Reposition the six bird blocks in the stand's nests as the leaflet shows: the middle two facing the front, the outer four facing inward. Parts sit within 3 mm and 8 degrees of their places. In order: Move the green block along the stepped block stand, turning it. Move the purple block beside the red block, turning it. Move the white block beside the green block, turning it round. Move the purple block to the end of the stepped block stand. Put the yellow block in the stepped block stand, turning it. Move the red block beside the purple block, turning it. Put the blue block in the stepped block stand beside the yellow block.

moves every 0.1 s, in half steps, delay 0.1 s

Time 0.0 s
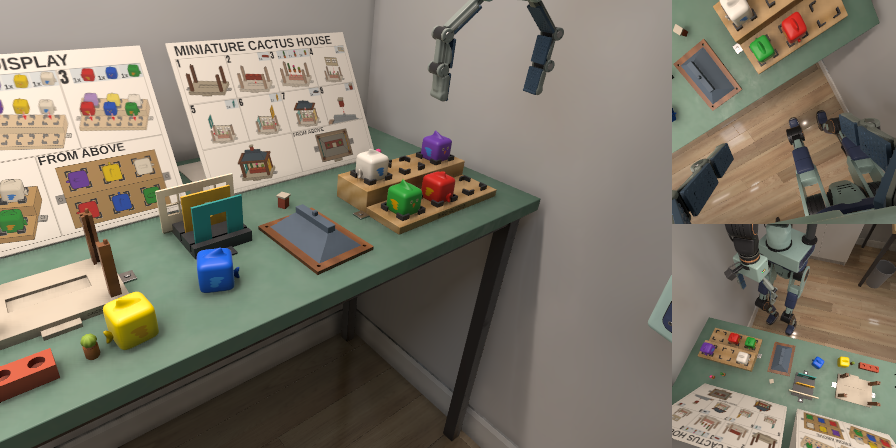C530 R554537404501600500593499536138e603424346

hold
B501503500
B502509500
B505517500
B507524500
B508528500
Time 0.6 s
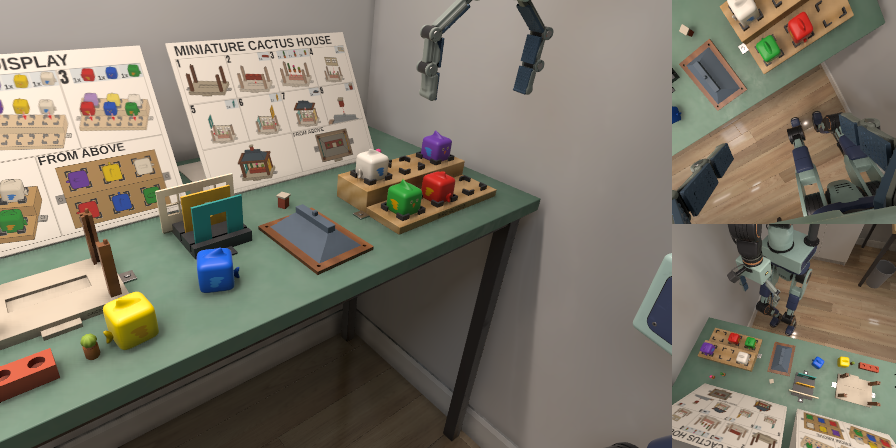C530 R548537404500600500593500536138e599424345

B508528500
B507526500
B505520500
B503512500
hold
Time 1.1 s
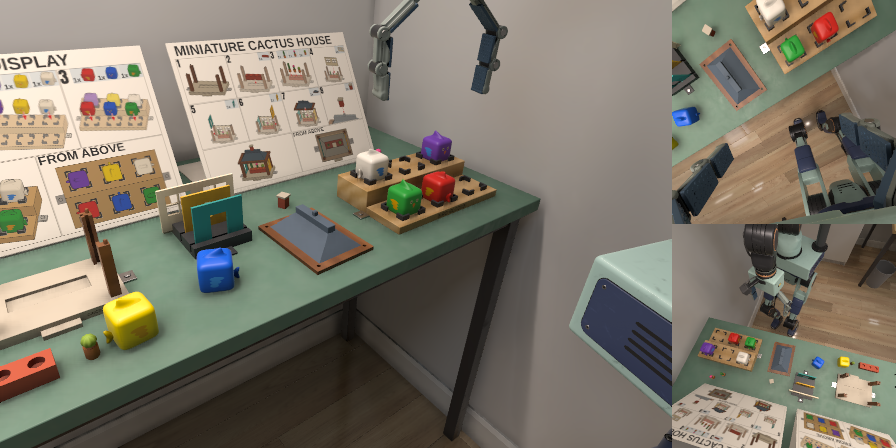C530 R534537402501600500593499536138e585424344

hold
hold
hold
hold
R502512508500498500500
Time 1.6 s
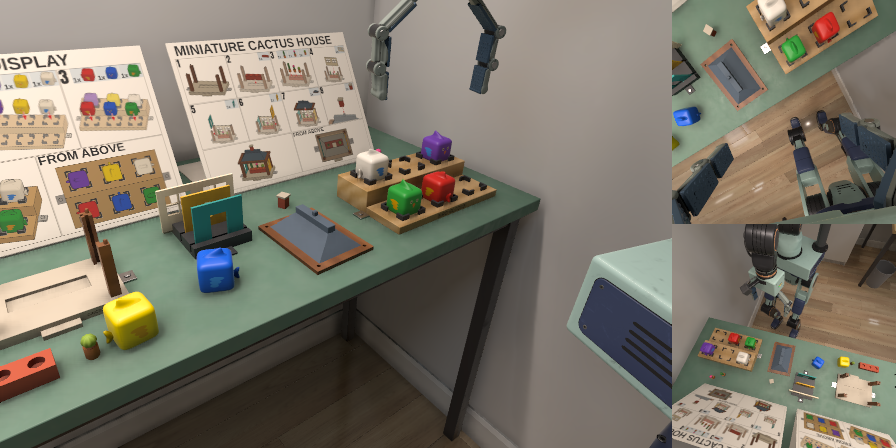C530 R534537402501600500593499536138e584424344

R503526520500496500460
R504550542500490500460
R506570562500486500460
R509582583500482500460
R510586597502478502460
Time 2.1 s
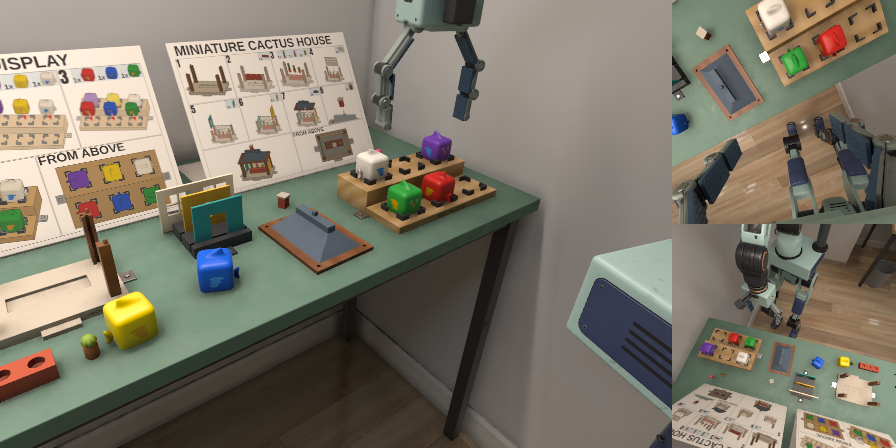C530 R535549413501600499590499544114e579428353

R510586595502478502460
R509582587502480502500
R506572568502484500500
R505558546504488500500
R503538524
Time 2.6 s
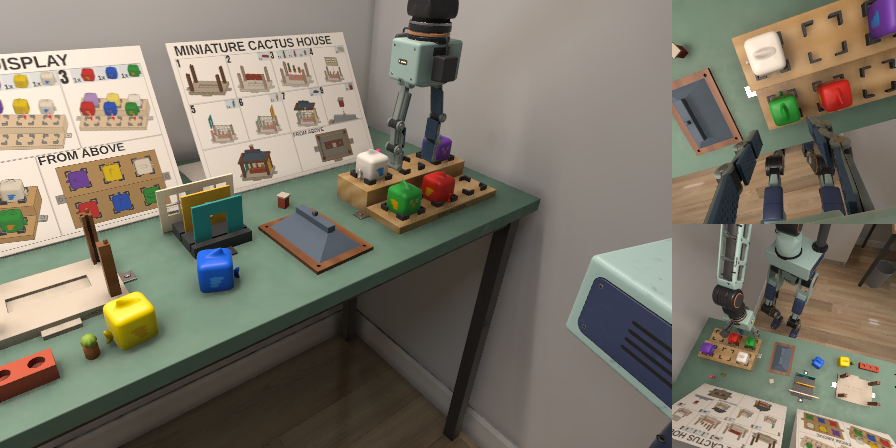C530 R538571435501600499580500560067e571443377

R500520508502498502500
hold
R500502500
hold
hold
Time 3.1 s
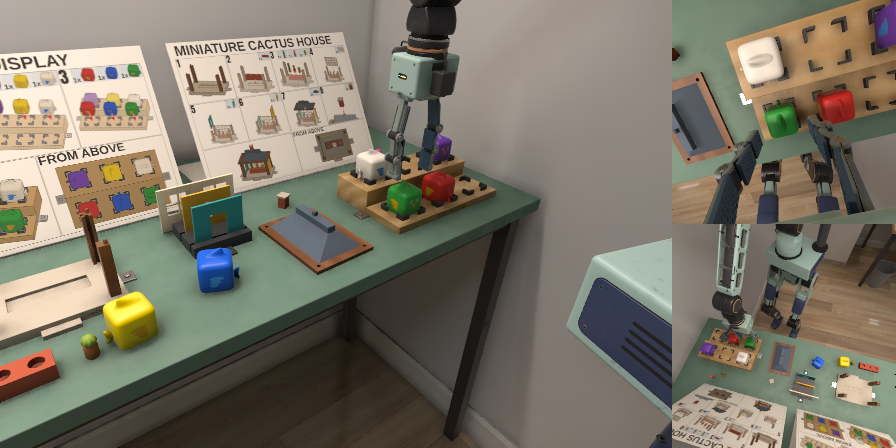C530 R538575437500600500579501561067e571446381

R498508500
R496518498
R498532500
R500542500
R500542500
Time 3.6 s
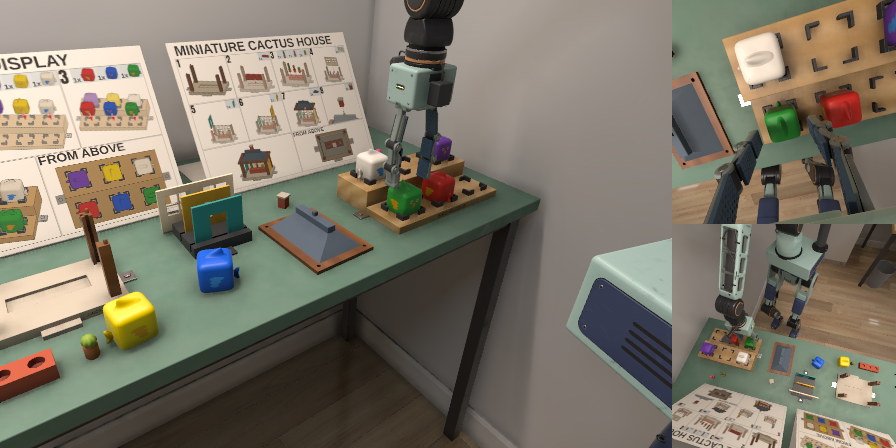C530 R537581437500600500579501561067e569448383

R500536500
R500522500
R500510500500498500474
R500504500
R500504500
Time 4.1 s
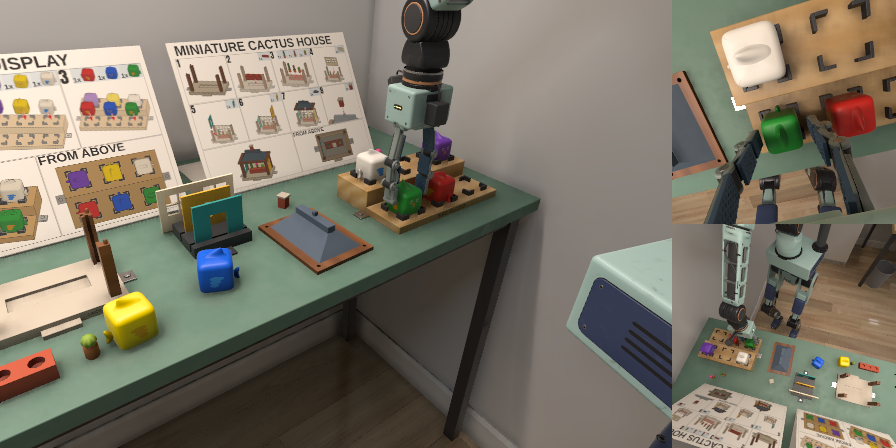C530 R537587437500600499579501562062e568452386

hold
hold
hold
hold
R502490500502500498490
R502476502502502498500
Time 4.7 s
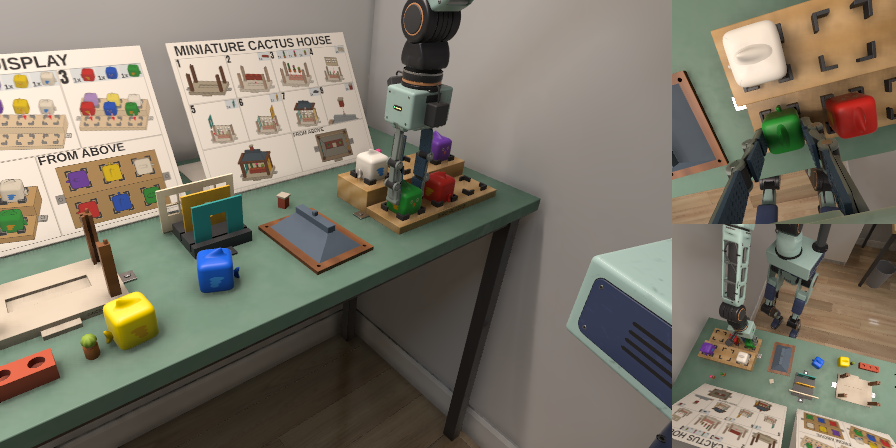C530 R537587437499600499579501562048e568452386

R508448506500508500500
R515426511500518500500
R529422522500536500500
R542434533498552500500
R554460543498566502500
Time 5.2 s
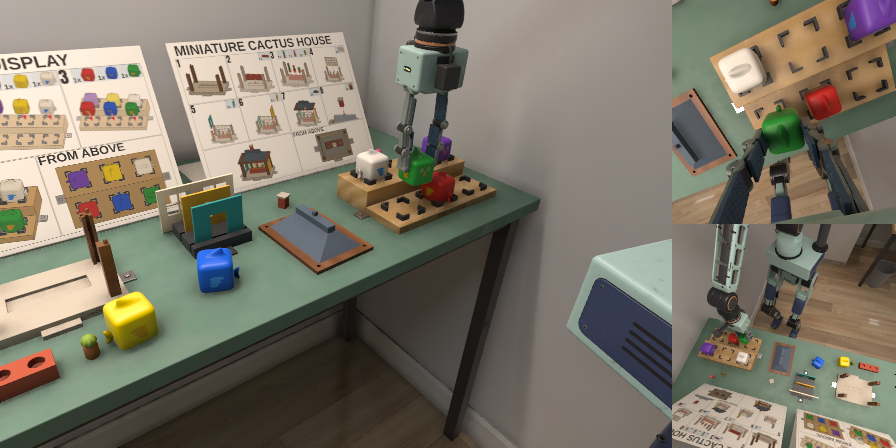C530 R542571441500600500590500544048e571445380

R557484547500572500500
R561496548500576500500
R559500548500574500500
R563504550500576500500
R563512548500576500500
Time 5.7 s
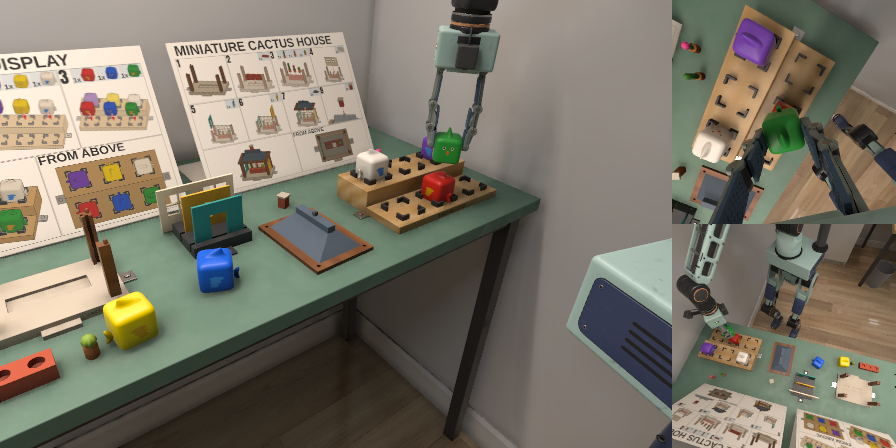C530 R558568453500600500597500476048e574446382

R557530545500572500500
R554548543502568498500
R542554535502552498500
R531552524502538500500
R517536511502520500500
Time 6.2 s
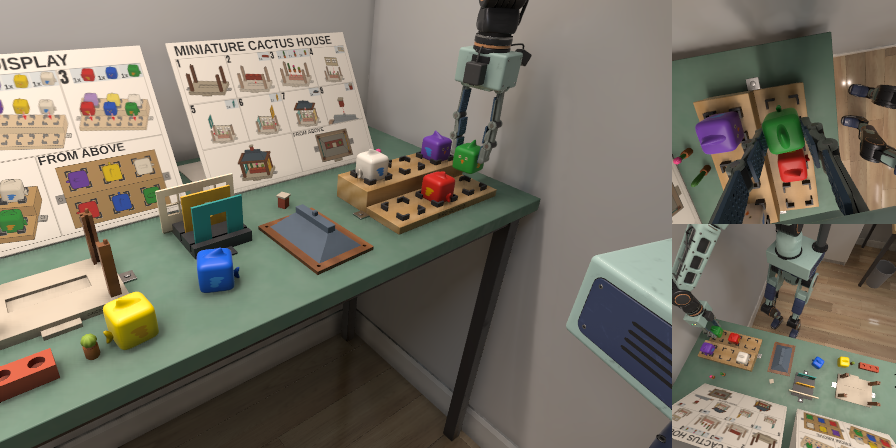C530 R572578464500600500566500425048e574456392

R506520504
R500508500500502500500
hold
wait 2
R498502498
R498504496
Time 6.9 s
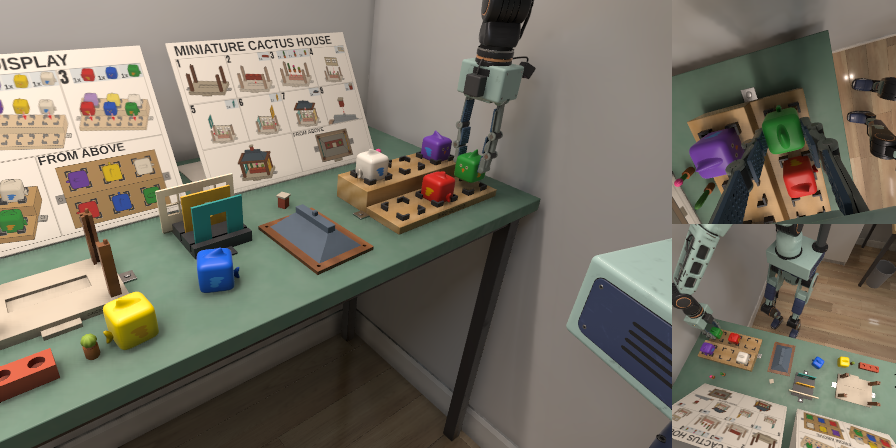C530 R574583465500600500561500421048e574459395

R496506496
R496508498
R498512498
R500516498
R500514500
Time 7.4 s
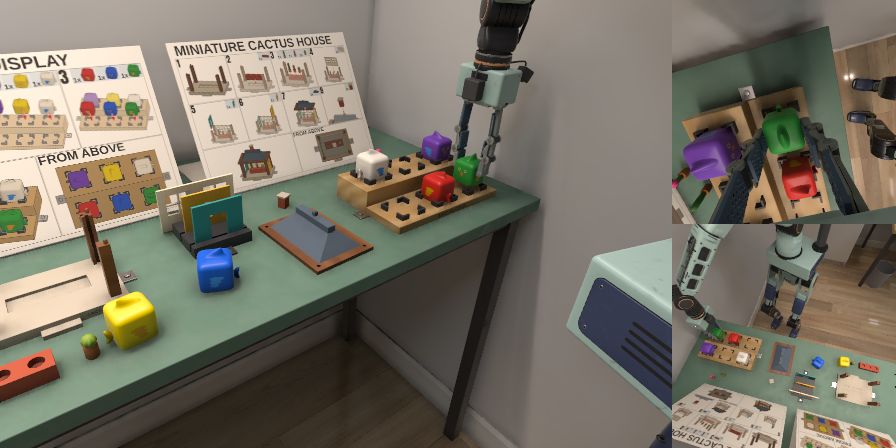C530 R573585464500600500561500421048e573460395

R500512500
R500508500
R500506500
hold
hold
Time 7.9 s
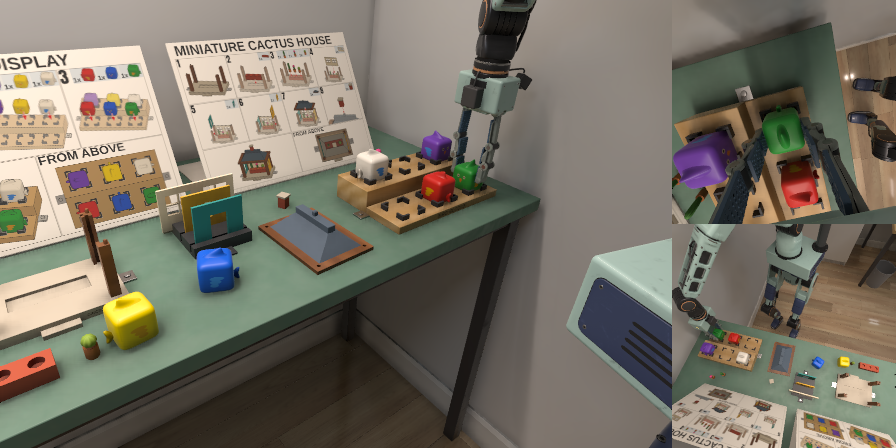C530 R573588464500600500561500421048e573462396

R502500500500500500512
hold
R500496500
R500492500
R500482500500498500500
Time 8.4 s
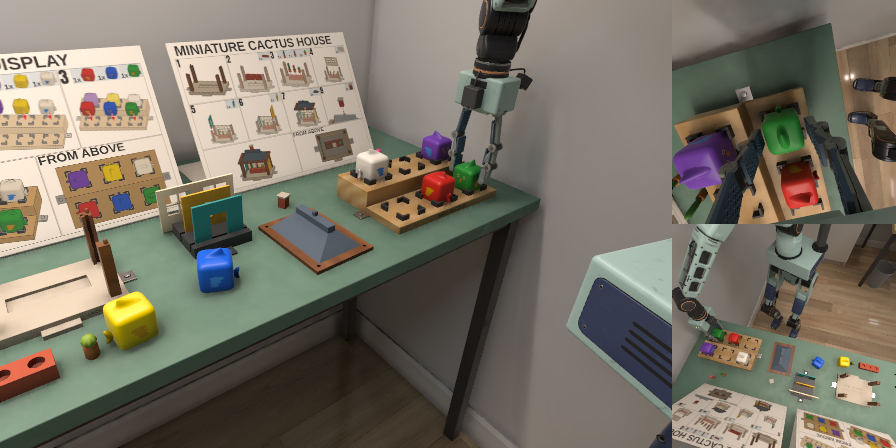C530 R573587464500600500561500421060e573461396

R498468502500496500500
R494440508500482500500
R489418513500466500506
R483420523500446500500
R478440529500430500500
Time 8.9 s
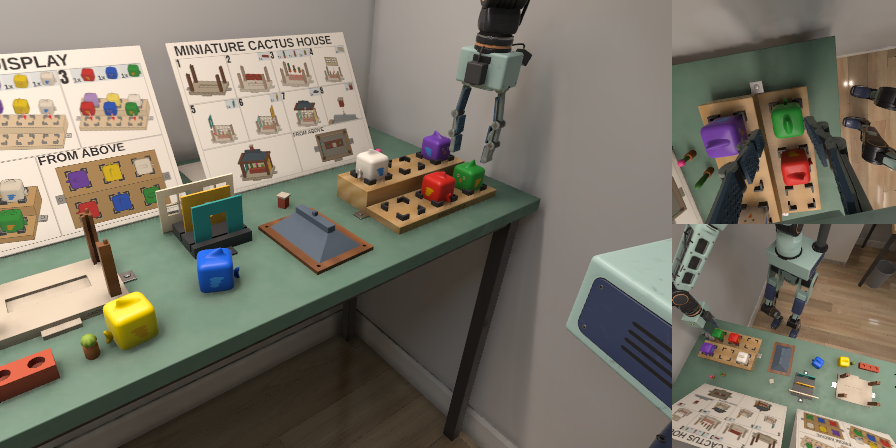C530 R572575466500600501572501430060e575456392

R476470533500422500500
R474492535500418498500
R474504535500418498500
R474504535500418500500
R474504533500418500500
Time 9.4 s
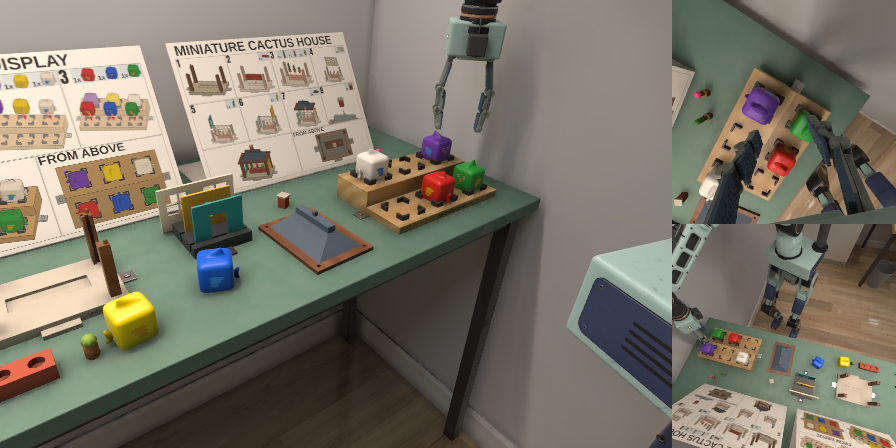C530 R565567475500600500600500496066e578459396

R476506533500422500500
R480506527500438500500
R485504519502454502500
R491500512502472502500
hold
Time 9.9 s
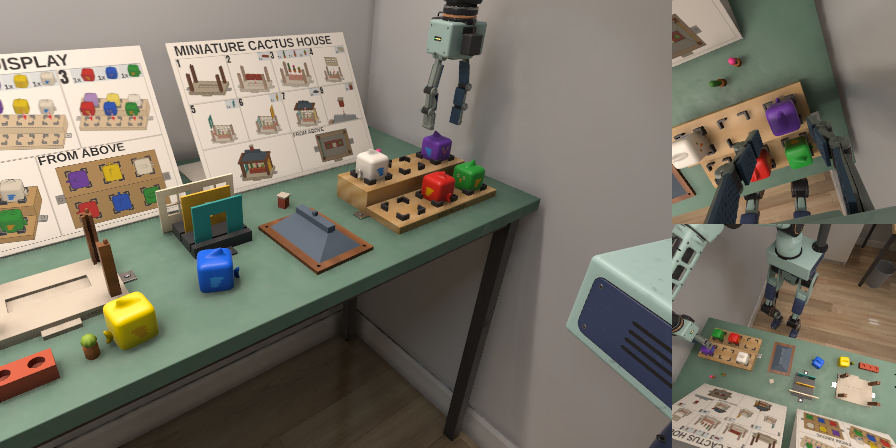C530 R560568483500600499582500557066e580468402

R500500502500498500500
R500502500
hold
hold
R500508500
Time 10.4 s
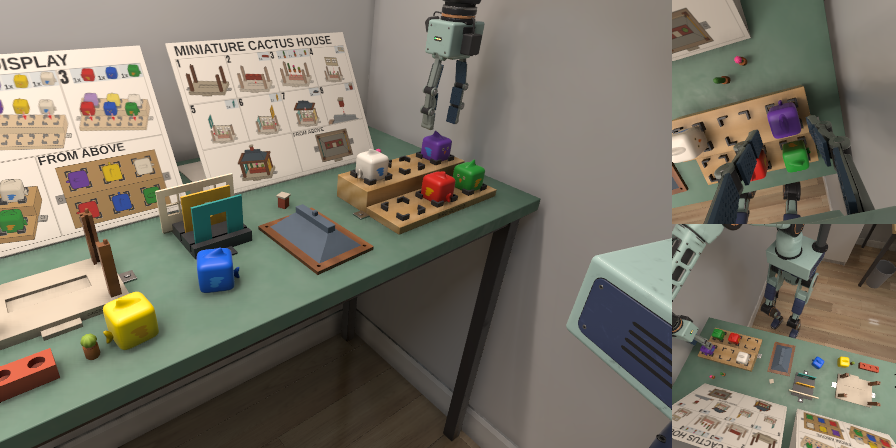C530 R559568483500600500579500561066e580469403

R502518498
R502534498
R502544500
R500546502
R500538500
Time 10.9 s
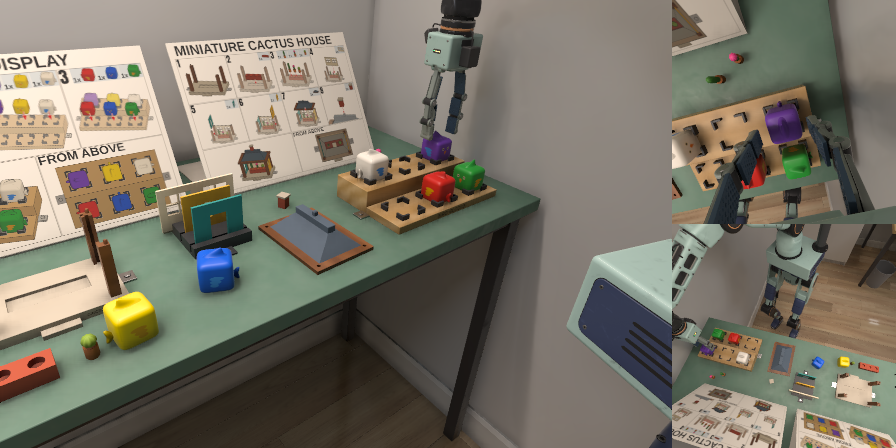C530 R560575483500600500579501561066e580472404

R500524500
R500512500502500500475
hold
R500502500
hold
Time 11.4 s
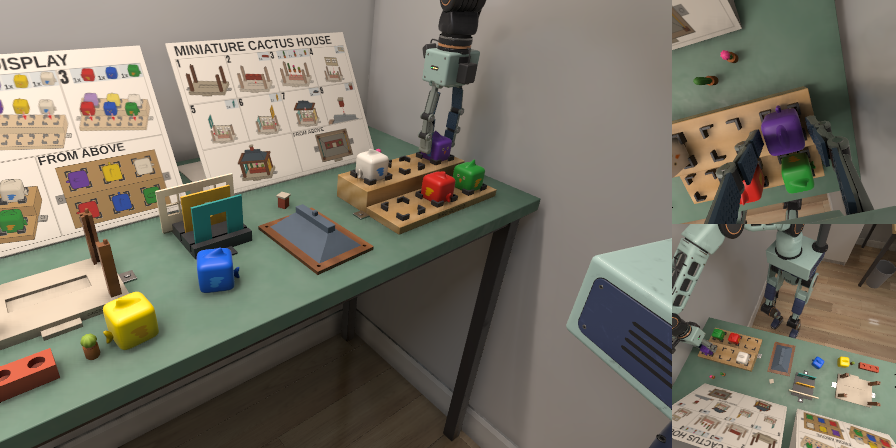C530 R560581483500600500579500561059e580474405

hold
hold
hold
R500488500498500500490
R498476500498498500500
R494470498500488500500
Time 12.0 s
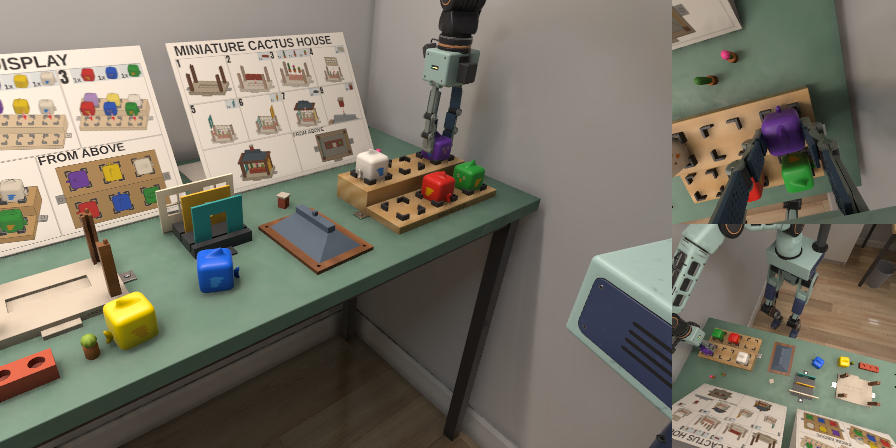C530 R560580483500600500579500561048e580474405

R490474491502476500500
R483486485500456500500
R473496480500438500500
R469500480500428498500
R469500476500424498500
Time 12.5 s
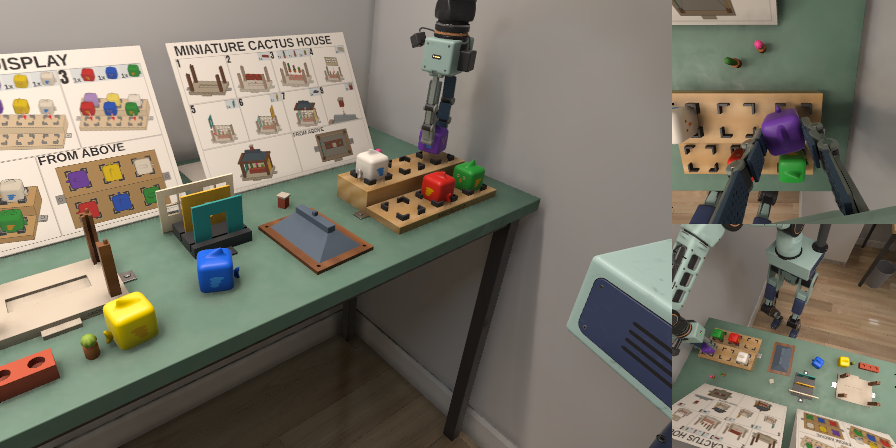C530 R556575480499600500555500583048e580470403

R467500474500422500500
R467500474500420502500
R467498476500422500500
R467500476500424500500
R471500478500430500500
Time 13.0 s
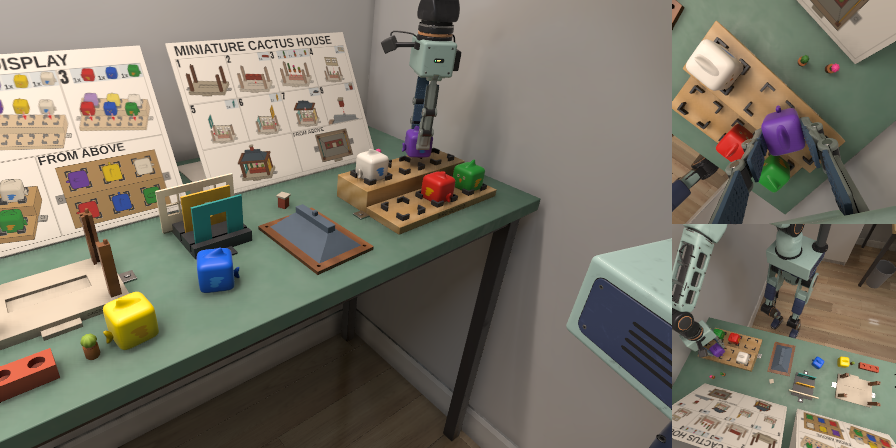C530 R547575474500600500484500599048e581467402

R475500483500438500500
R483502487500458500500
R490506491498476500500
R496504498
hold
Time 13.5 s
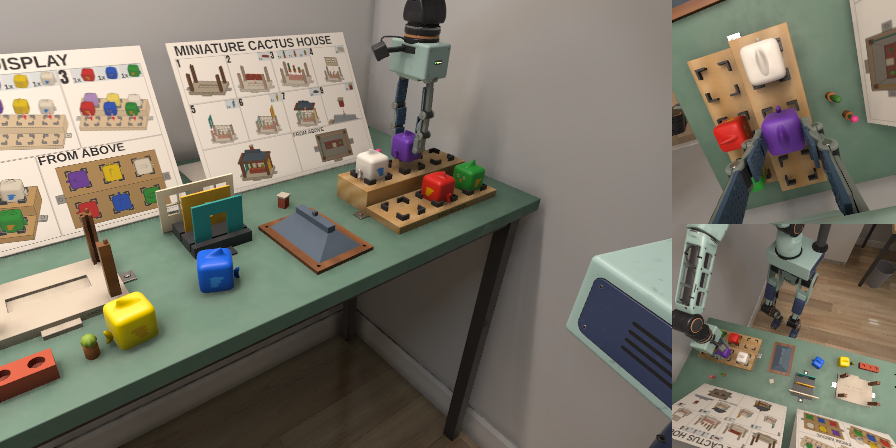C530 R541575469500600500440500580048e581466402

hold
R500500500502500500500
hold
hold
R502504500
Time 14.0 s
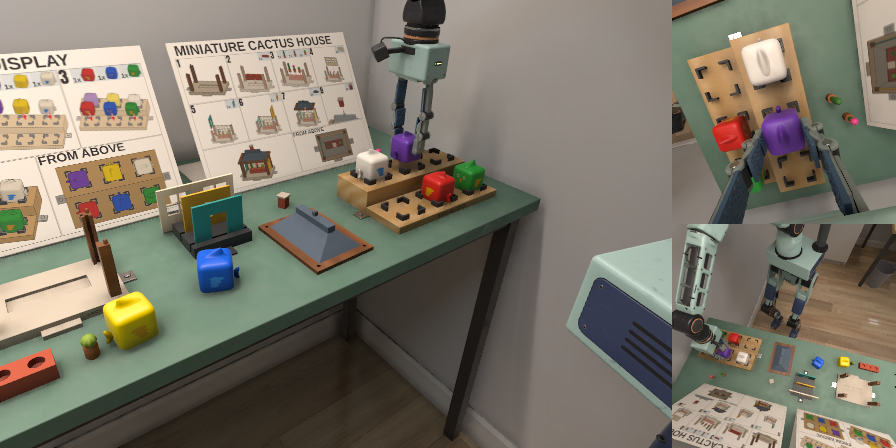C530 R541576469500600500439500579048e581466402

R502510500
R502516502
R502516502
R500516500
R500514500
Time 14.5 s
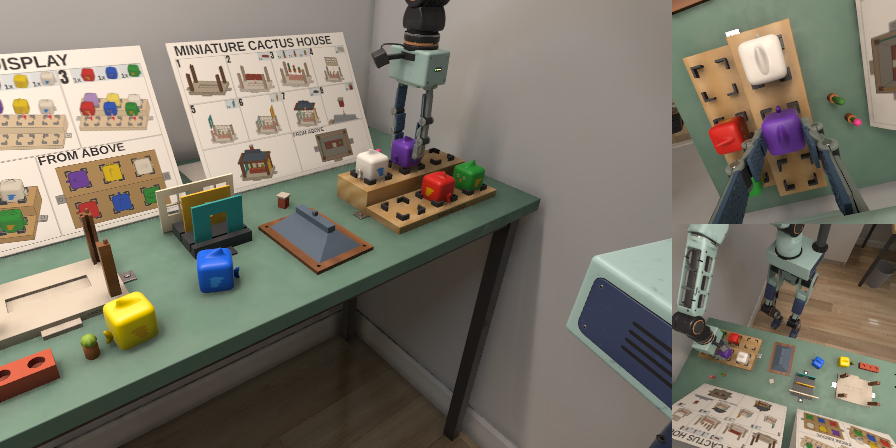C530 R541579470500600500439500579048e581468402

R500510500
R500506500
hold
hold
R500502500500500500518
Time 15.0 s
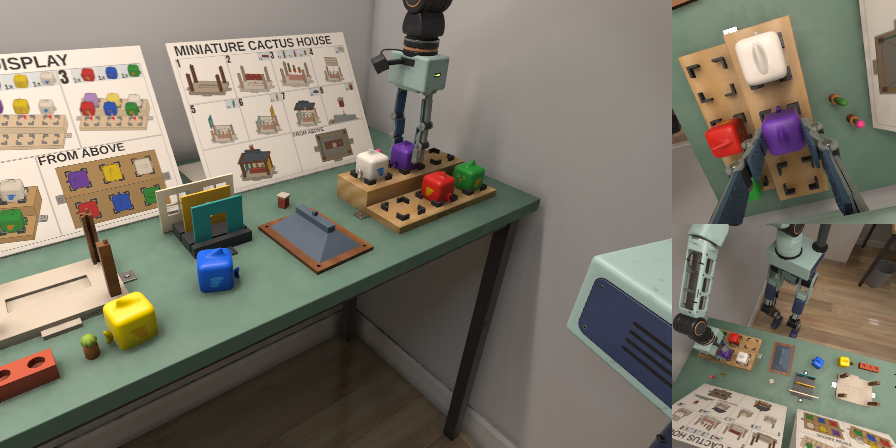C530 R541580470500600500439500579048e581469403

hold
R500498500
R500492500
R500482500
R498472498
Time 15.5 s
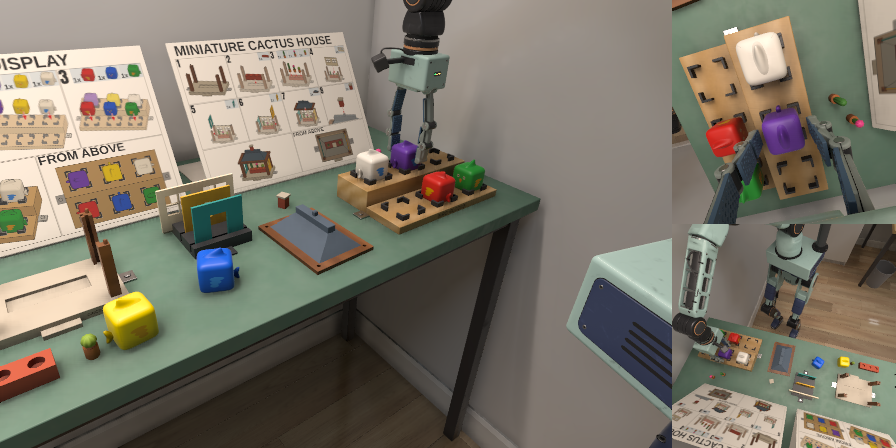C530 R541580470500600500439500579066e581468403

R490454493
R481444485
R462456470
R442478457
R433492450
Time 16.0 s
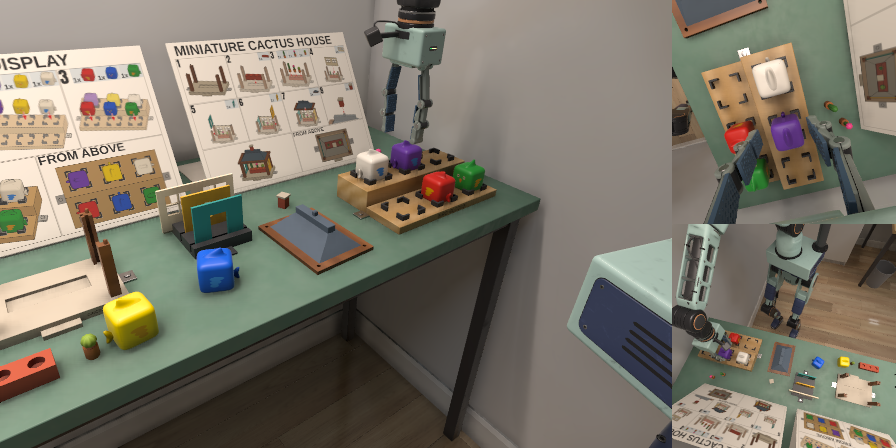C530 R535568465500600500439500579066e580462398

R441498454
R458500467
R475502481
R488502491
hold
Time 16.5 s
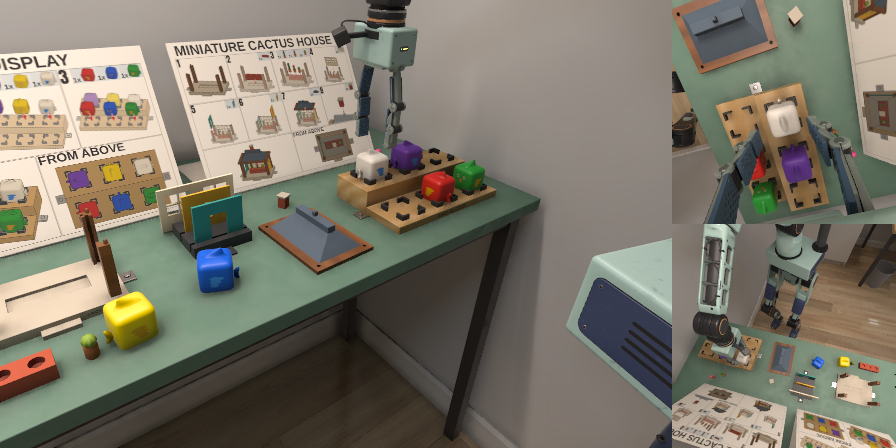C530 R523568456500600500439500579066e573459394

hold
hold
R502508502
R500518502
R500534502
R500544502
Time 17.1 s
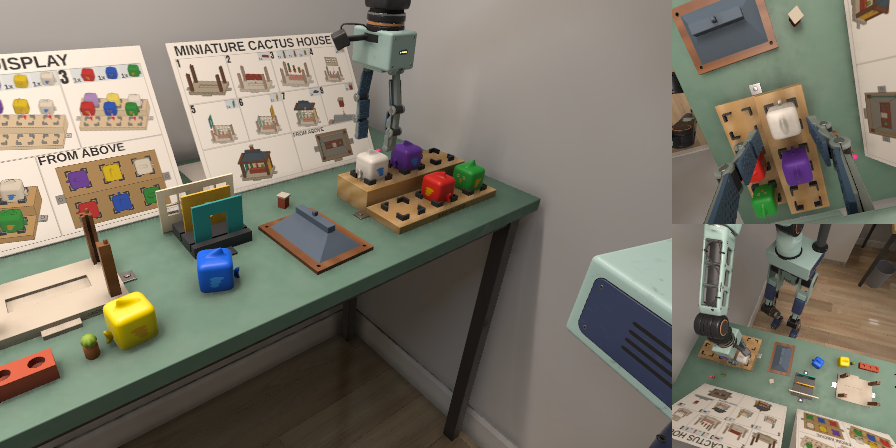C530 R523570456500600500439500579066e573460395

R500544500
R500538500
R500524500
R500512500500500500475
R500504500
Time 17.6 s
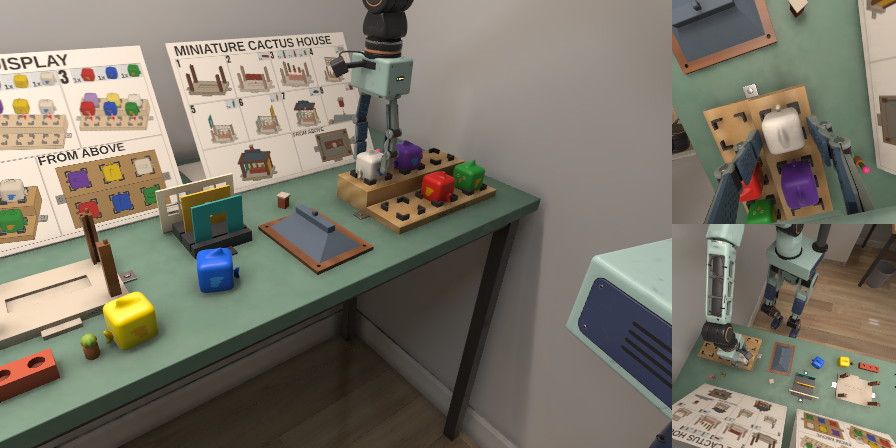C530 R523580456500600500439500579066e571465398

R500504500
hold
hold
R500488500
R502470500500504500500
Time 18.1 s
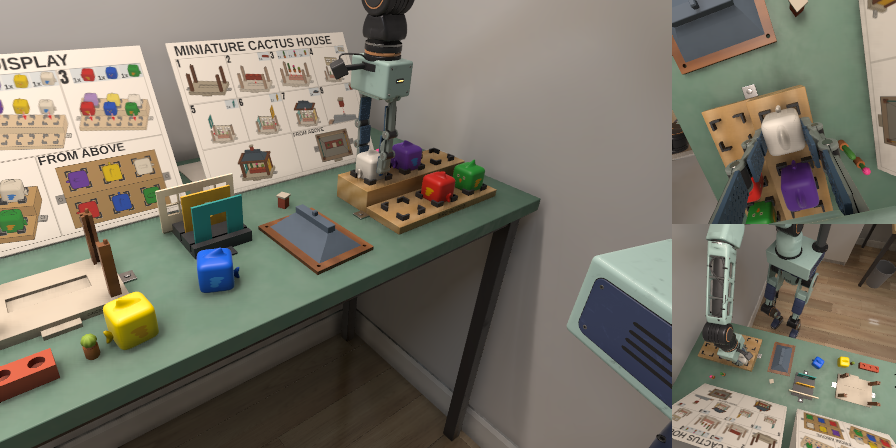C530 R523581456500600500439500579048e571465398

R506440504500514500490
R512422509500528500500
R519430515498548500500
R527450520498566500500
R531474524498578500500
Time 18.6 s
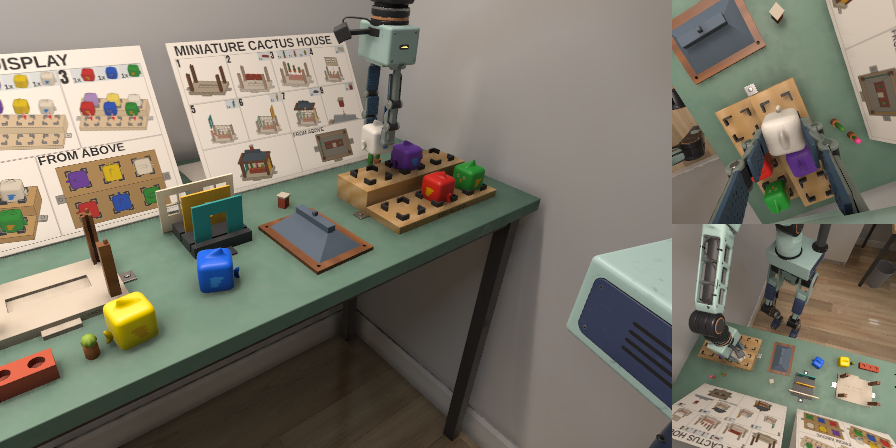C530 R525566458500600500458500591048e573458394

R533490526500582500500
R533500524500584500500
R533500526500584500500
R535500526500582500500
R535502526500584500500
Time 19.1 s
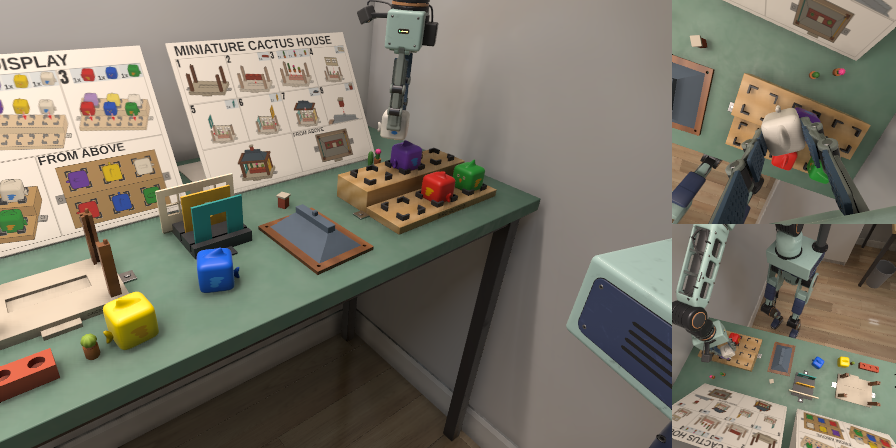C530 R534562465500600500533500594048e573458393

R533500526500584500500
R533500526500584500500
R535500524500584500500
R535500524500584500500
R535500524500582500500
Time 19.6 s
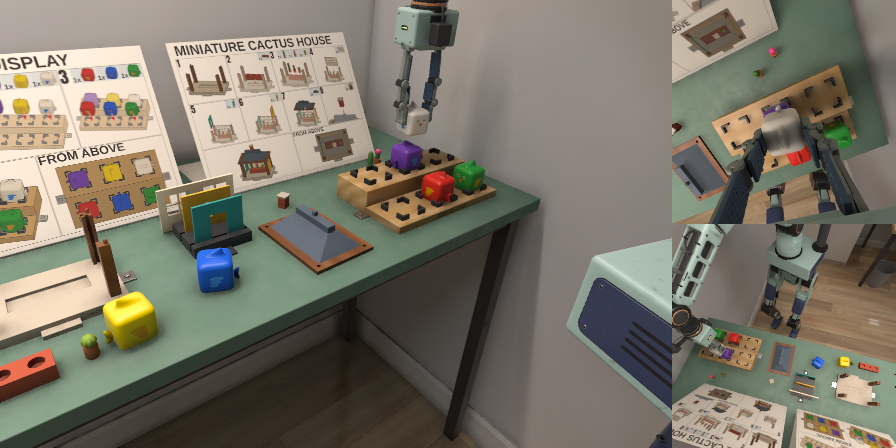C530 R544562472500600500591500541048e572460394

R535500526500584500500
R535502526500586500500
R533510526500584500500
R533526526500580500500
R531542524500576500500
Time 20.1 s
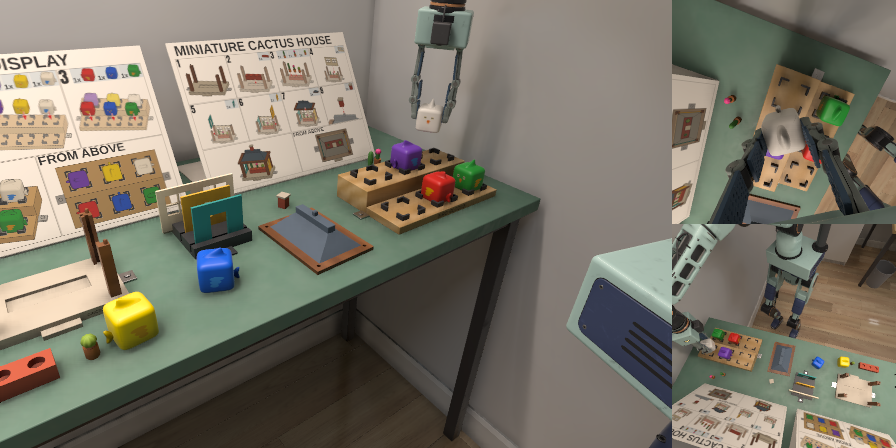C530 R553563479500600500592500462048e571464397

R525548519502562500500
R517546513502544500500
R510534507500526500500
R504520504500510500500
hold
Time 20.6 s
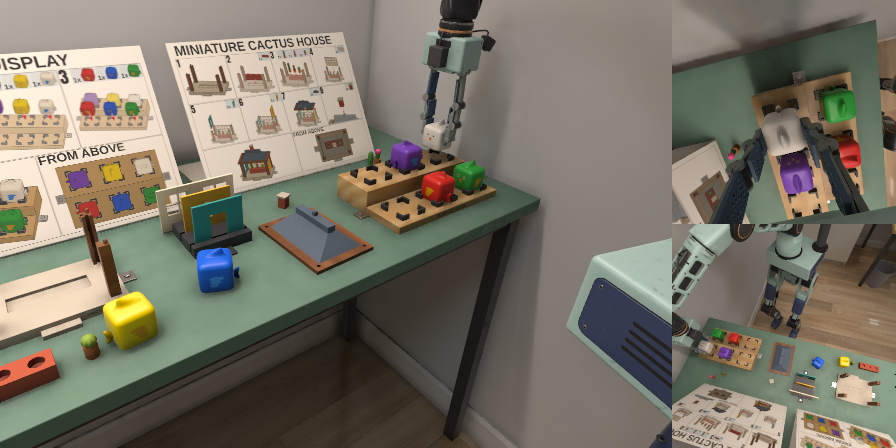C530 R559575483500600500562500422048e570472402

hold
hold
R500500500
hold
R500504500
R500508498
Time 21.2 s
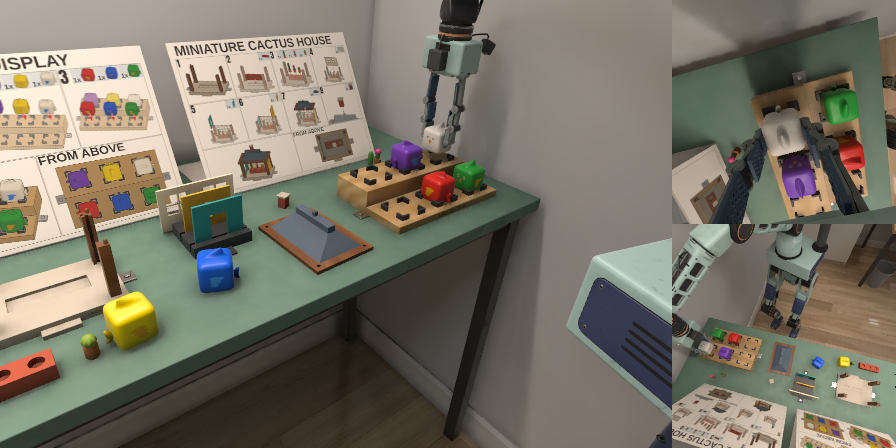C530 R559576483500600500561500421048e570473402

R500514498500502500500
R500518500
R500518500
R500514500
R500510500
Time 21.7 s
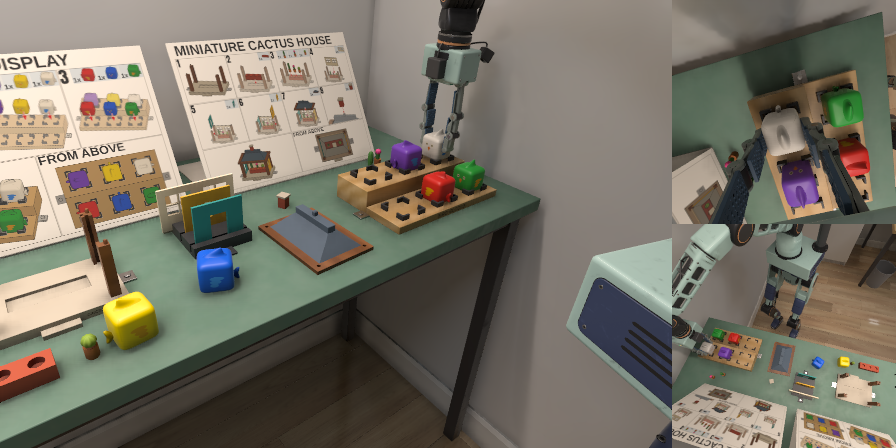C530 R559580483500600500561500420048e570475403

R500506500
hold
hold
R500500500500500500518
R500498500
R500496500
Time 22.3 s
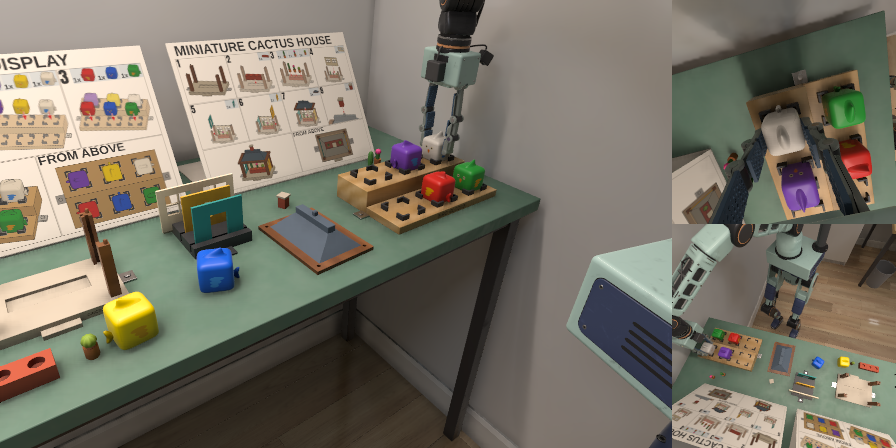C530 R559581483500600500561500420053e570475403

R500492500
R500484500
R498472500
R492456494
R481444485
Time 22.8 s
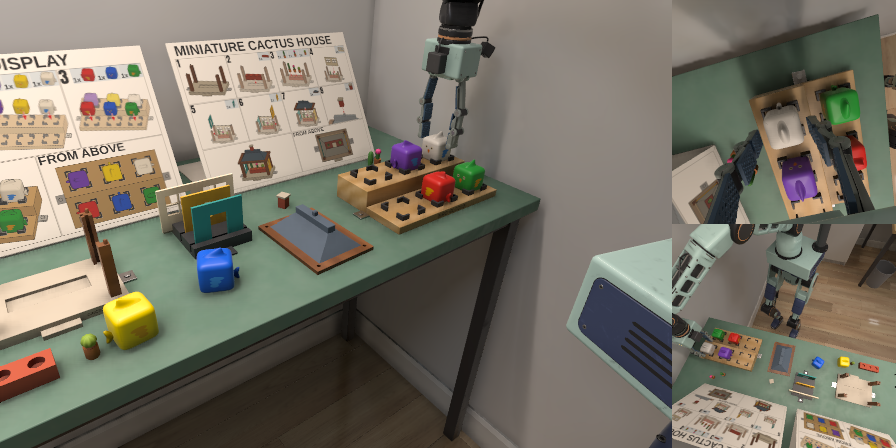C530 R559576483500600500561500420066e570473402

R460456470
R442476457
R437492450
R441498454
R456500467500498500500
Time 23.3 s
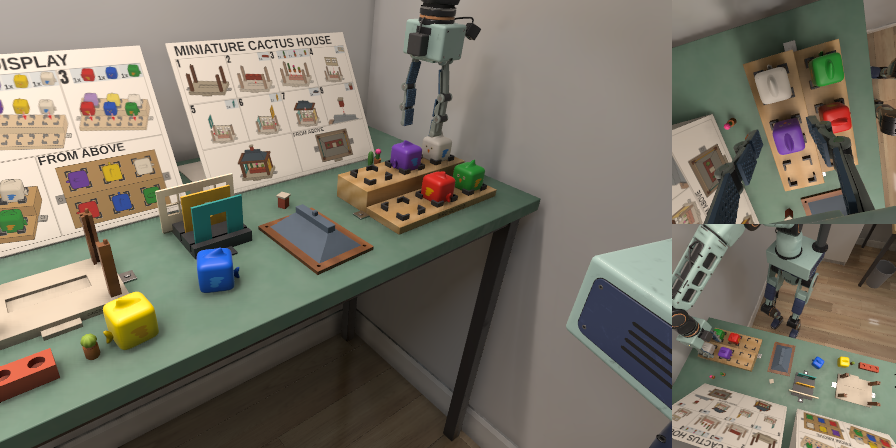C530 R546568473500600501561500420066e565464394

R475500481
R490500491
hold
hold
hold
R500508502
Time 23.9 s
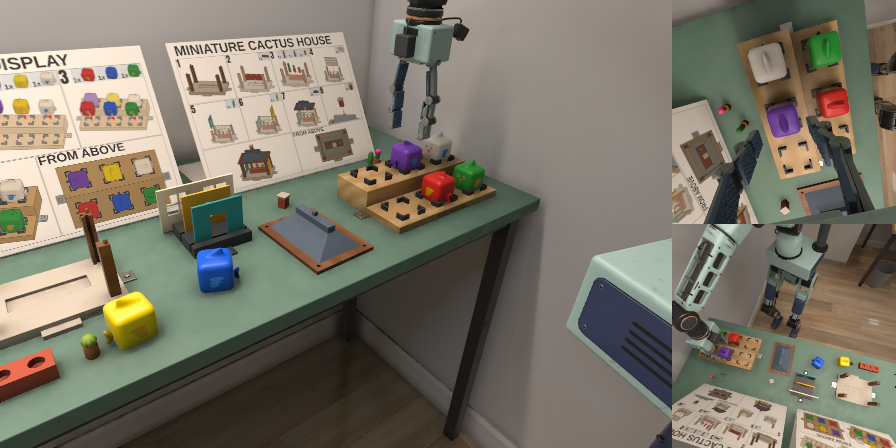C530 R541568469500600501561500421066e562462391

R502520502
R502534502500502500500
R500542500
R500544500
R500538500
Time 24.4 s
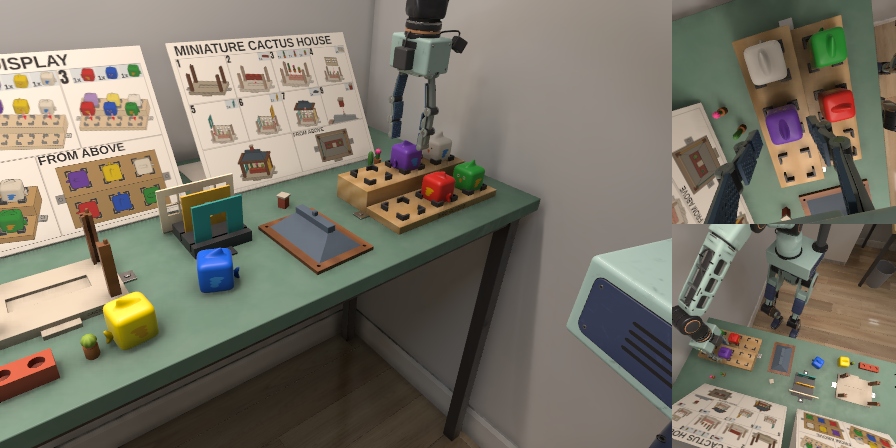C530 R541575469500600500561500420066e561465393

R500526500
R500514500500500500475
R500506500
hold
hold
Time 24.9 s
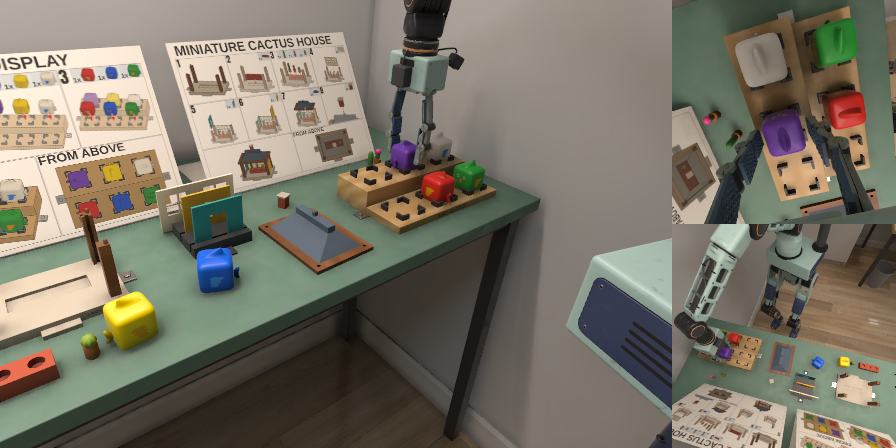C530 R541581469500600500561500420059e560468394

hold
hold
hold
R500488500500500500490
R498476498
R490472493
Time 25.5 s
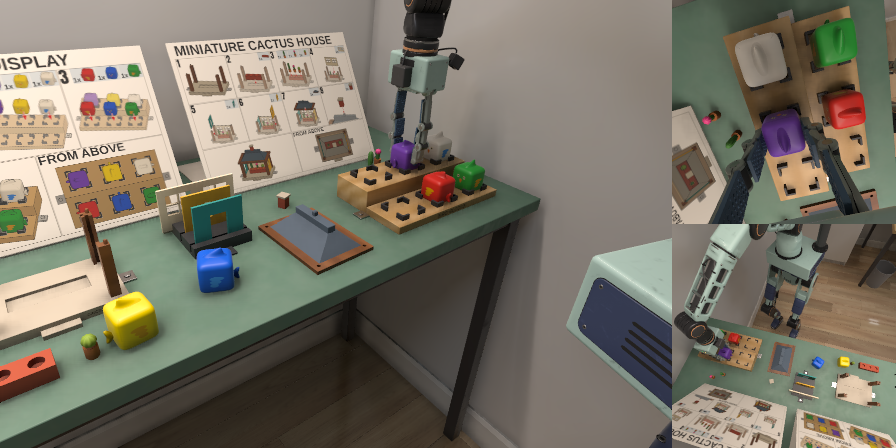C530 R541580469500600500561500420048e560467394

R481478485
R460488470
R442494457
R435498450
R441500452498498500500
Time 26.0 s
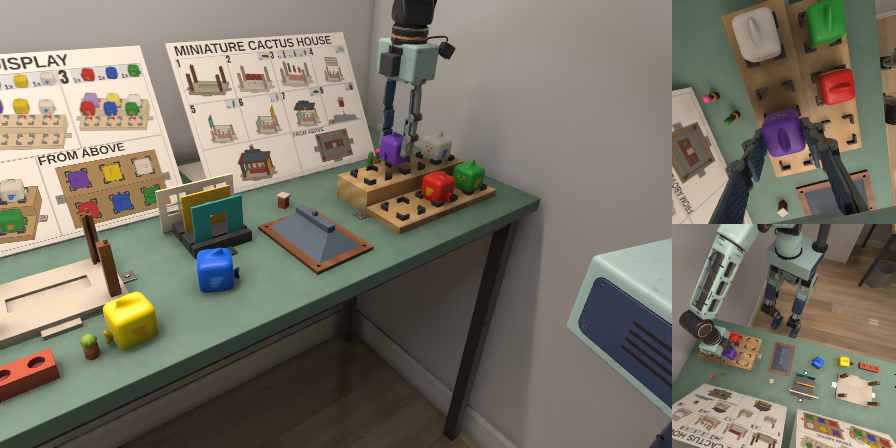C530 R533575463500600500561500420048e557463389

R458504465
R473506478
R488504491
hold
hold
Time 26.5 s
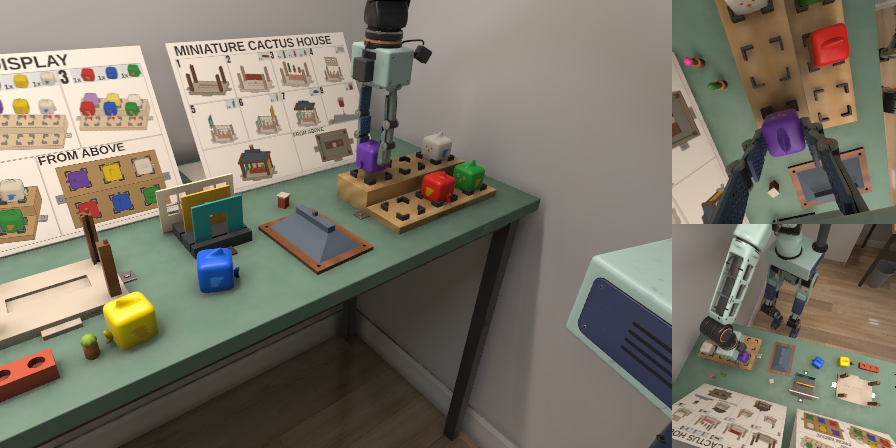C530 R523576455500600500561500421048e552462384

R502504502
R502510504500502500500
R502514504
R500514502
R500514500502500500500
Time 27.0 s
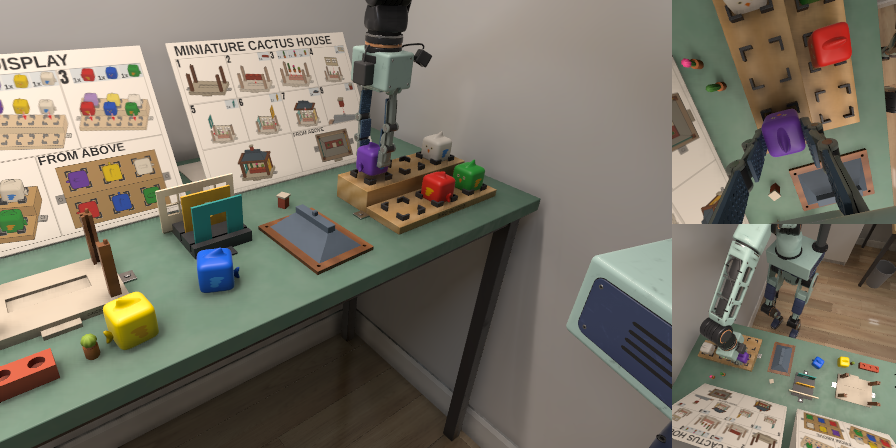C530 R523578456500600499560499420048e552463385

R500514500
R500510500
R500506500
hold
hold
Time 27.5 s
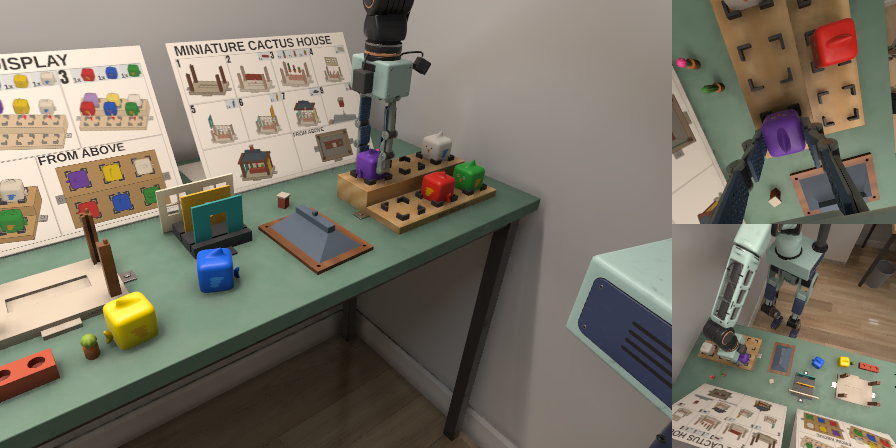C530 R523581456500600500561500420048e551464386

hold
R500500500500500500518
R500498500
R500496500
R500492500
R500482500
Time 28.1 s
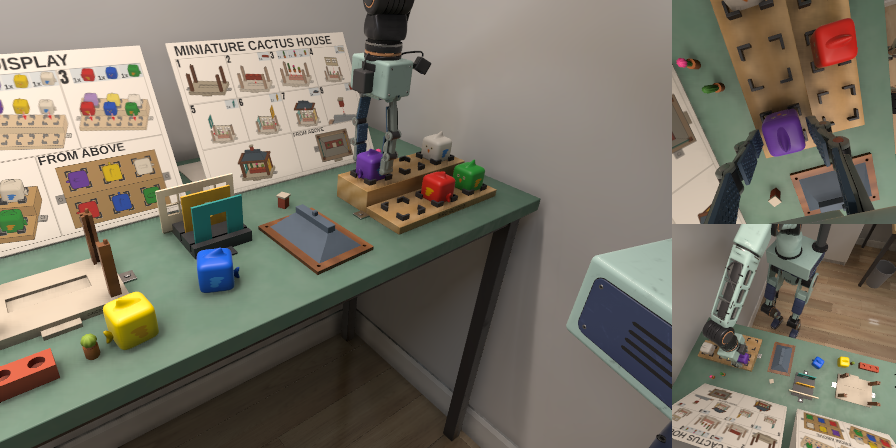C530 R523580456500600500561500420066e551464386

R500472498
R496462494500494500500
R489458485500486500504
R474472466500470500500
R457490447500452500500
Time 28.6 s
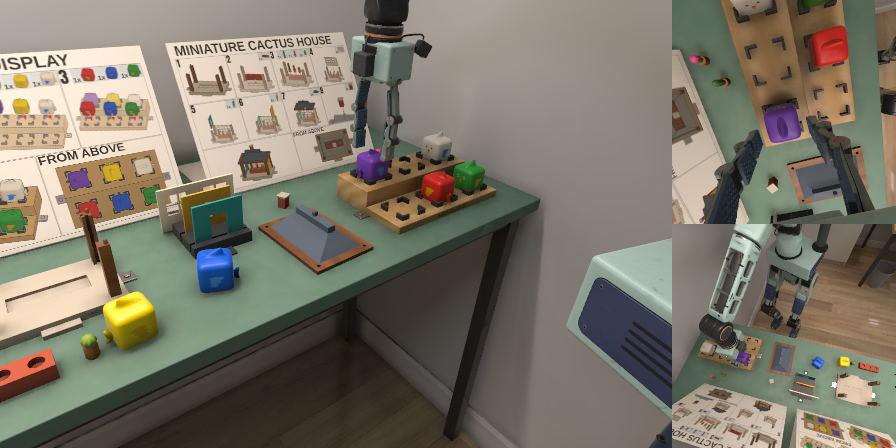C530 R522572454500600501564501423067e553460383

R442500428500434500500
R435500418500424498500
R431500412500418498500
R431500412500418500500
R429500412498418500500
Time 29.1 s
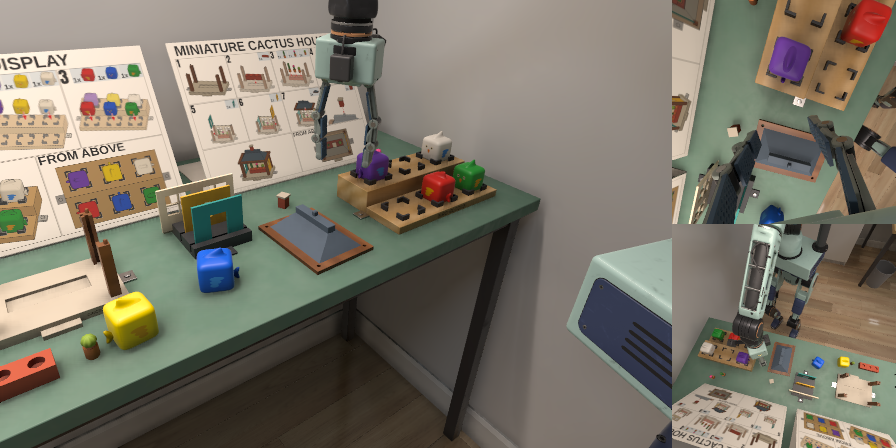C530 R506571435500600501597500476070e550453374

R429500412498418500500
R431500414500418500500
R431500414500418500500
R429500412500418500500
R429500412500418500500
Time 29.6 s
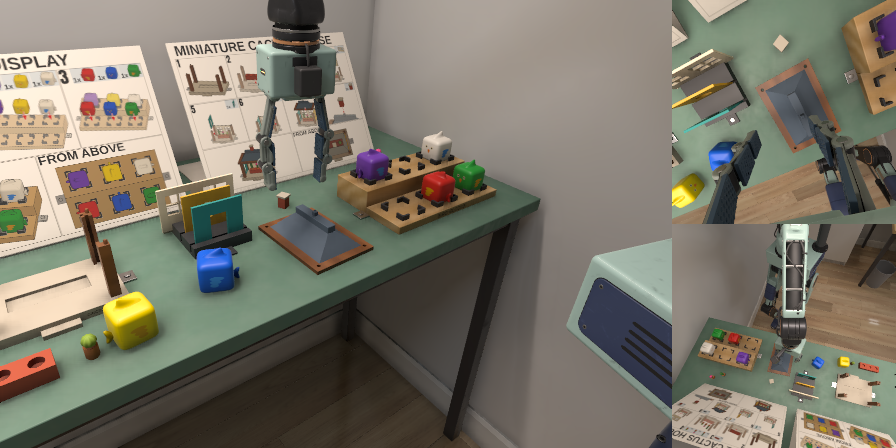C530 R487571411500600500585500553070e546452368

R431500412500420500500
R429500412498418500500
R431502412498418500500
R431500414500418502500
R431500412500418502500
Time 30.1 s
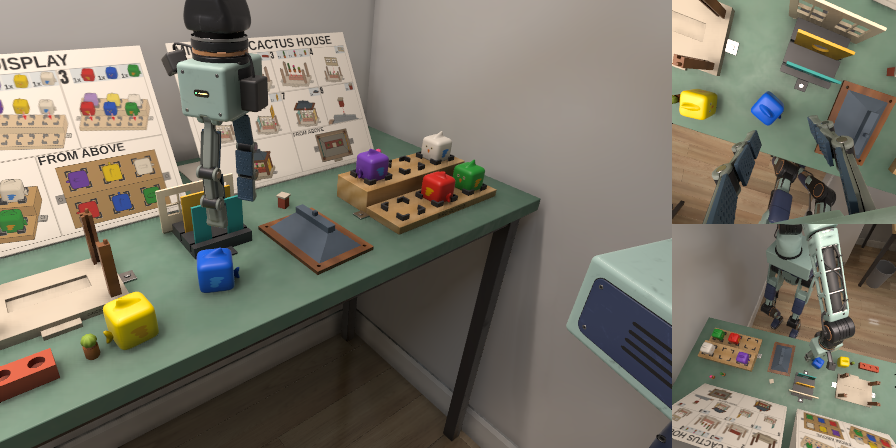C530 R467571386500600500522500598070e539455363

R429504412500418500500
R433516418500422500500
R438528422500426502500
R450534435500440502500
R465532454500458500500
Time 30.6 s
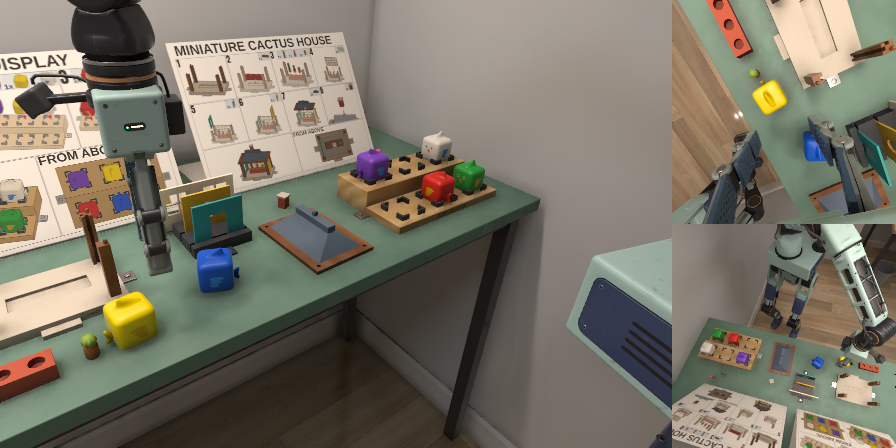C530 R449574363500600500448500585070e528466358

R479524475500476502500
R492514492500492502500
hold
hold
hold
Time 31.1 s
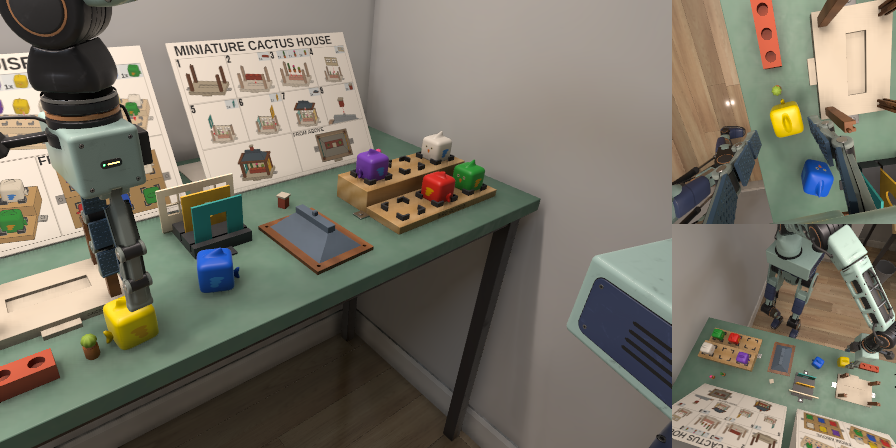C530 R444580356500600500431500573070e523472355

R498508506500500500491
R496520508
R496534506500502500500
R498542502
R500544500
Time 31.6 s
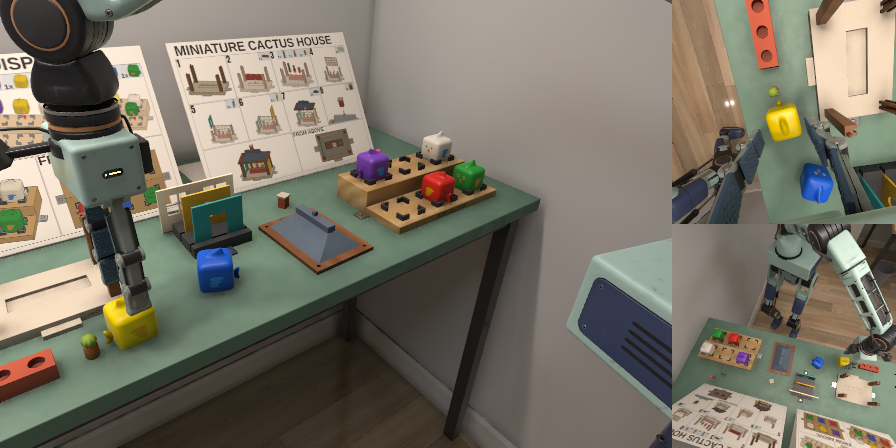C530 R443584357500600500432500573061e522475356

R500538500
R500524500
R500512500500500500480
R500506500
hold
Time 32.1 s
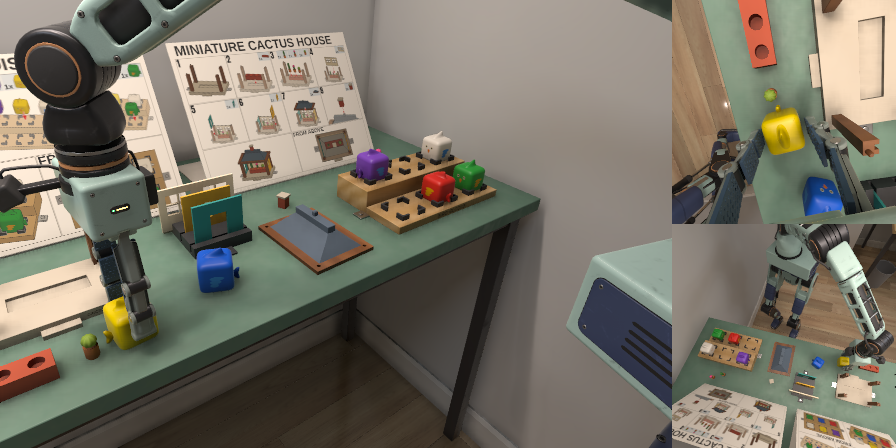C530 R443592357500600500432500573058e520480356

hold
R500488500
R502472502
R508442508500504500490
R519420519500508500500
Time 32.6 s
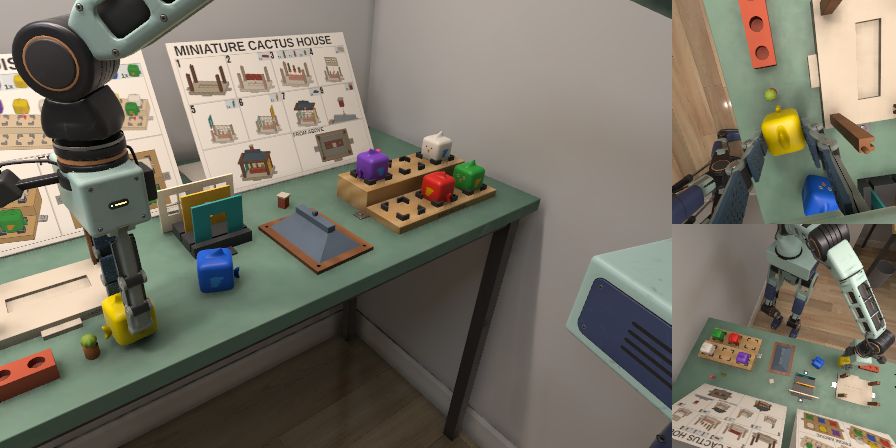C530 R443590358500600500432500573048e521478356

R538402542500518500500
R556402563498528500500
R571414580498534498500
R579434589498538498500
R581464593500538498500
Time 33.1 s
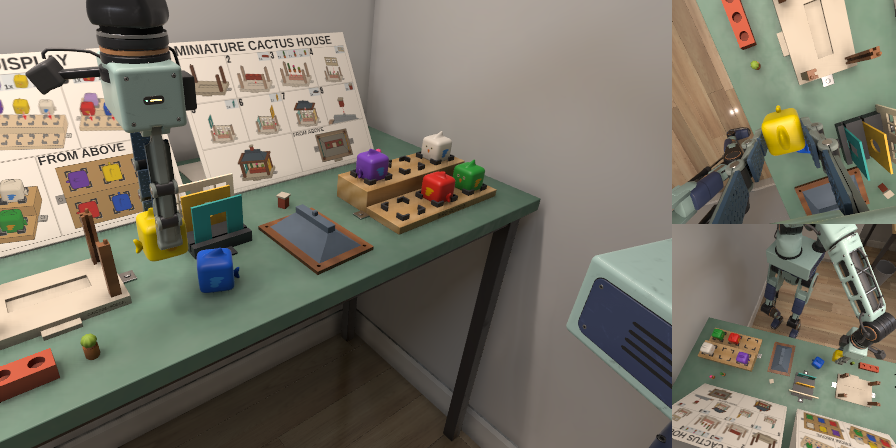C530 R455566371499600500448499585048e535459361

R581488593500538498500
R581500595500540498500
R581500593498540498500
R581500591500540498500
R579500593500540500500
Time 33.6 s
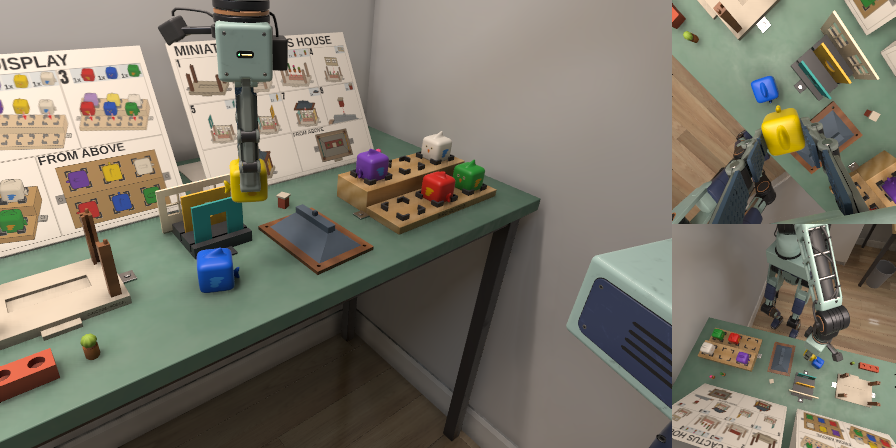C530 R477561396500600499482500598048e549449368

R579500593500538500500
R579500591500538498500
R579500591500538498500
R579498591502538498500
R581500593502540500500
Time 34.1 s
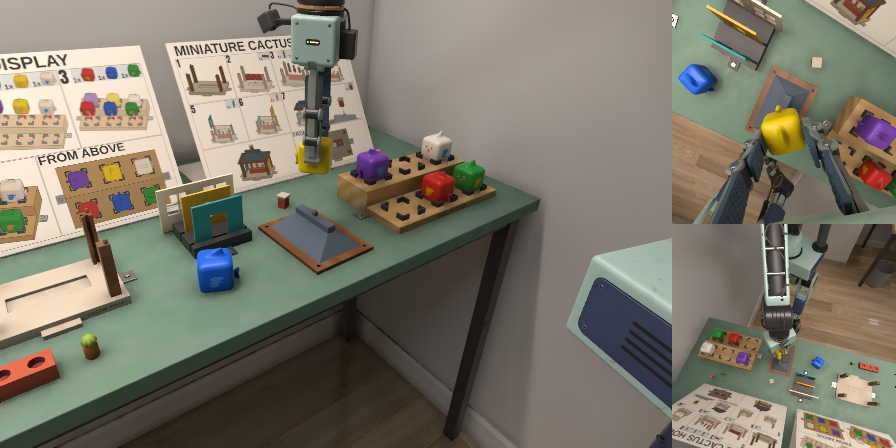C530 R499561421500600499520501598048e560447375

R581500593500540500500
R581500593500538500500
R579500591502538500500
R581500593502540500500
R579504591500538500500
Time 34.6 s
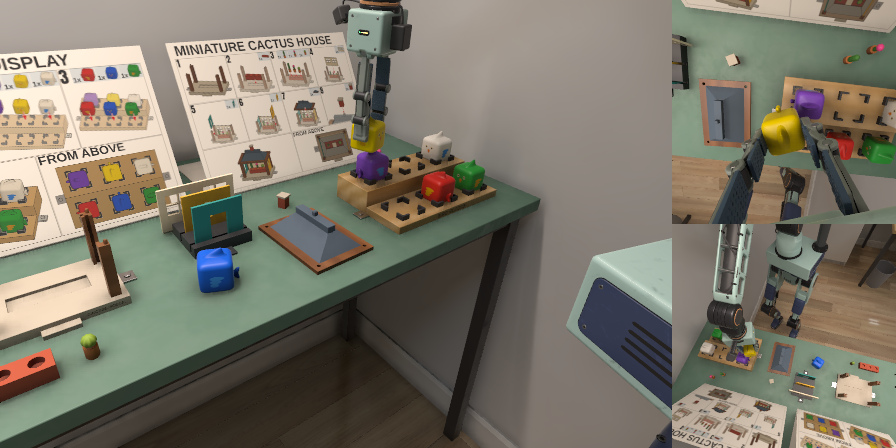C530 R521561447500600500554500584048e567450384

R573520584500536500500
R564538574502530498500
R545554555502522498500
R528560534502514500500
R513548515502508500500
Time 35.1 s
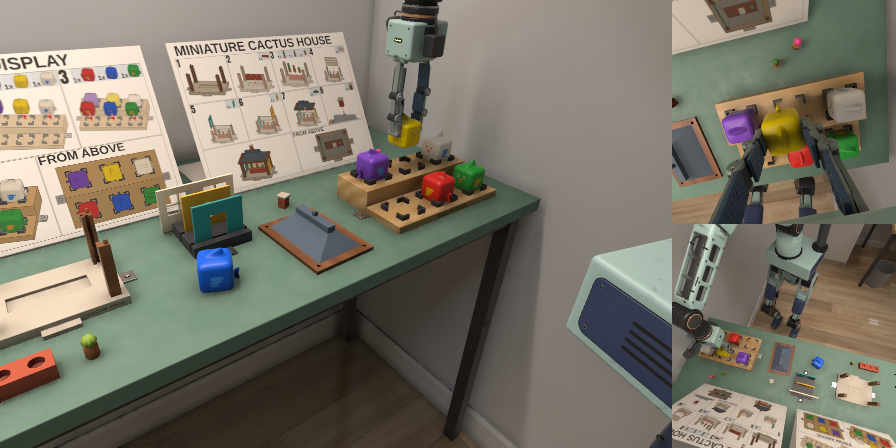C530 R539568468500600499577500564048e572461395

R504526504
R500512500
hold
hold
hold
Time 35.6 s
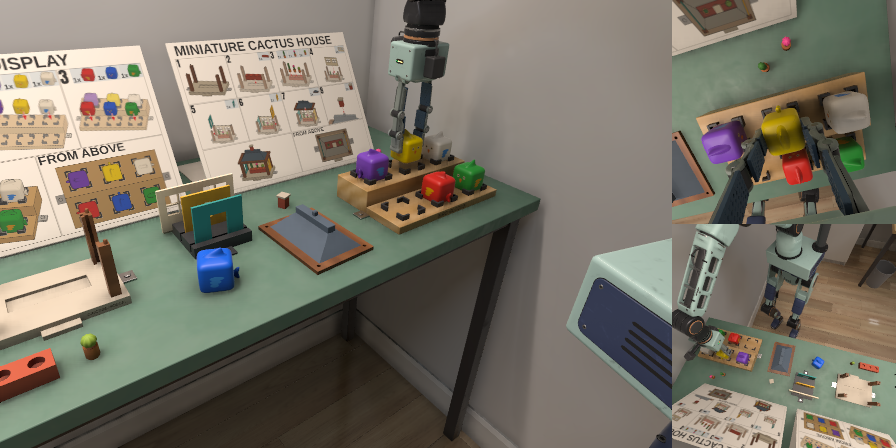C530 R541576470500600500579500561048e572465398

R500504498
R500508498
R500512498
R500514500
R500516500
R502514500
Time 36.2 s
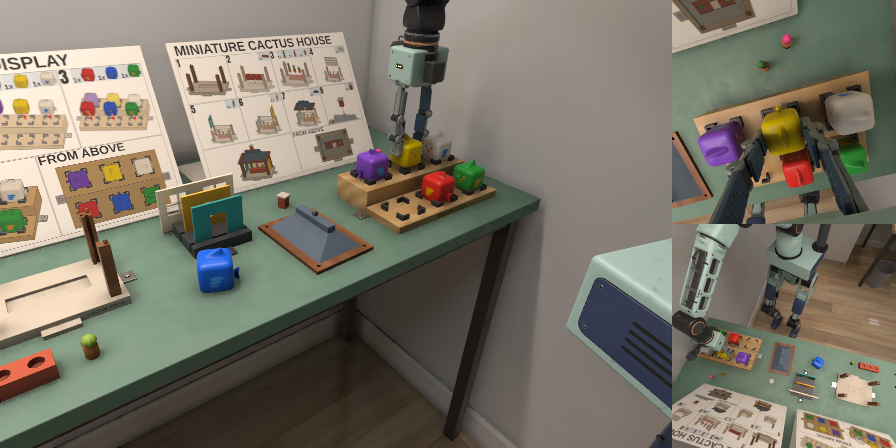C530 R541578469500600500579500561048e571466398

R502508500
R500504500
hold
R500502500
hold
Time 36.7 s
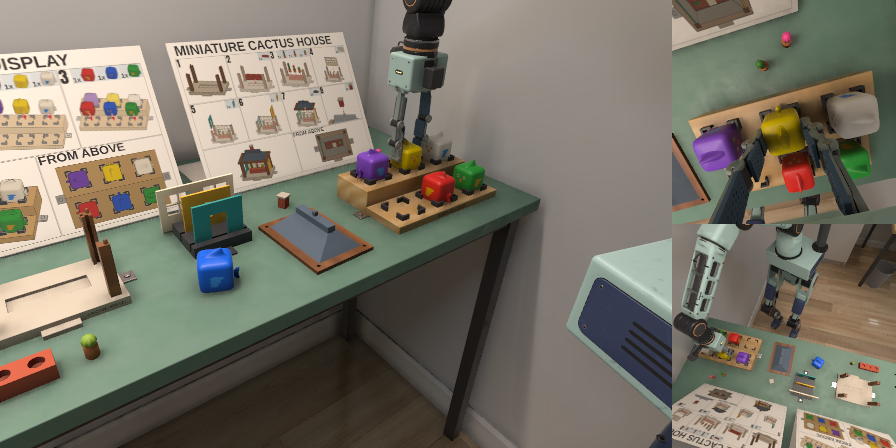C530 R541580469500600500579500561048e571467399

hold
R500500500500498500518
R500498500
R500496500
R500492500
R500486500
R500476498
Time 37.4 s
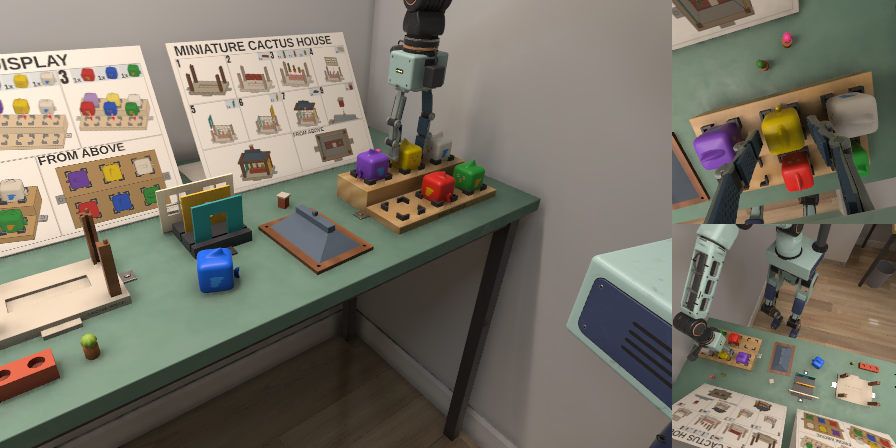C530 R541580469500600500579500561066e571466399

R504464494
R509458488
R522470471
R535488454
R545502443
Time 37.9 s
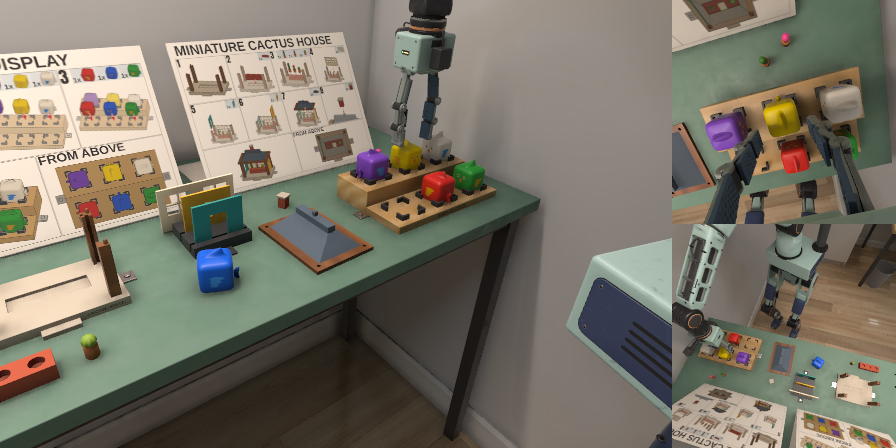C530 R543571466500600500579500562066e574459394

R548508441
R541516448498502500500
R530520460
R515518479
R506512492
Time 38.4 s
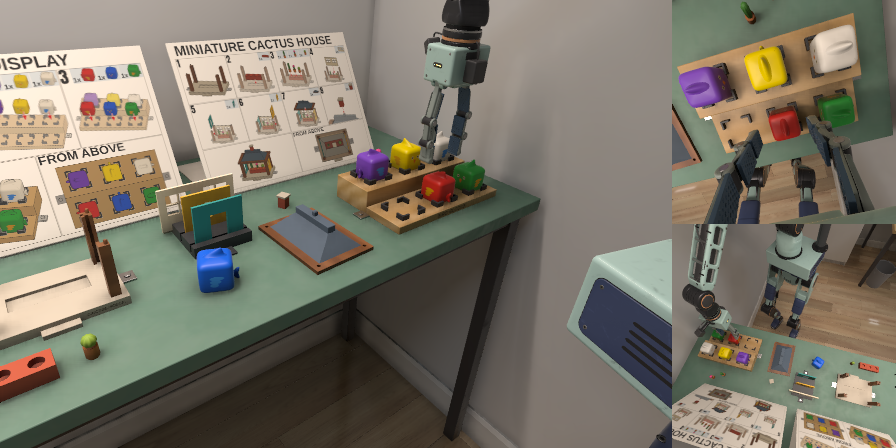C530 R555574452500600500579500561066e579449387

R502508498
hold
hold
hold
R500506500500498500500
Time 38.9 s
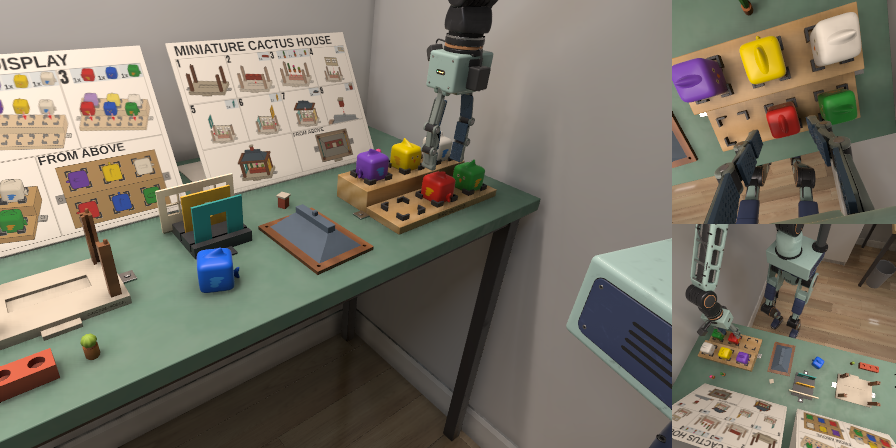C530 R555576451500600500579500561066e580449388

R498516500
R498532500
R500542500
R500542500
R500534500
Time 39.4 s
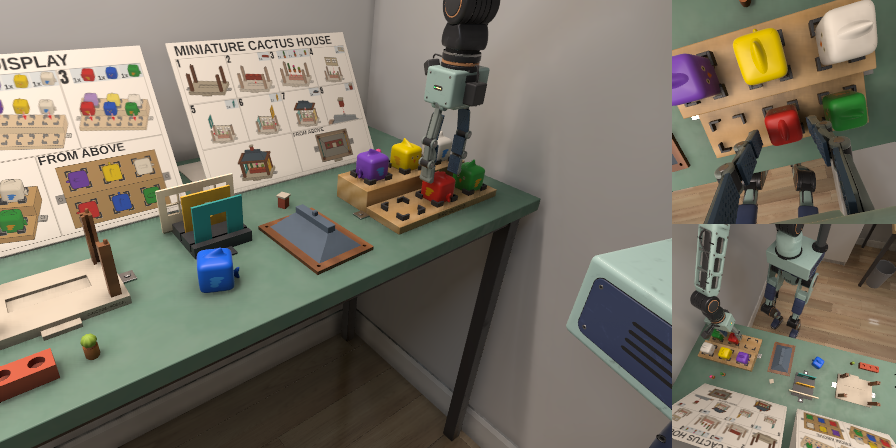C530 R555583451500600500579500562066e579452390

R500522500
R500510500500500500475
R500504500
R500504500
hold
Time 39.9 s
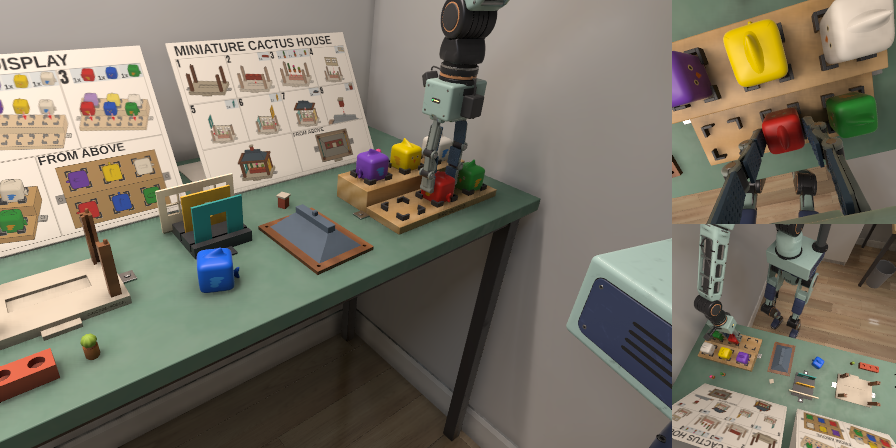C530 R555588451500600500579500562049e578455393

hold
R500488500
R498476498500502500500
R494472496502512500490
R490476493500526500500
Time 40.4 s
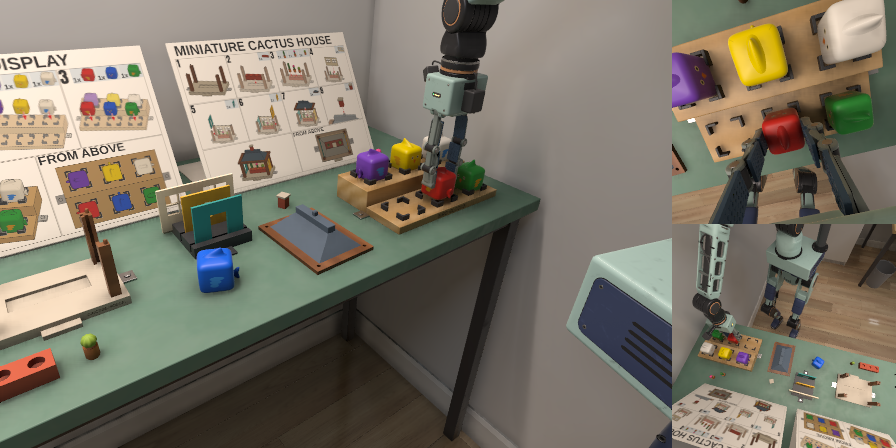C530 R555584450500600500580500560048e578454392

R483486487500544500500
R475496481500562500500
R469500476500572500500
R467500476498578500500
R467500476498578500500
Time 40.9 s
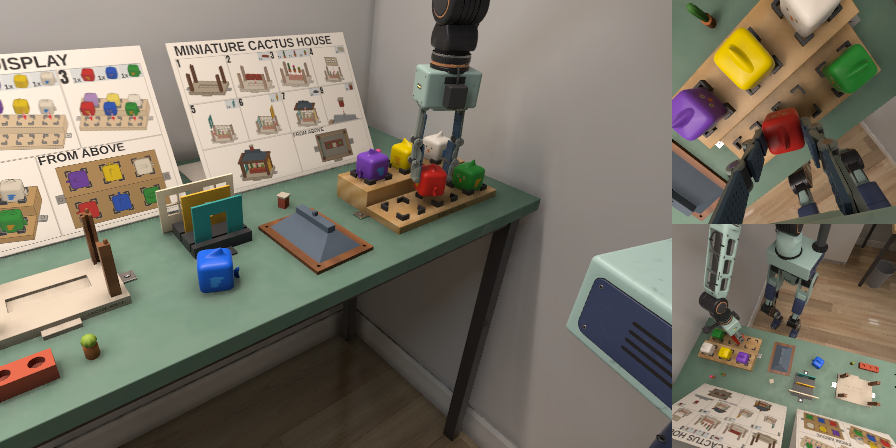C530 R549582446500600500599500511048e571451386

R467500476500578500500
R469500476500578500500
R469500476500578500500
R471500478500572500500
R475500483500560500500
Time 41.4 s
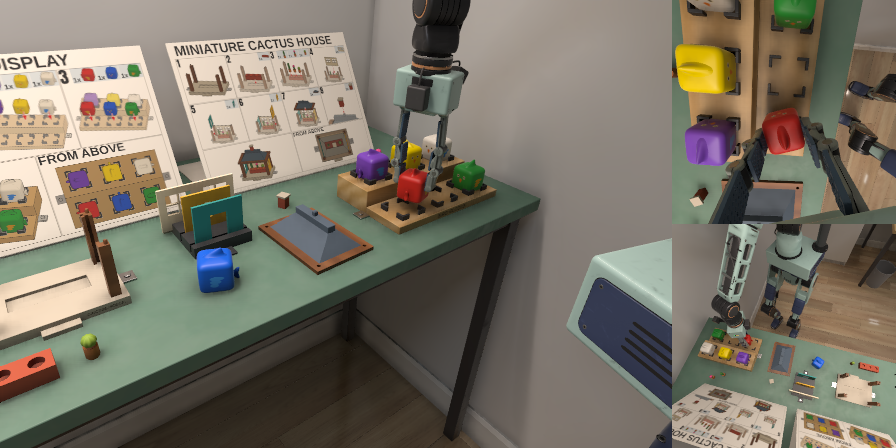C530 R540582439500600500581500441048e560450379

R483502487500542502500
R490506491500524500500
R496504496500510500500
hold
hold
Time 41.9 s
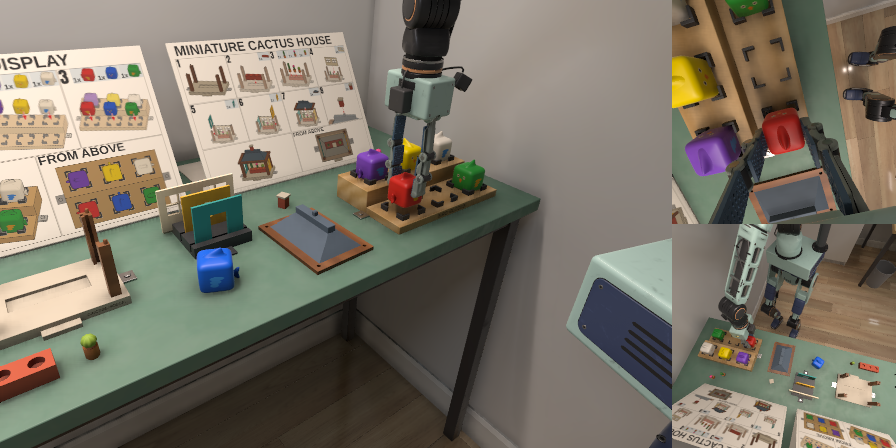C530 R537583437500600500561500421048e555451376

hold
R500504502
R500510502
R500514502500502500500
R500516500
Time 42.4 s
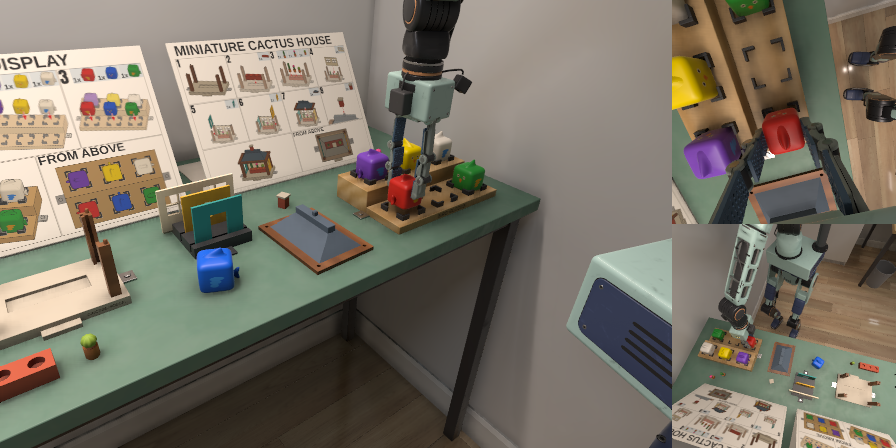C530 R537584437500600500561500421048e555452377

R500516498
R500514498
R500510500
R500506500
R500502500
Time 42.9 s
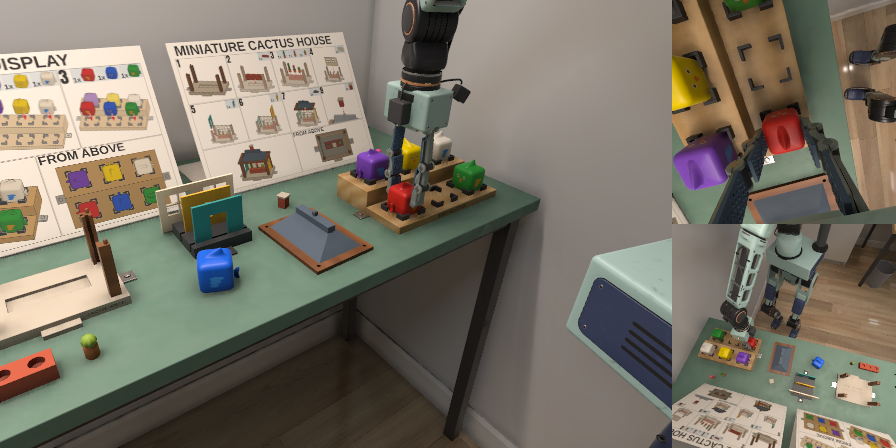C530 R537588437500600500561500420048e554454378

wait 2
R500502500500500500512
R500500500
R500498500
R500492500
R500482500
R498472500
R494462496
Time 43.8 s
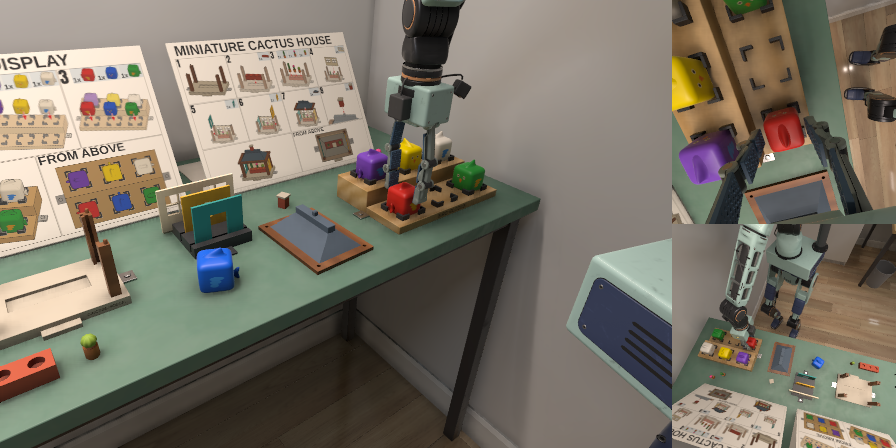C530 R537585437500600501561500420060e554453377

R485458489500502500510
R464472472500506500500
R440490456498508500500
R421498443498512500500
R412500437500514500500
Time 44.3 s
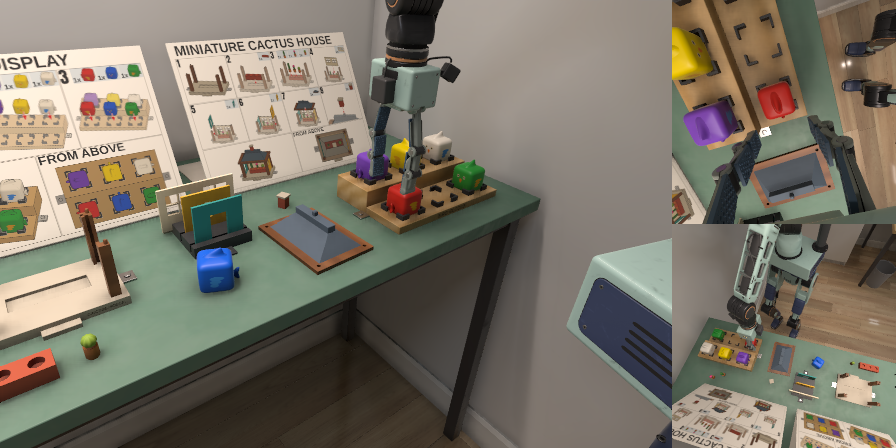C530 R527578430500600500557500418070e553448370

R408500432500514500500
R404500430500514500500
R406500430500514500500
R406500430498514502500
R406500430498514502500
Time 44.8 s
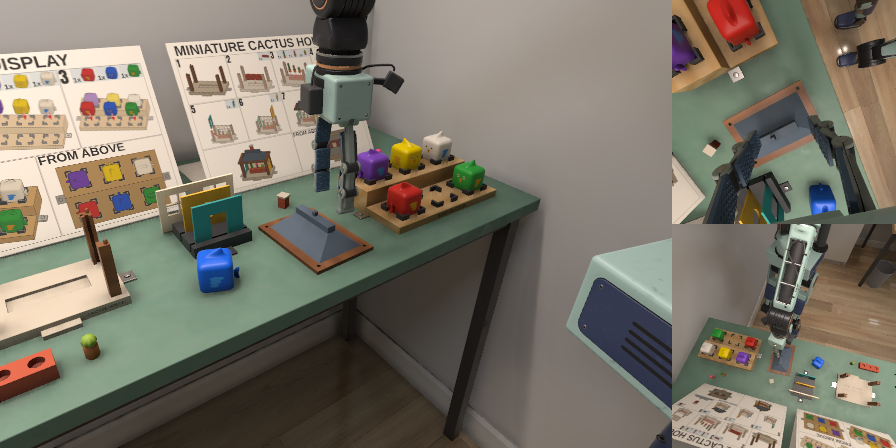C530 R501578411500600501545500411070e541450357

R406502430500514500500
R404500430500514500500
R406500430500514502500
R412500437500514502500
R419500439500512502500
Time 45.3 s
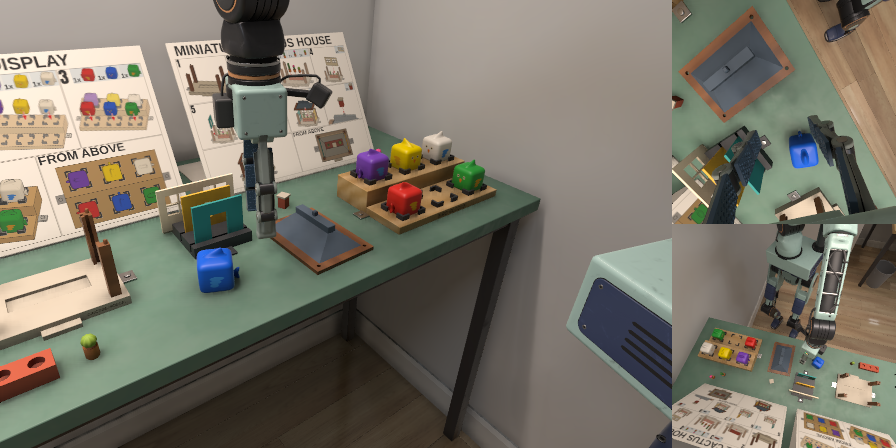C530 R475578392500600500532500405070e530456345

R441502454500510500500
R458502469
R477506487498502502500
R492512496498502502500
hold
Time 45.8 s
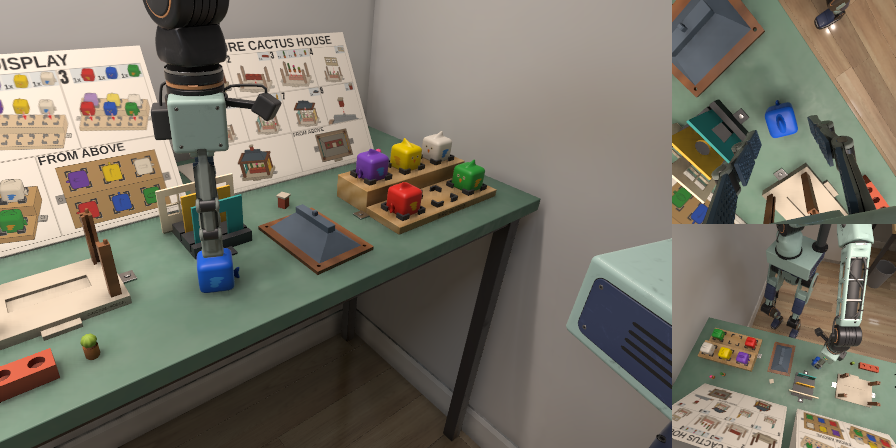C530 R463579383501600500526500403070e524463339

hold
R500500500
hold
R500502500
R500508504
R498518508
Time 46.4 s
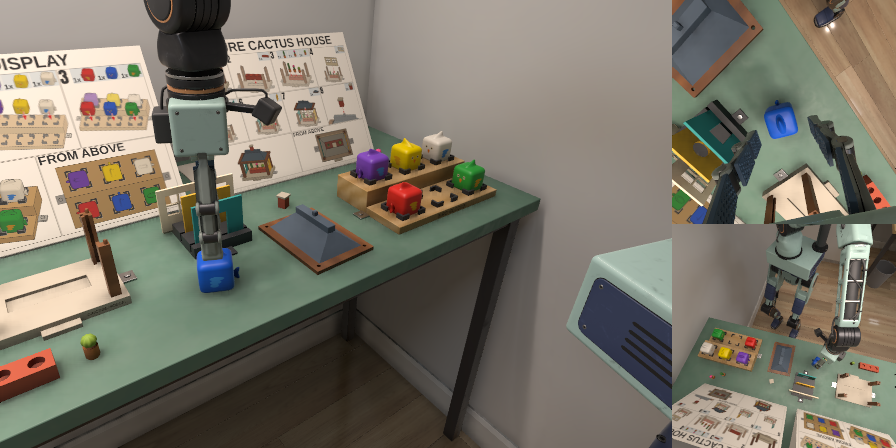C530 R463580383500600500525500403070e524463340

R498532506
R500544502
R500544500
R500538500
R500524500
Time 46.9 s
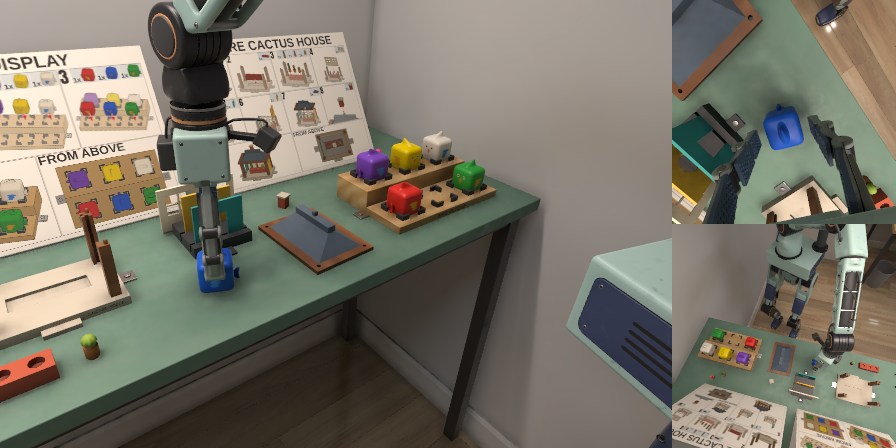C530 R463590384500600500525500403070e521468341

R500512500500498500471
R500504500
R500502500
R500502500
hold
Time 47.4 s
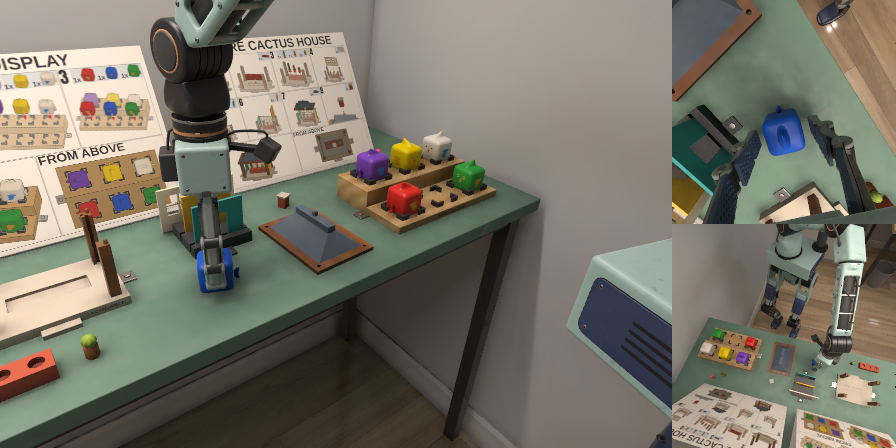C530 R463593384500600500526500403070e520471342

hold
hold
hold
hold
R500486500
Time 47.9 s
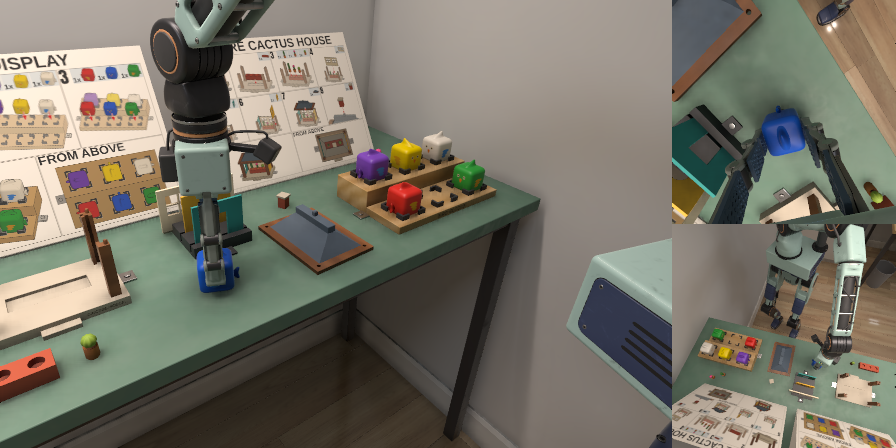C530 R463593384500600500526500403048e520471342

R502466502
R510436507500494500490
R523414515500486500500
R548410535500472500500
R573426552500458498500e553436519
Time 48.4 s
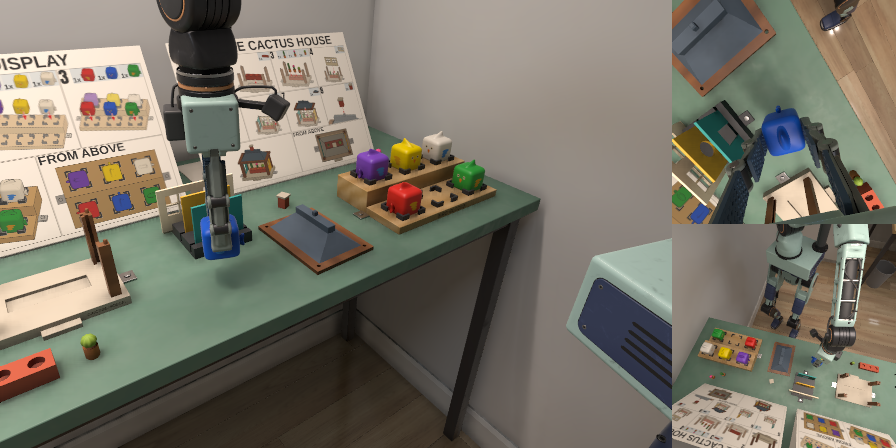C530 R466577387499600500534501406048e525462341

R590456565500446498500e554448533
R598484570500440498500e553460547
R604498574500438498500e553468553
R604500576500438500500e553474553
R606500576500436500500
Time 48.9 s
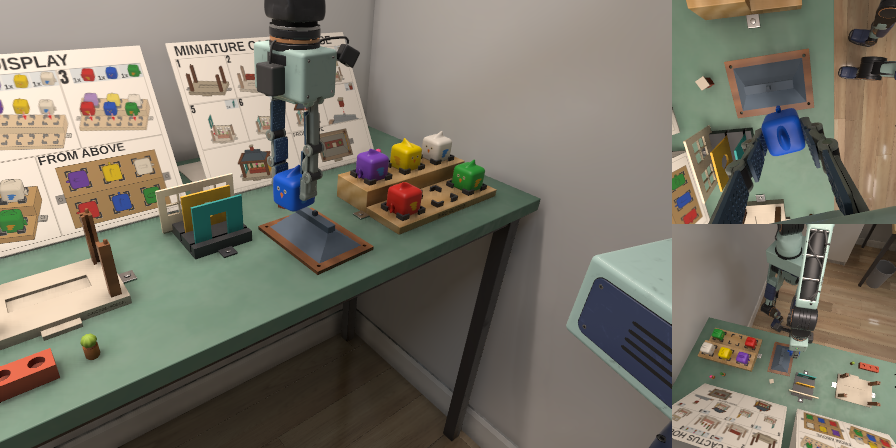C530 R492569405500600500577500436048e540448352

R606500576500436498500
R604500574500436498500
R604500574500436498500
R604500576502436500500
R604500574502438500500
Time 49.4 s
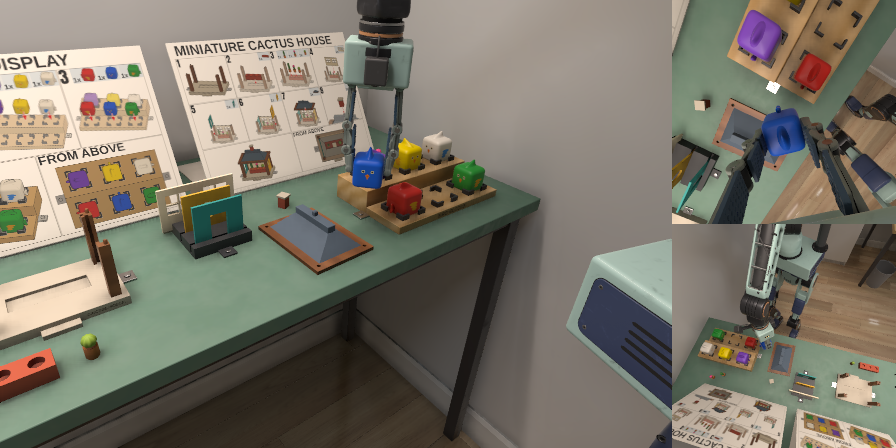C530 R521569426500600500600500492048e556444366

R604500574500438498500
R602502572500438498500
R596516568502442500500
R587532561502448500500
R561552546502460498500
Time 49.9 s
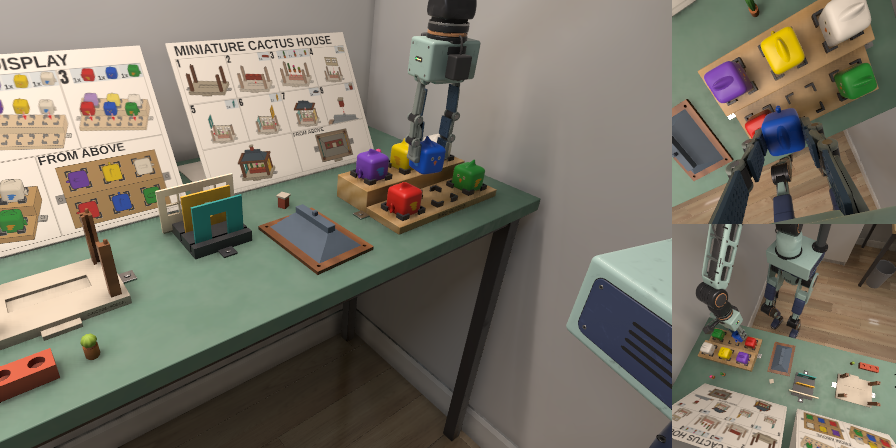C530 R549571445500600500588500547048e572445380

R536562528502476498500
R515552511502490500500
R504530504
R500512500500500500500
hold
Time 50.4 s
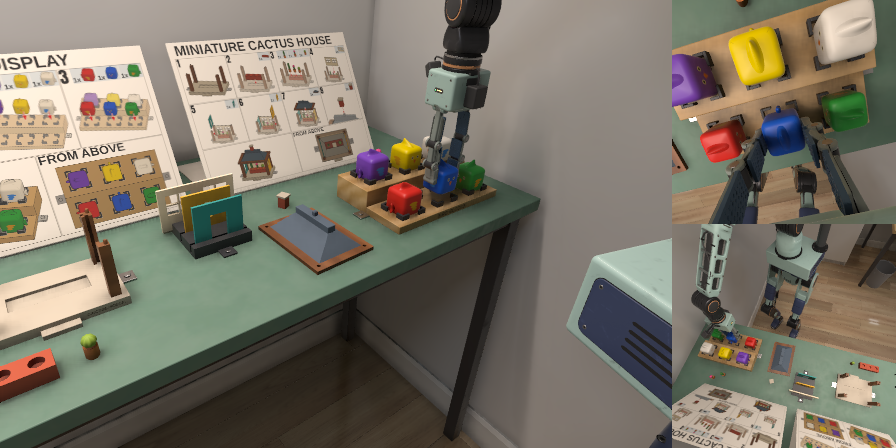C530 R556584451500600500579500561048e576452390

hold
R500500500
R500502500
R498506500500498500500
R496508500
R498514502500498500500
R500516502
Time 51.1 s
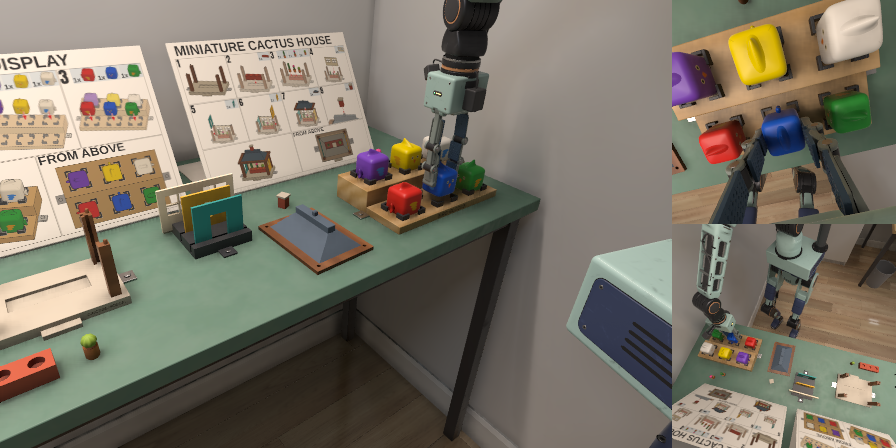C530 R555585451500600500579500561048e575453390

R500516500
R500514500
R500510498
R500506500
hold
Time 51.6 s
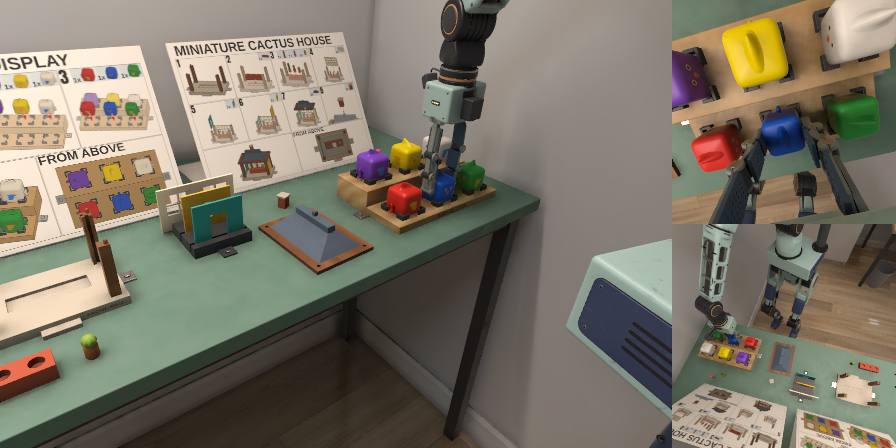C530 R555589451500600500579500562048e575456392

hold
R500504500500500500518
R500502500
R500498500
R500490500
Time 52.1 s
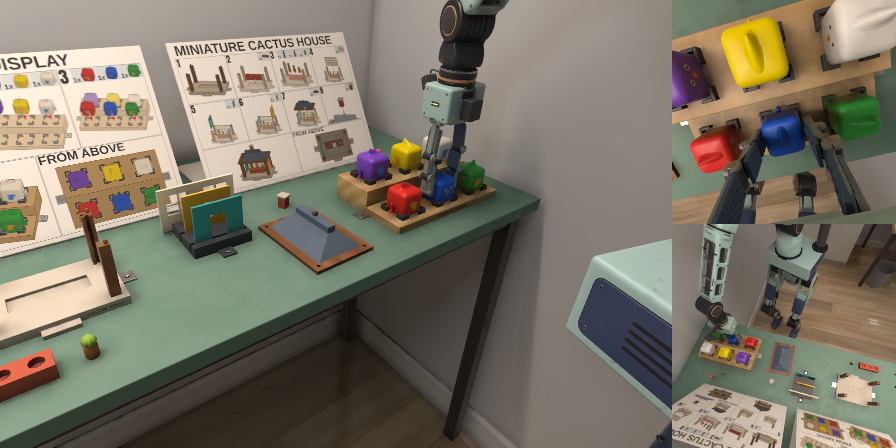C530 R555589451500600500579500562059e574456392

R500482498
R502468494
R509438477
R514410459500500500540
R522396439500500500540
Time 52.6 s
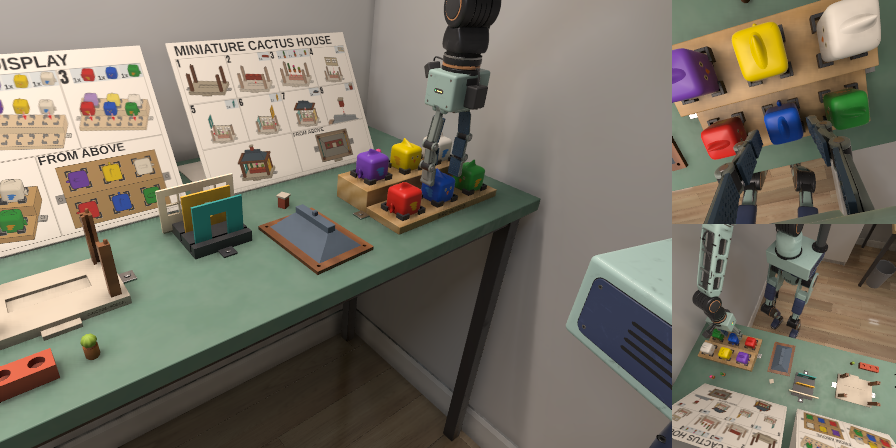C530 R556581449500600500579500562066e576450388

R524394433498500500540
R519394447498500500540
R510398467498500500540
R505422484498500500535
R500452496
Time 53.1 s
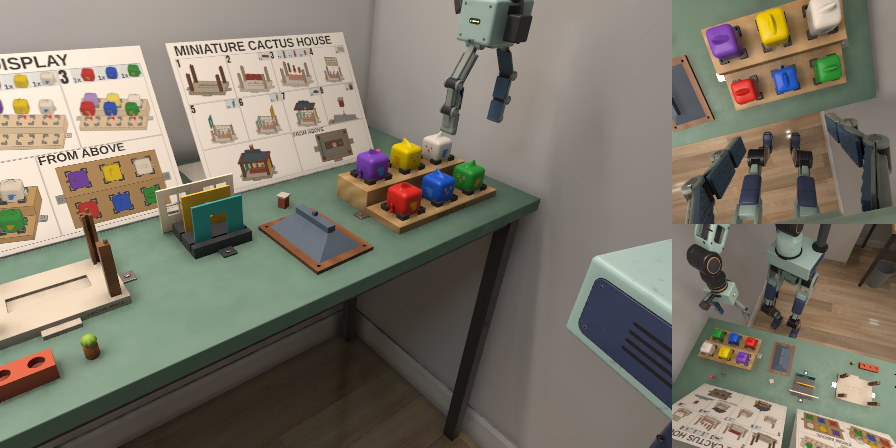C530 R561552435499600501579500562118e584432365

R500478502
hold
hold
hold
hold
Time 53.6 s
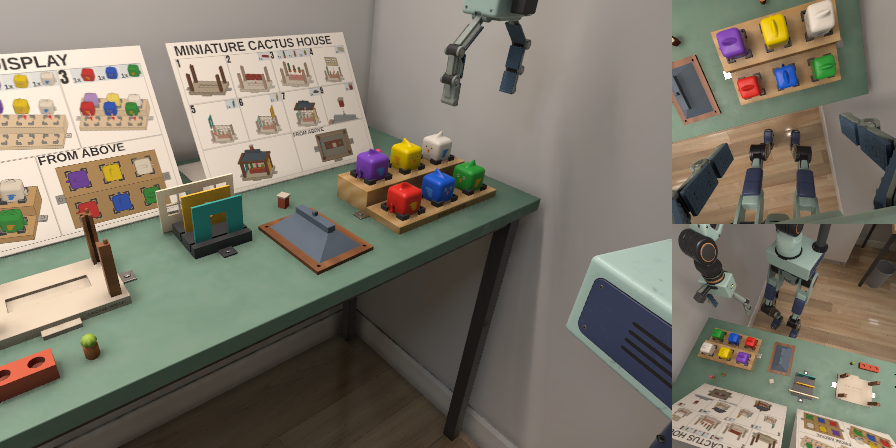C530 R561545434500600500579500562138e586430362

hold
hold
hold
hold
hold
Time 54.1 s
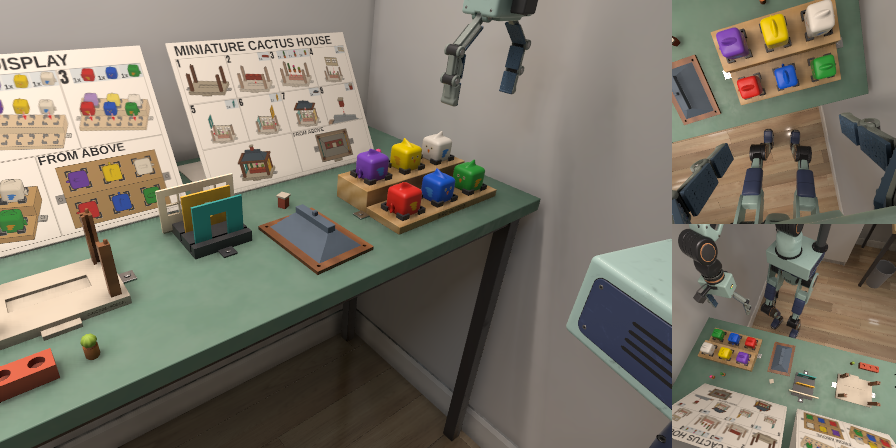C530 R561545434500600500579500562138e586430362

hold
hold
hold
hold
hold
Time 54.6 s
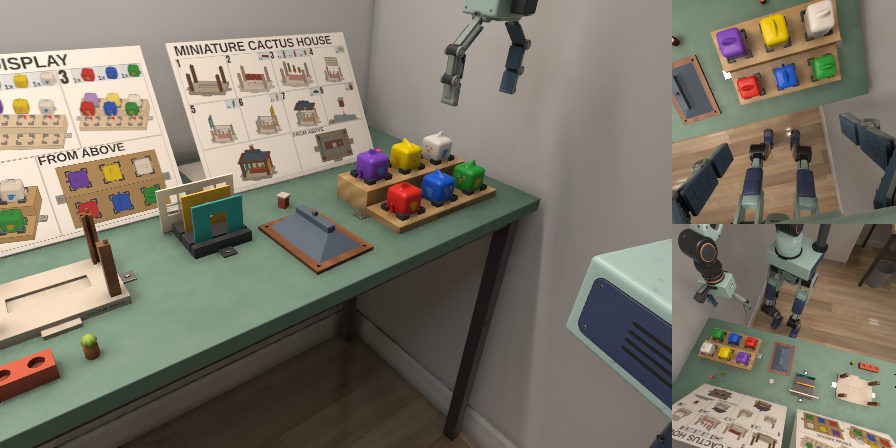C530 R561545434500600500579500562138e586430362

done
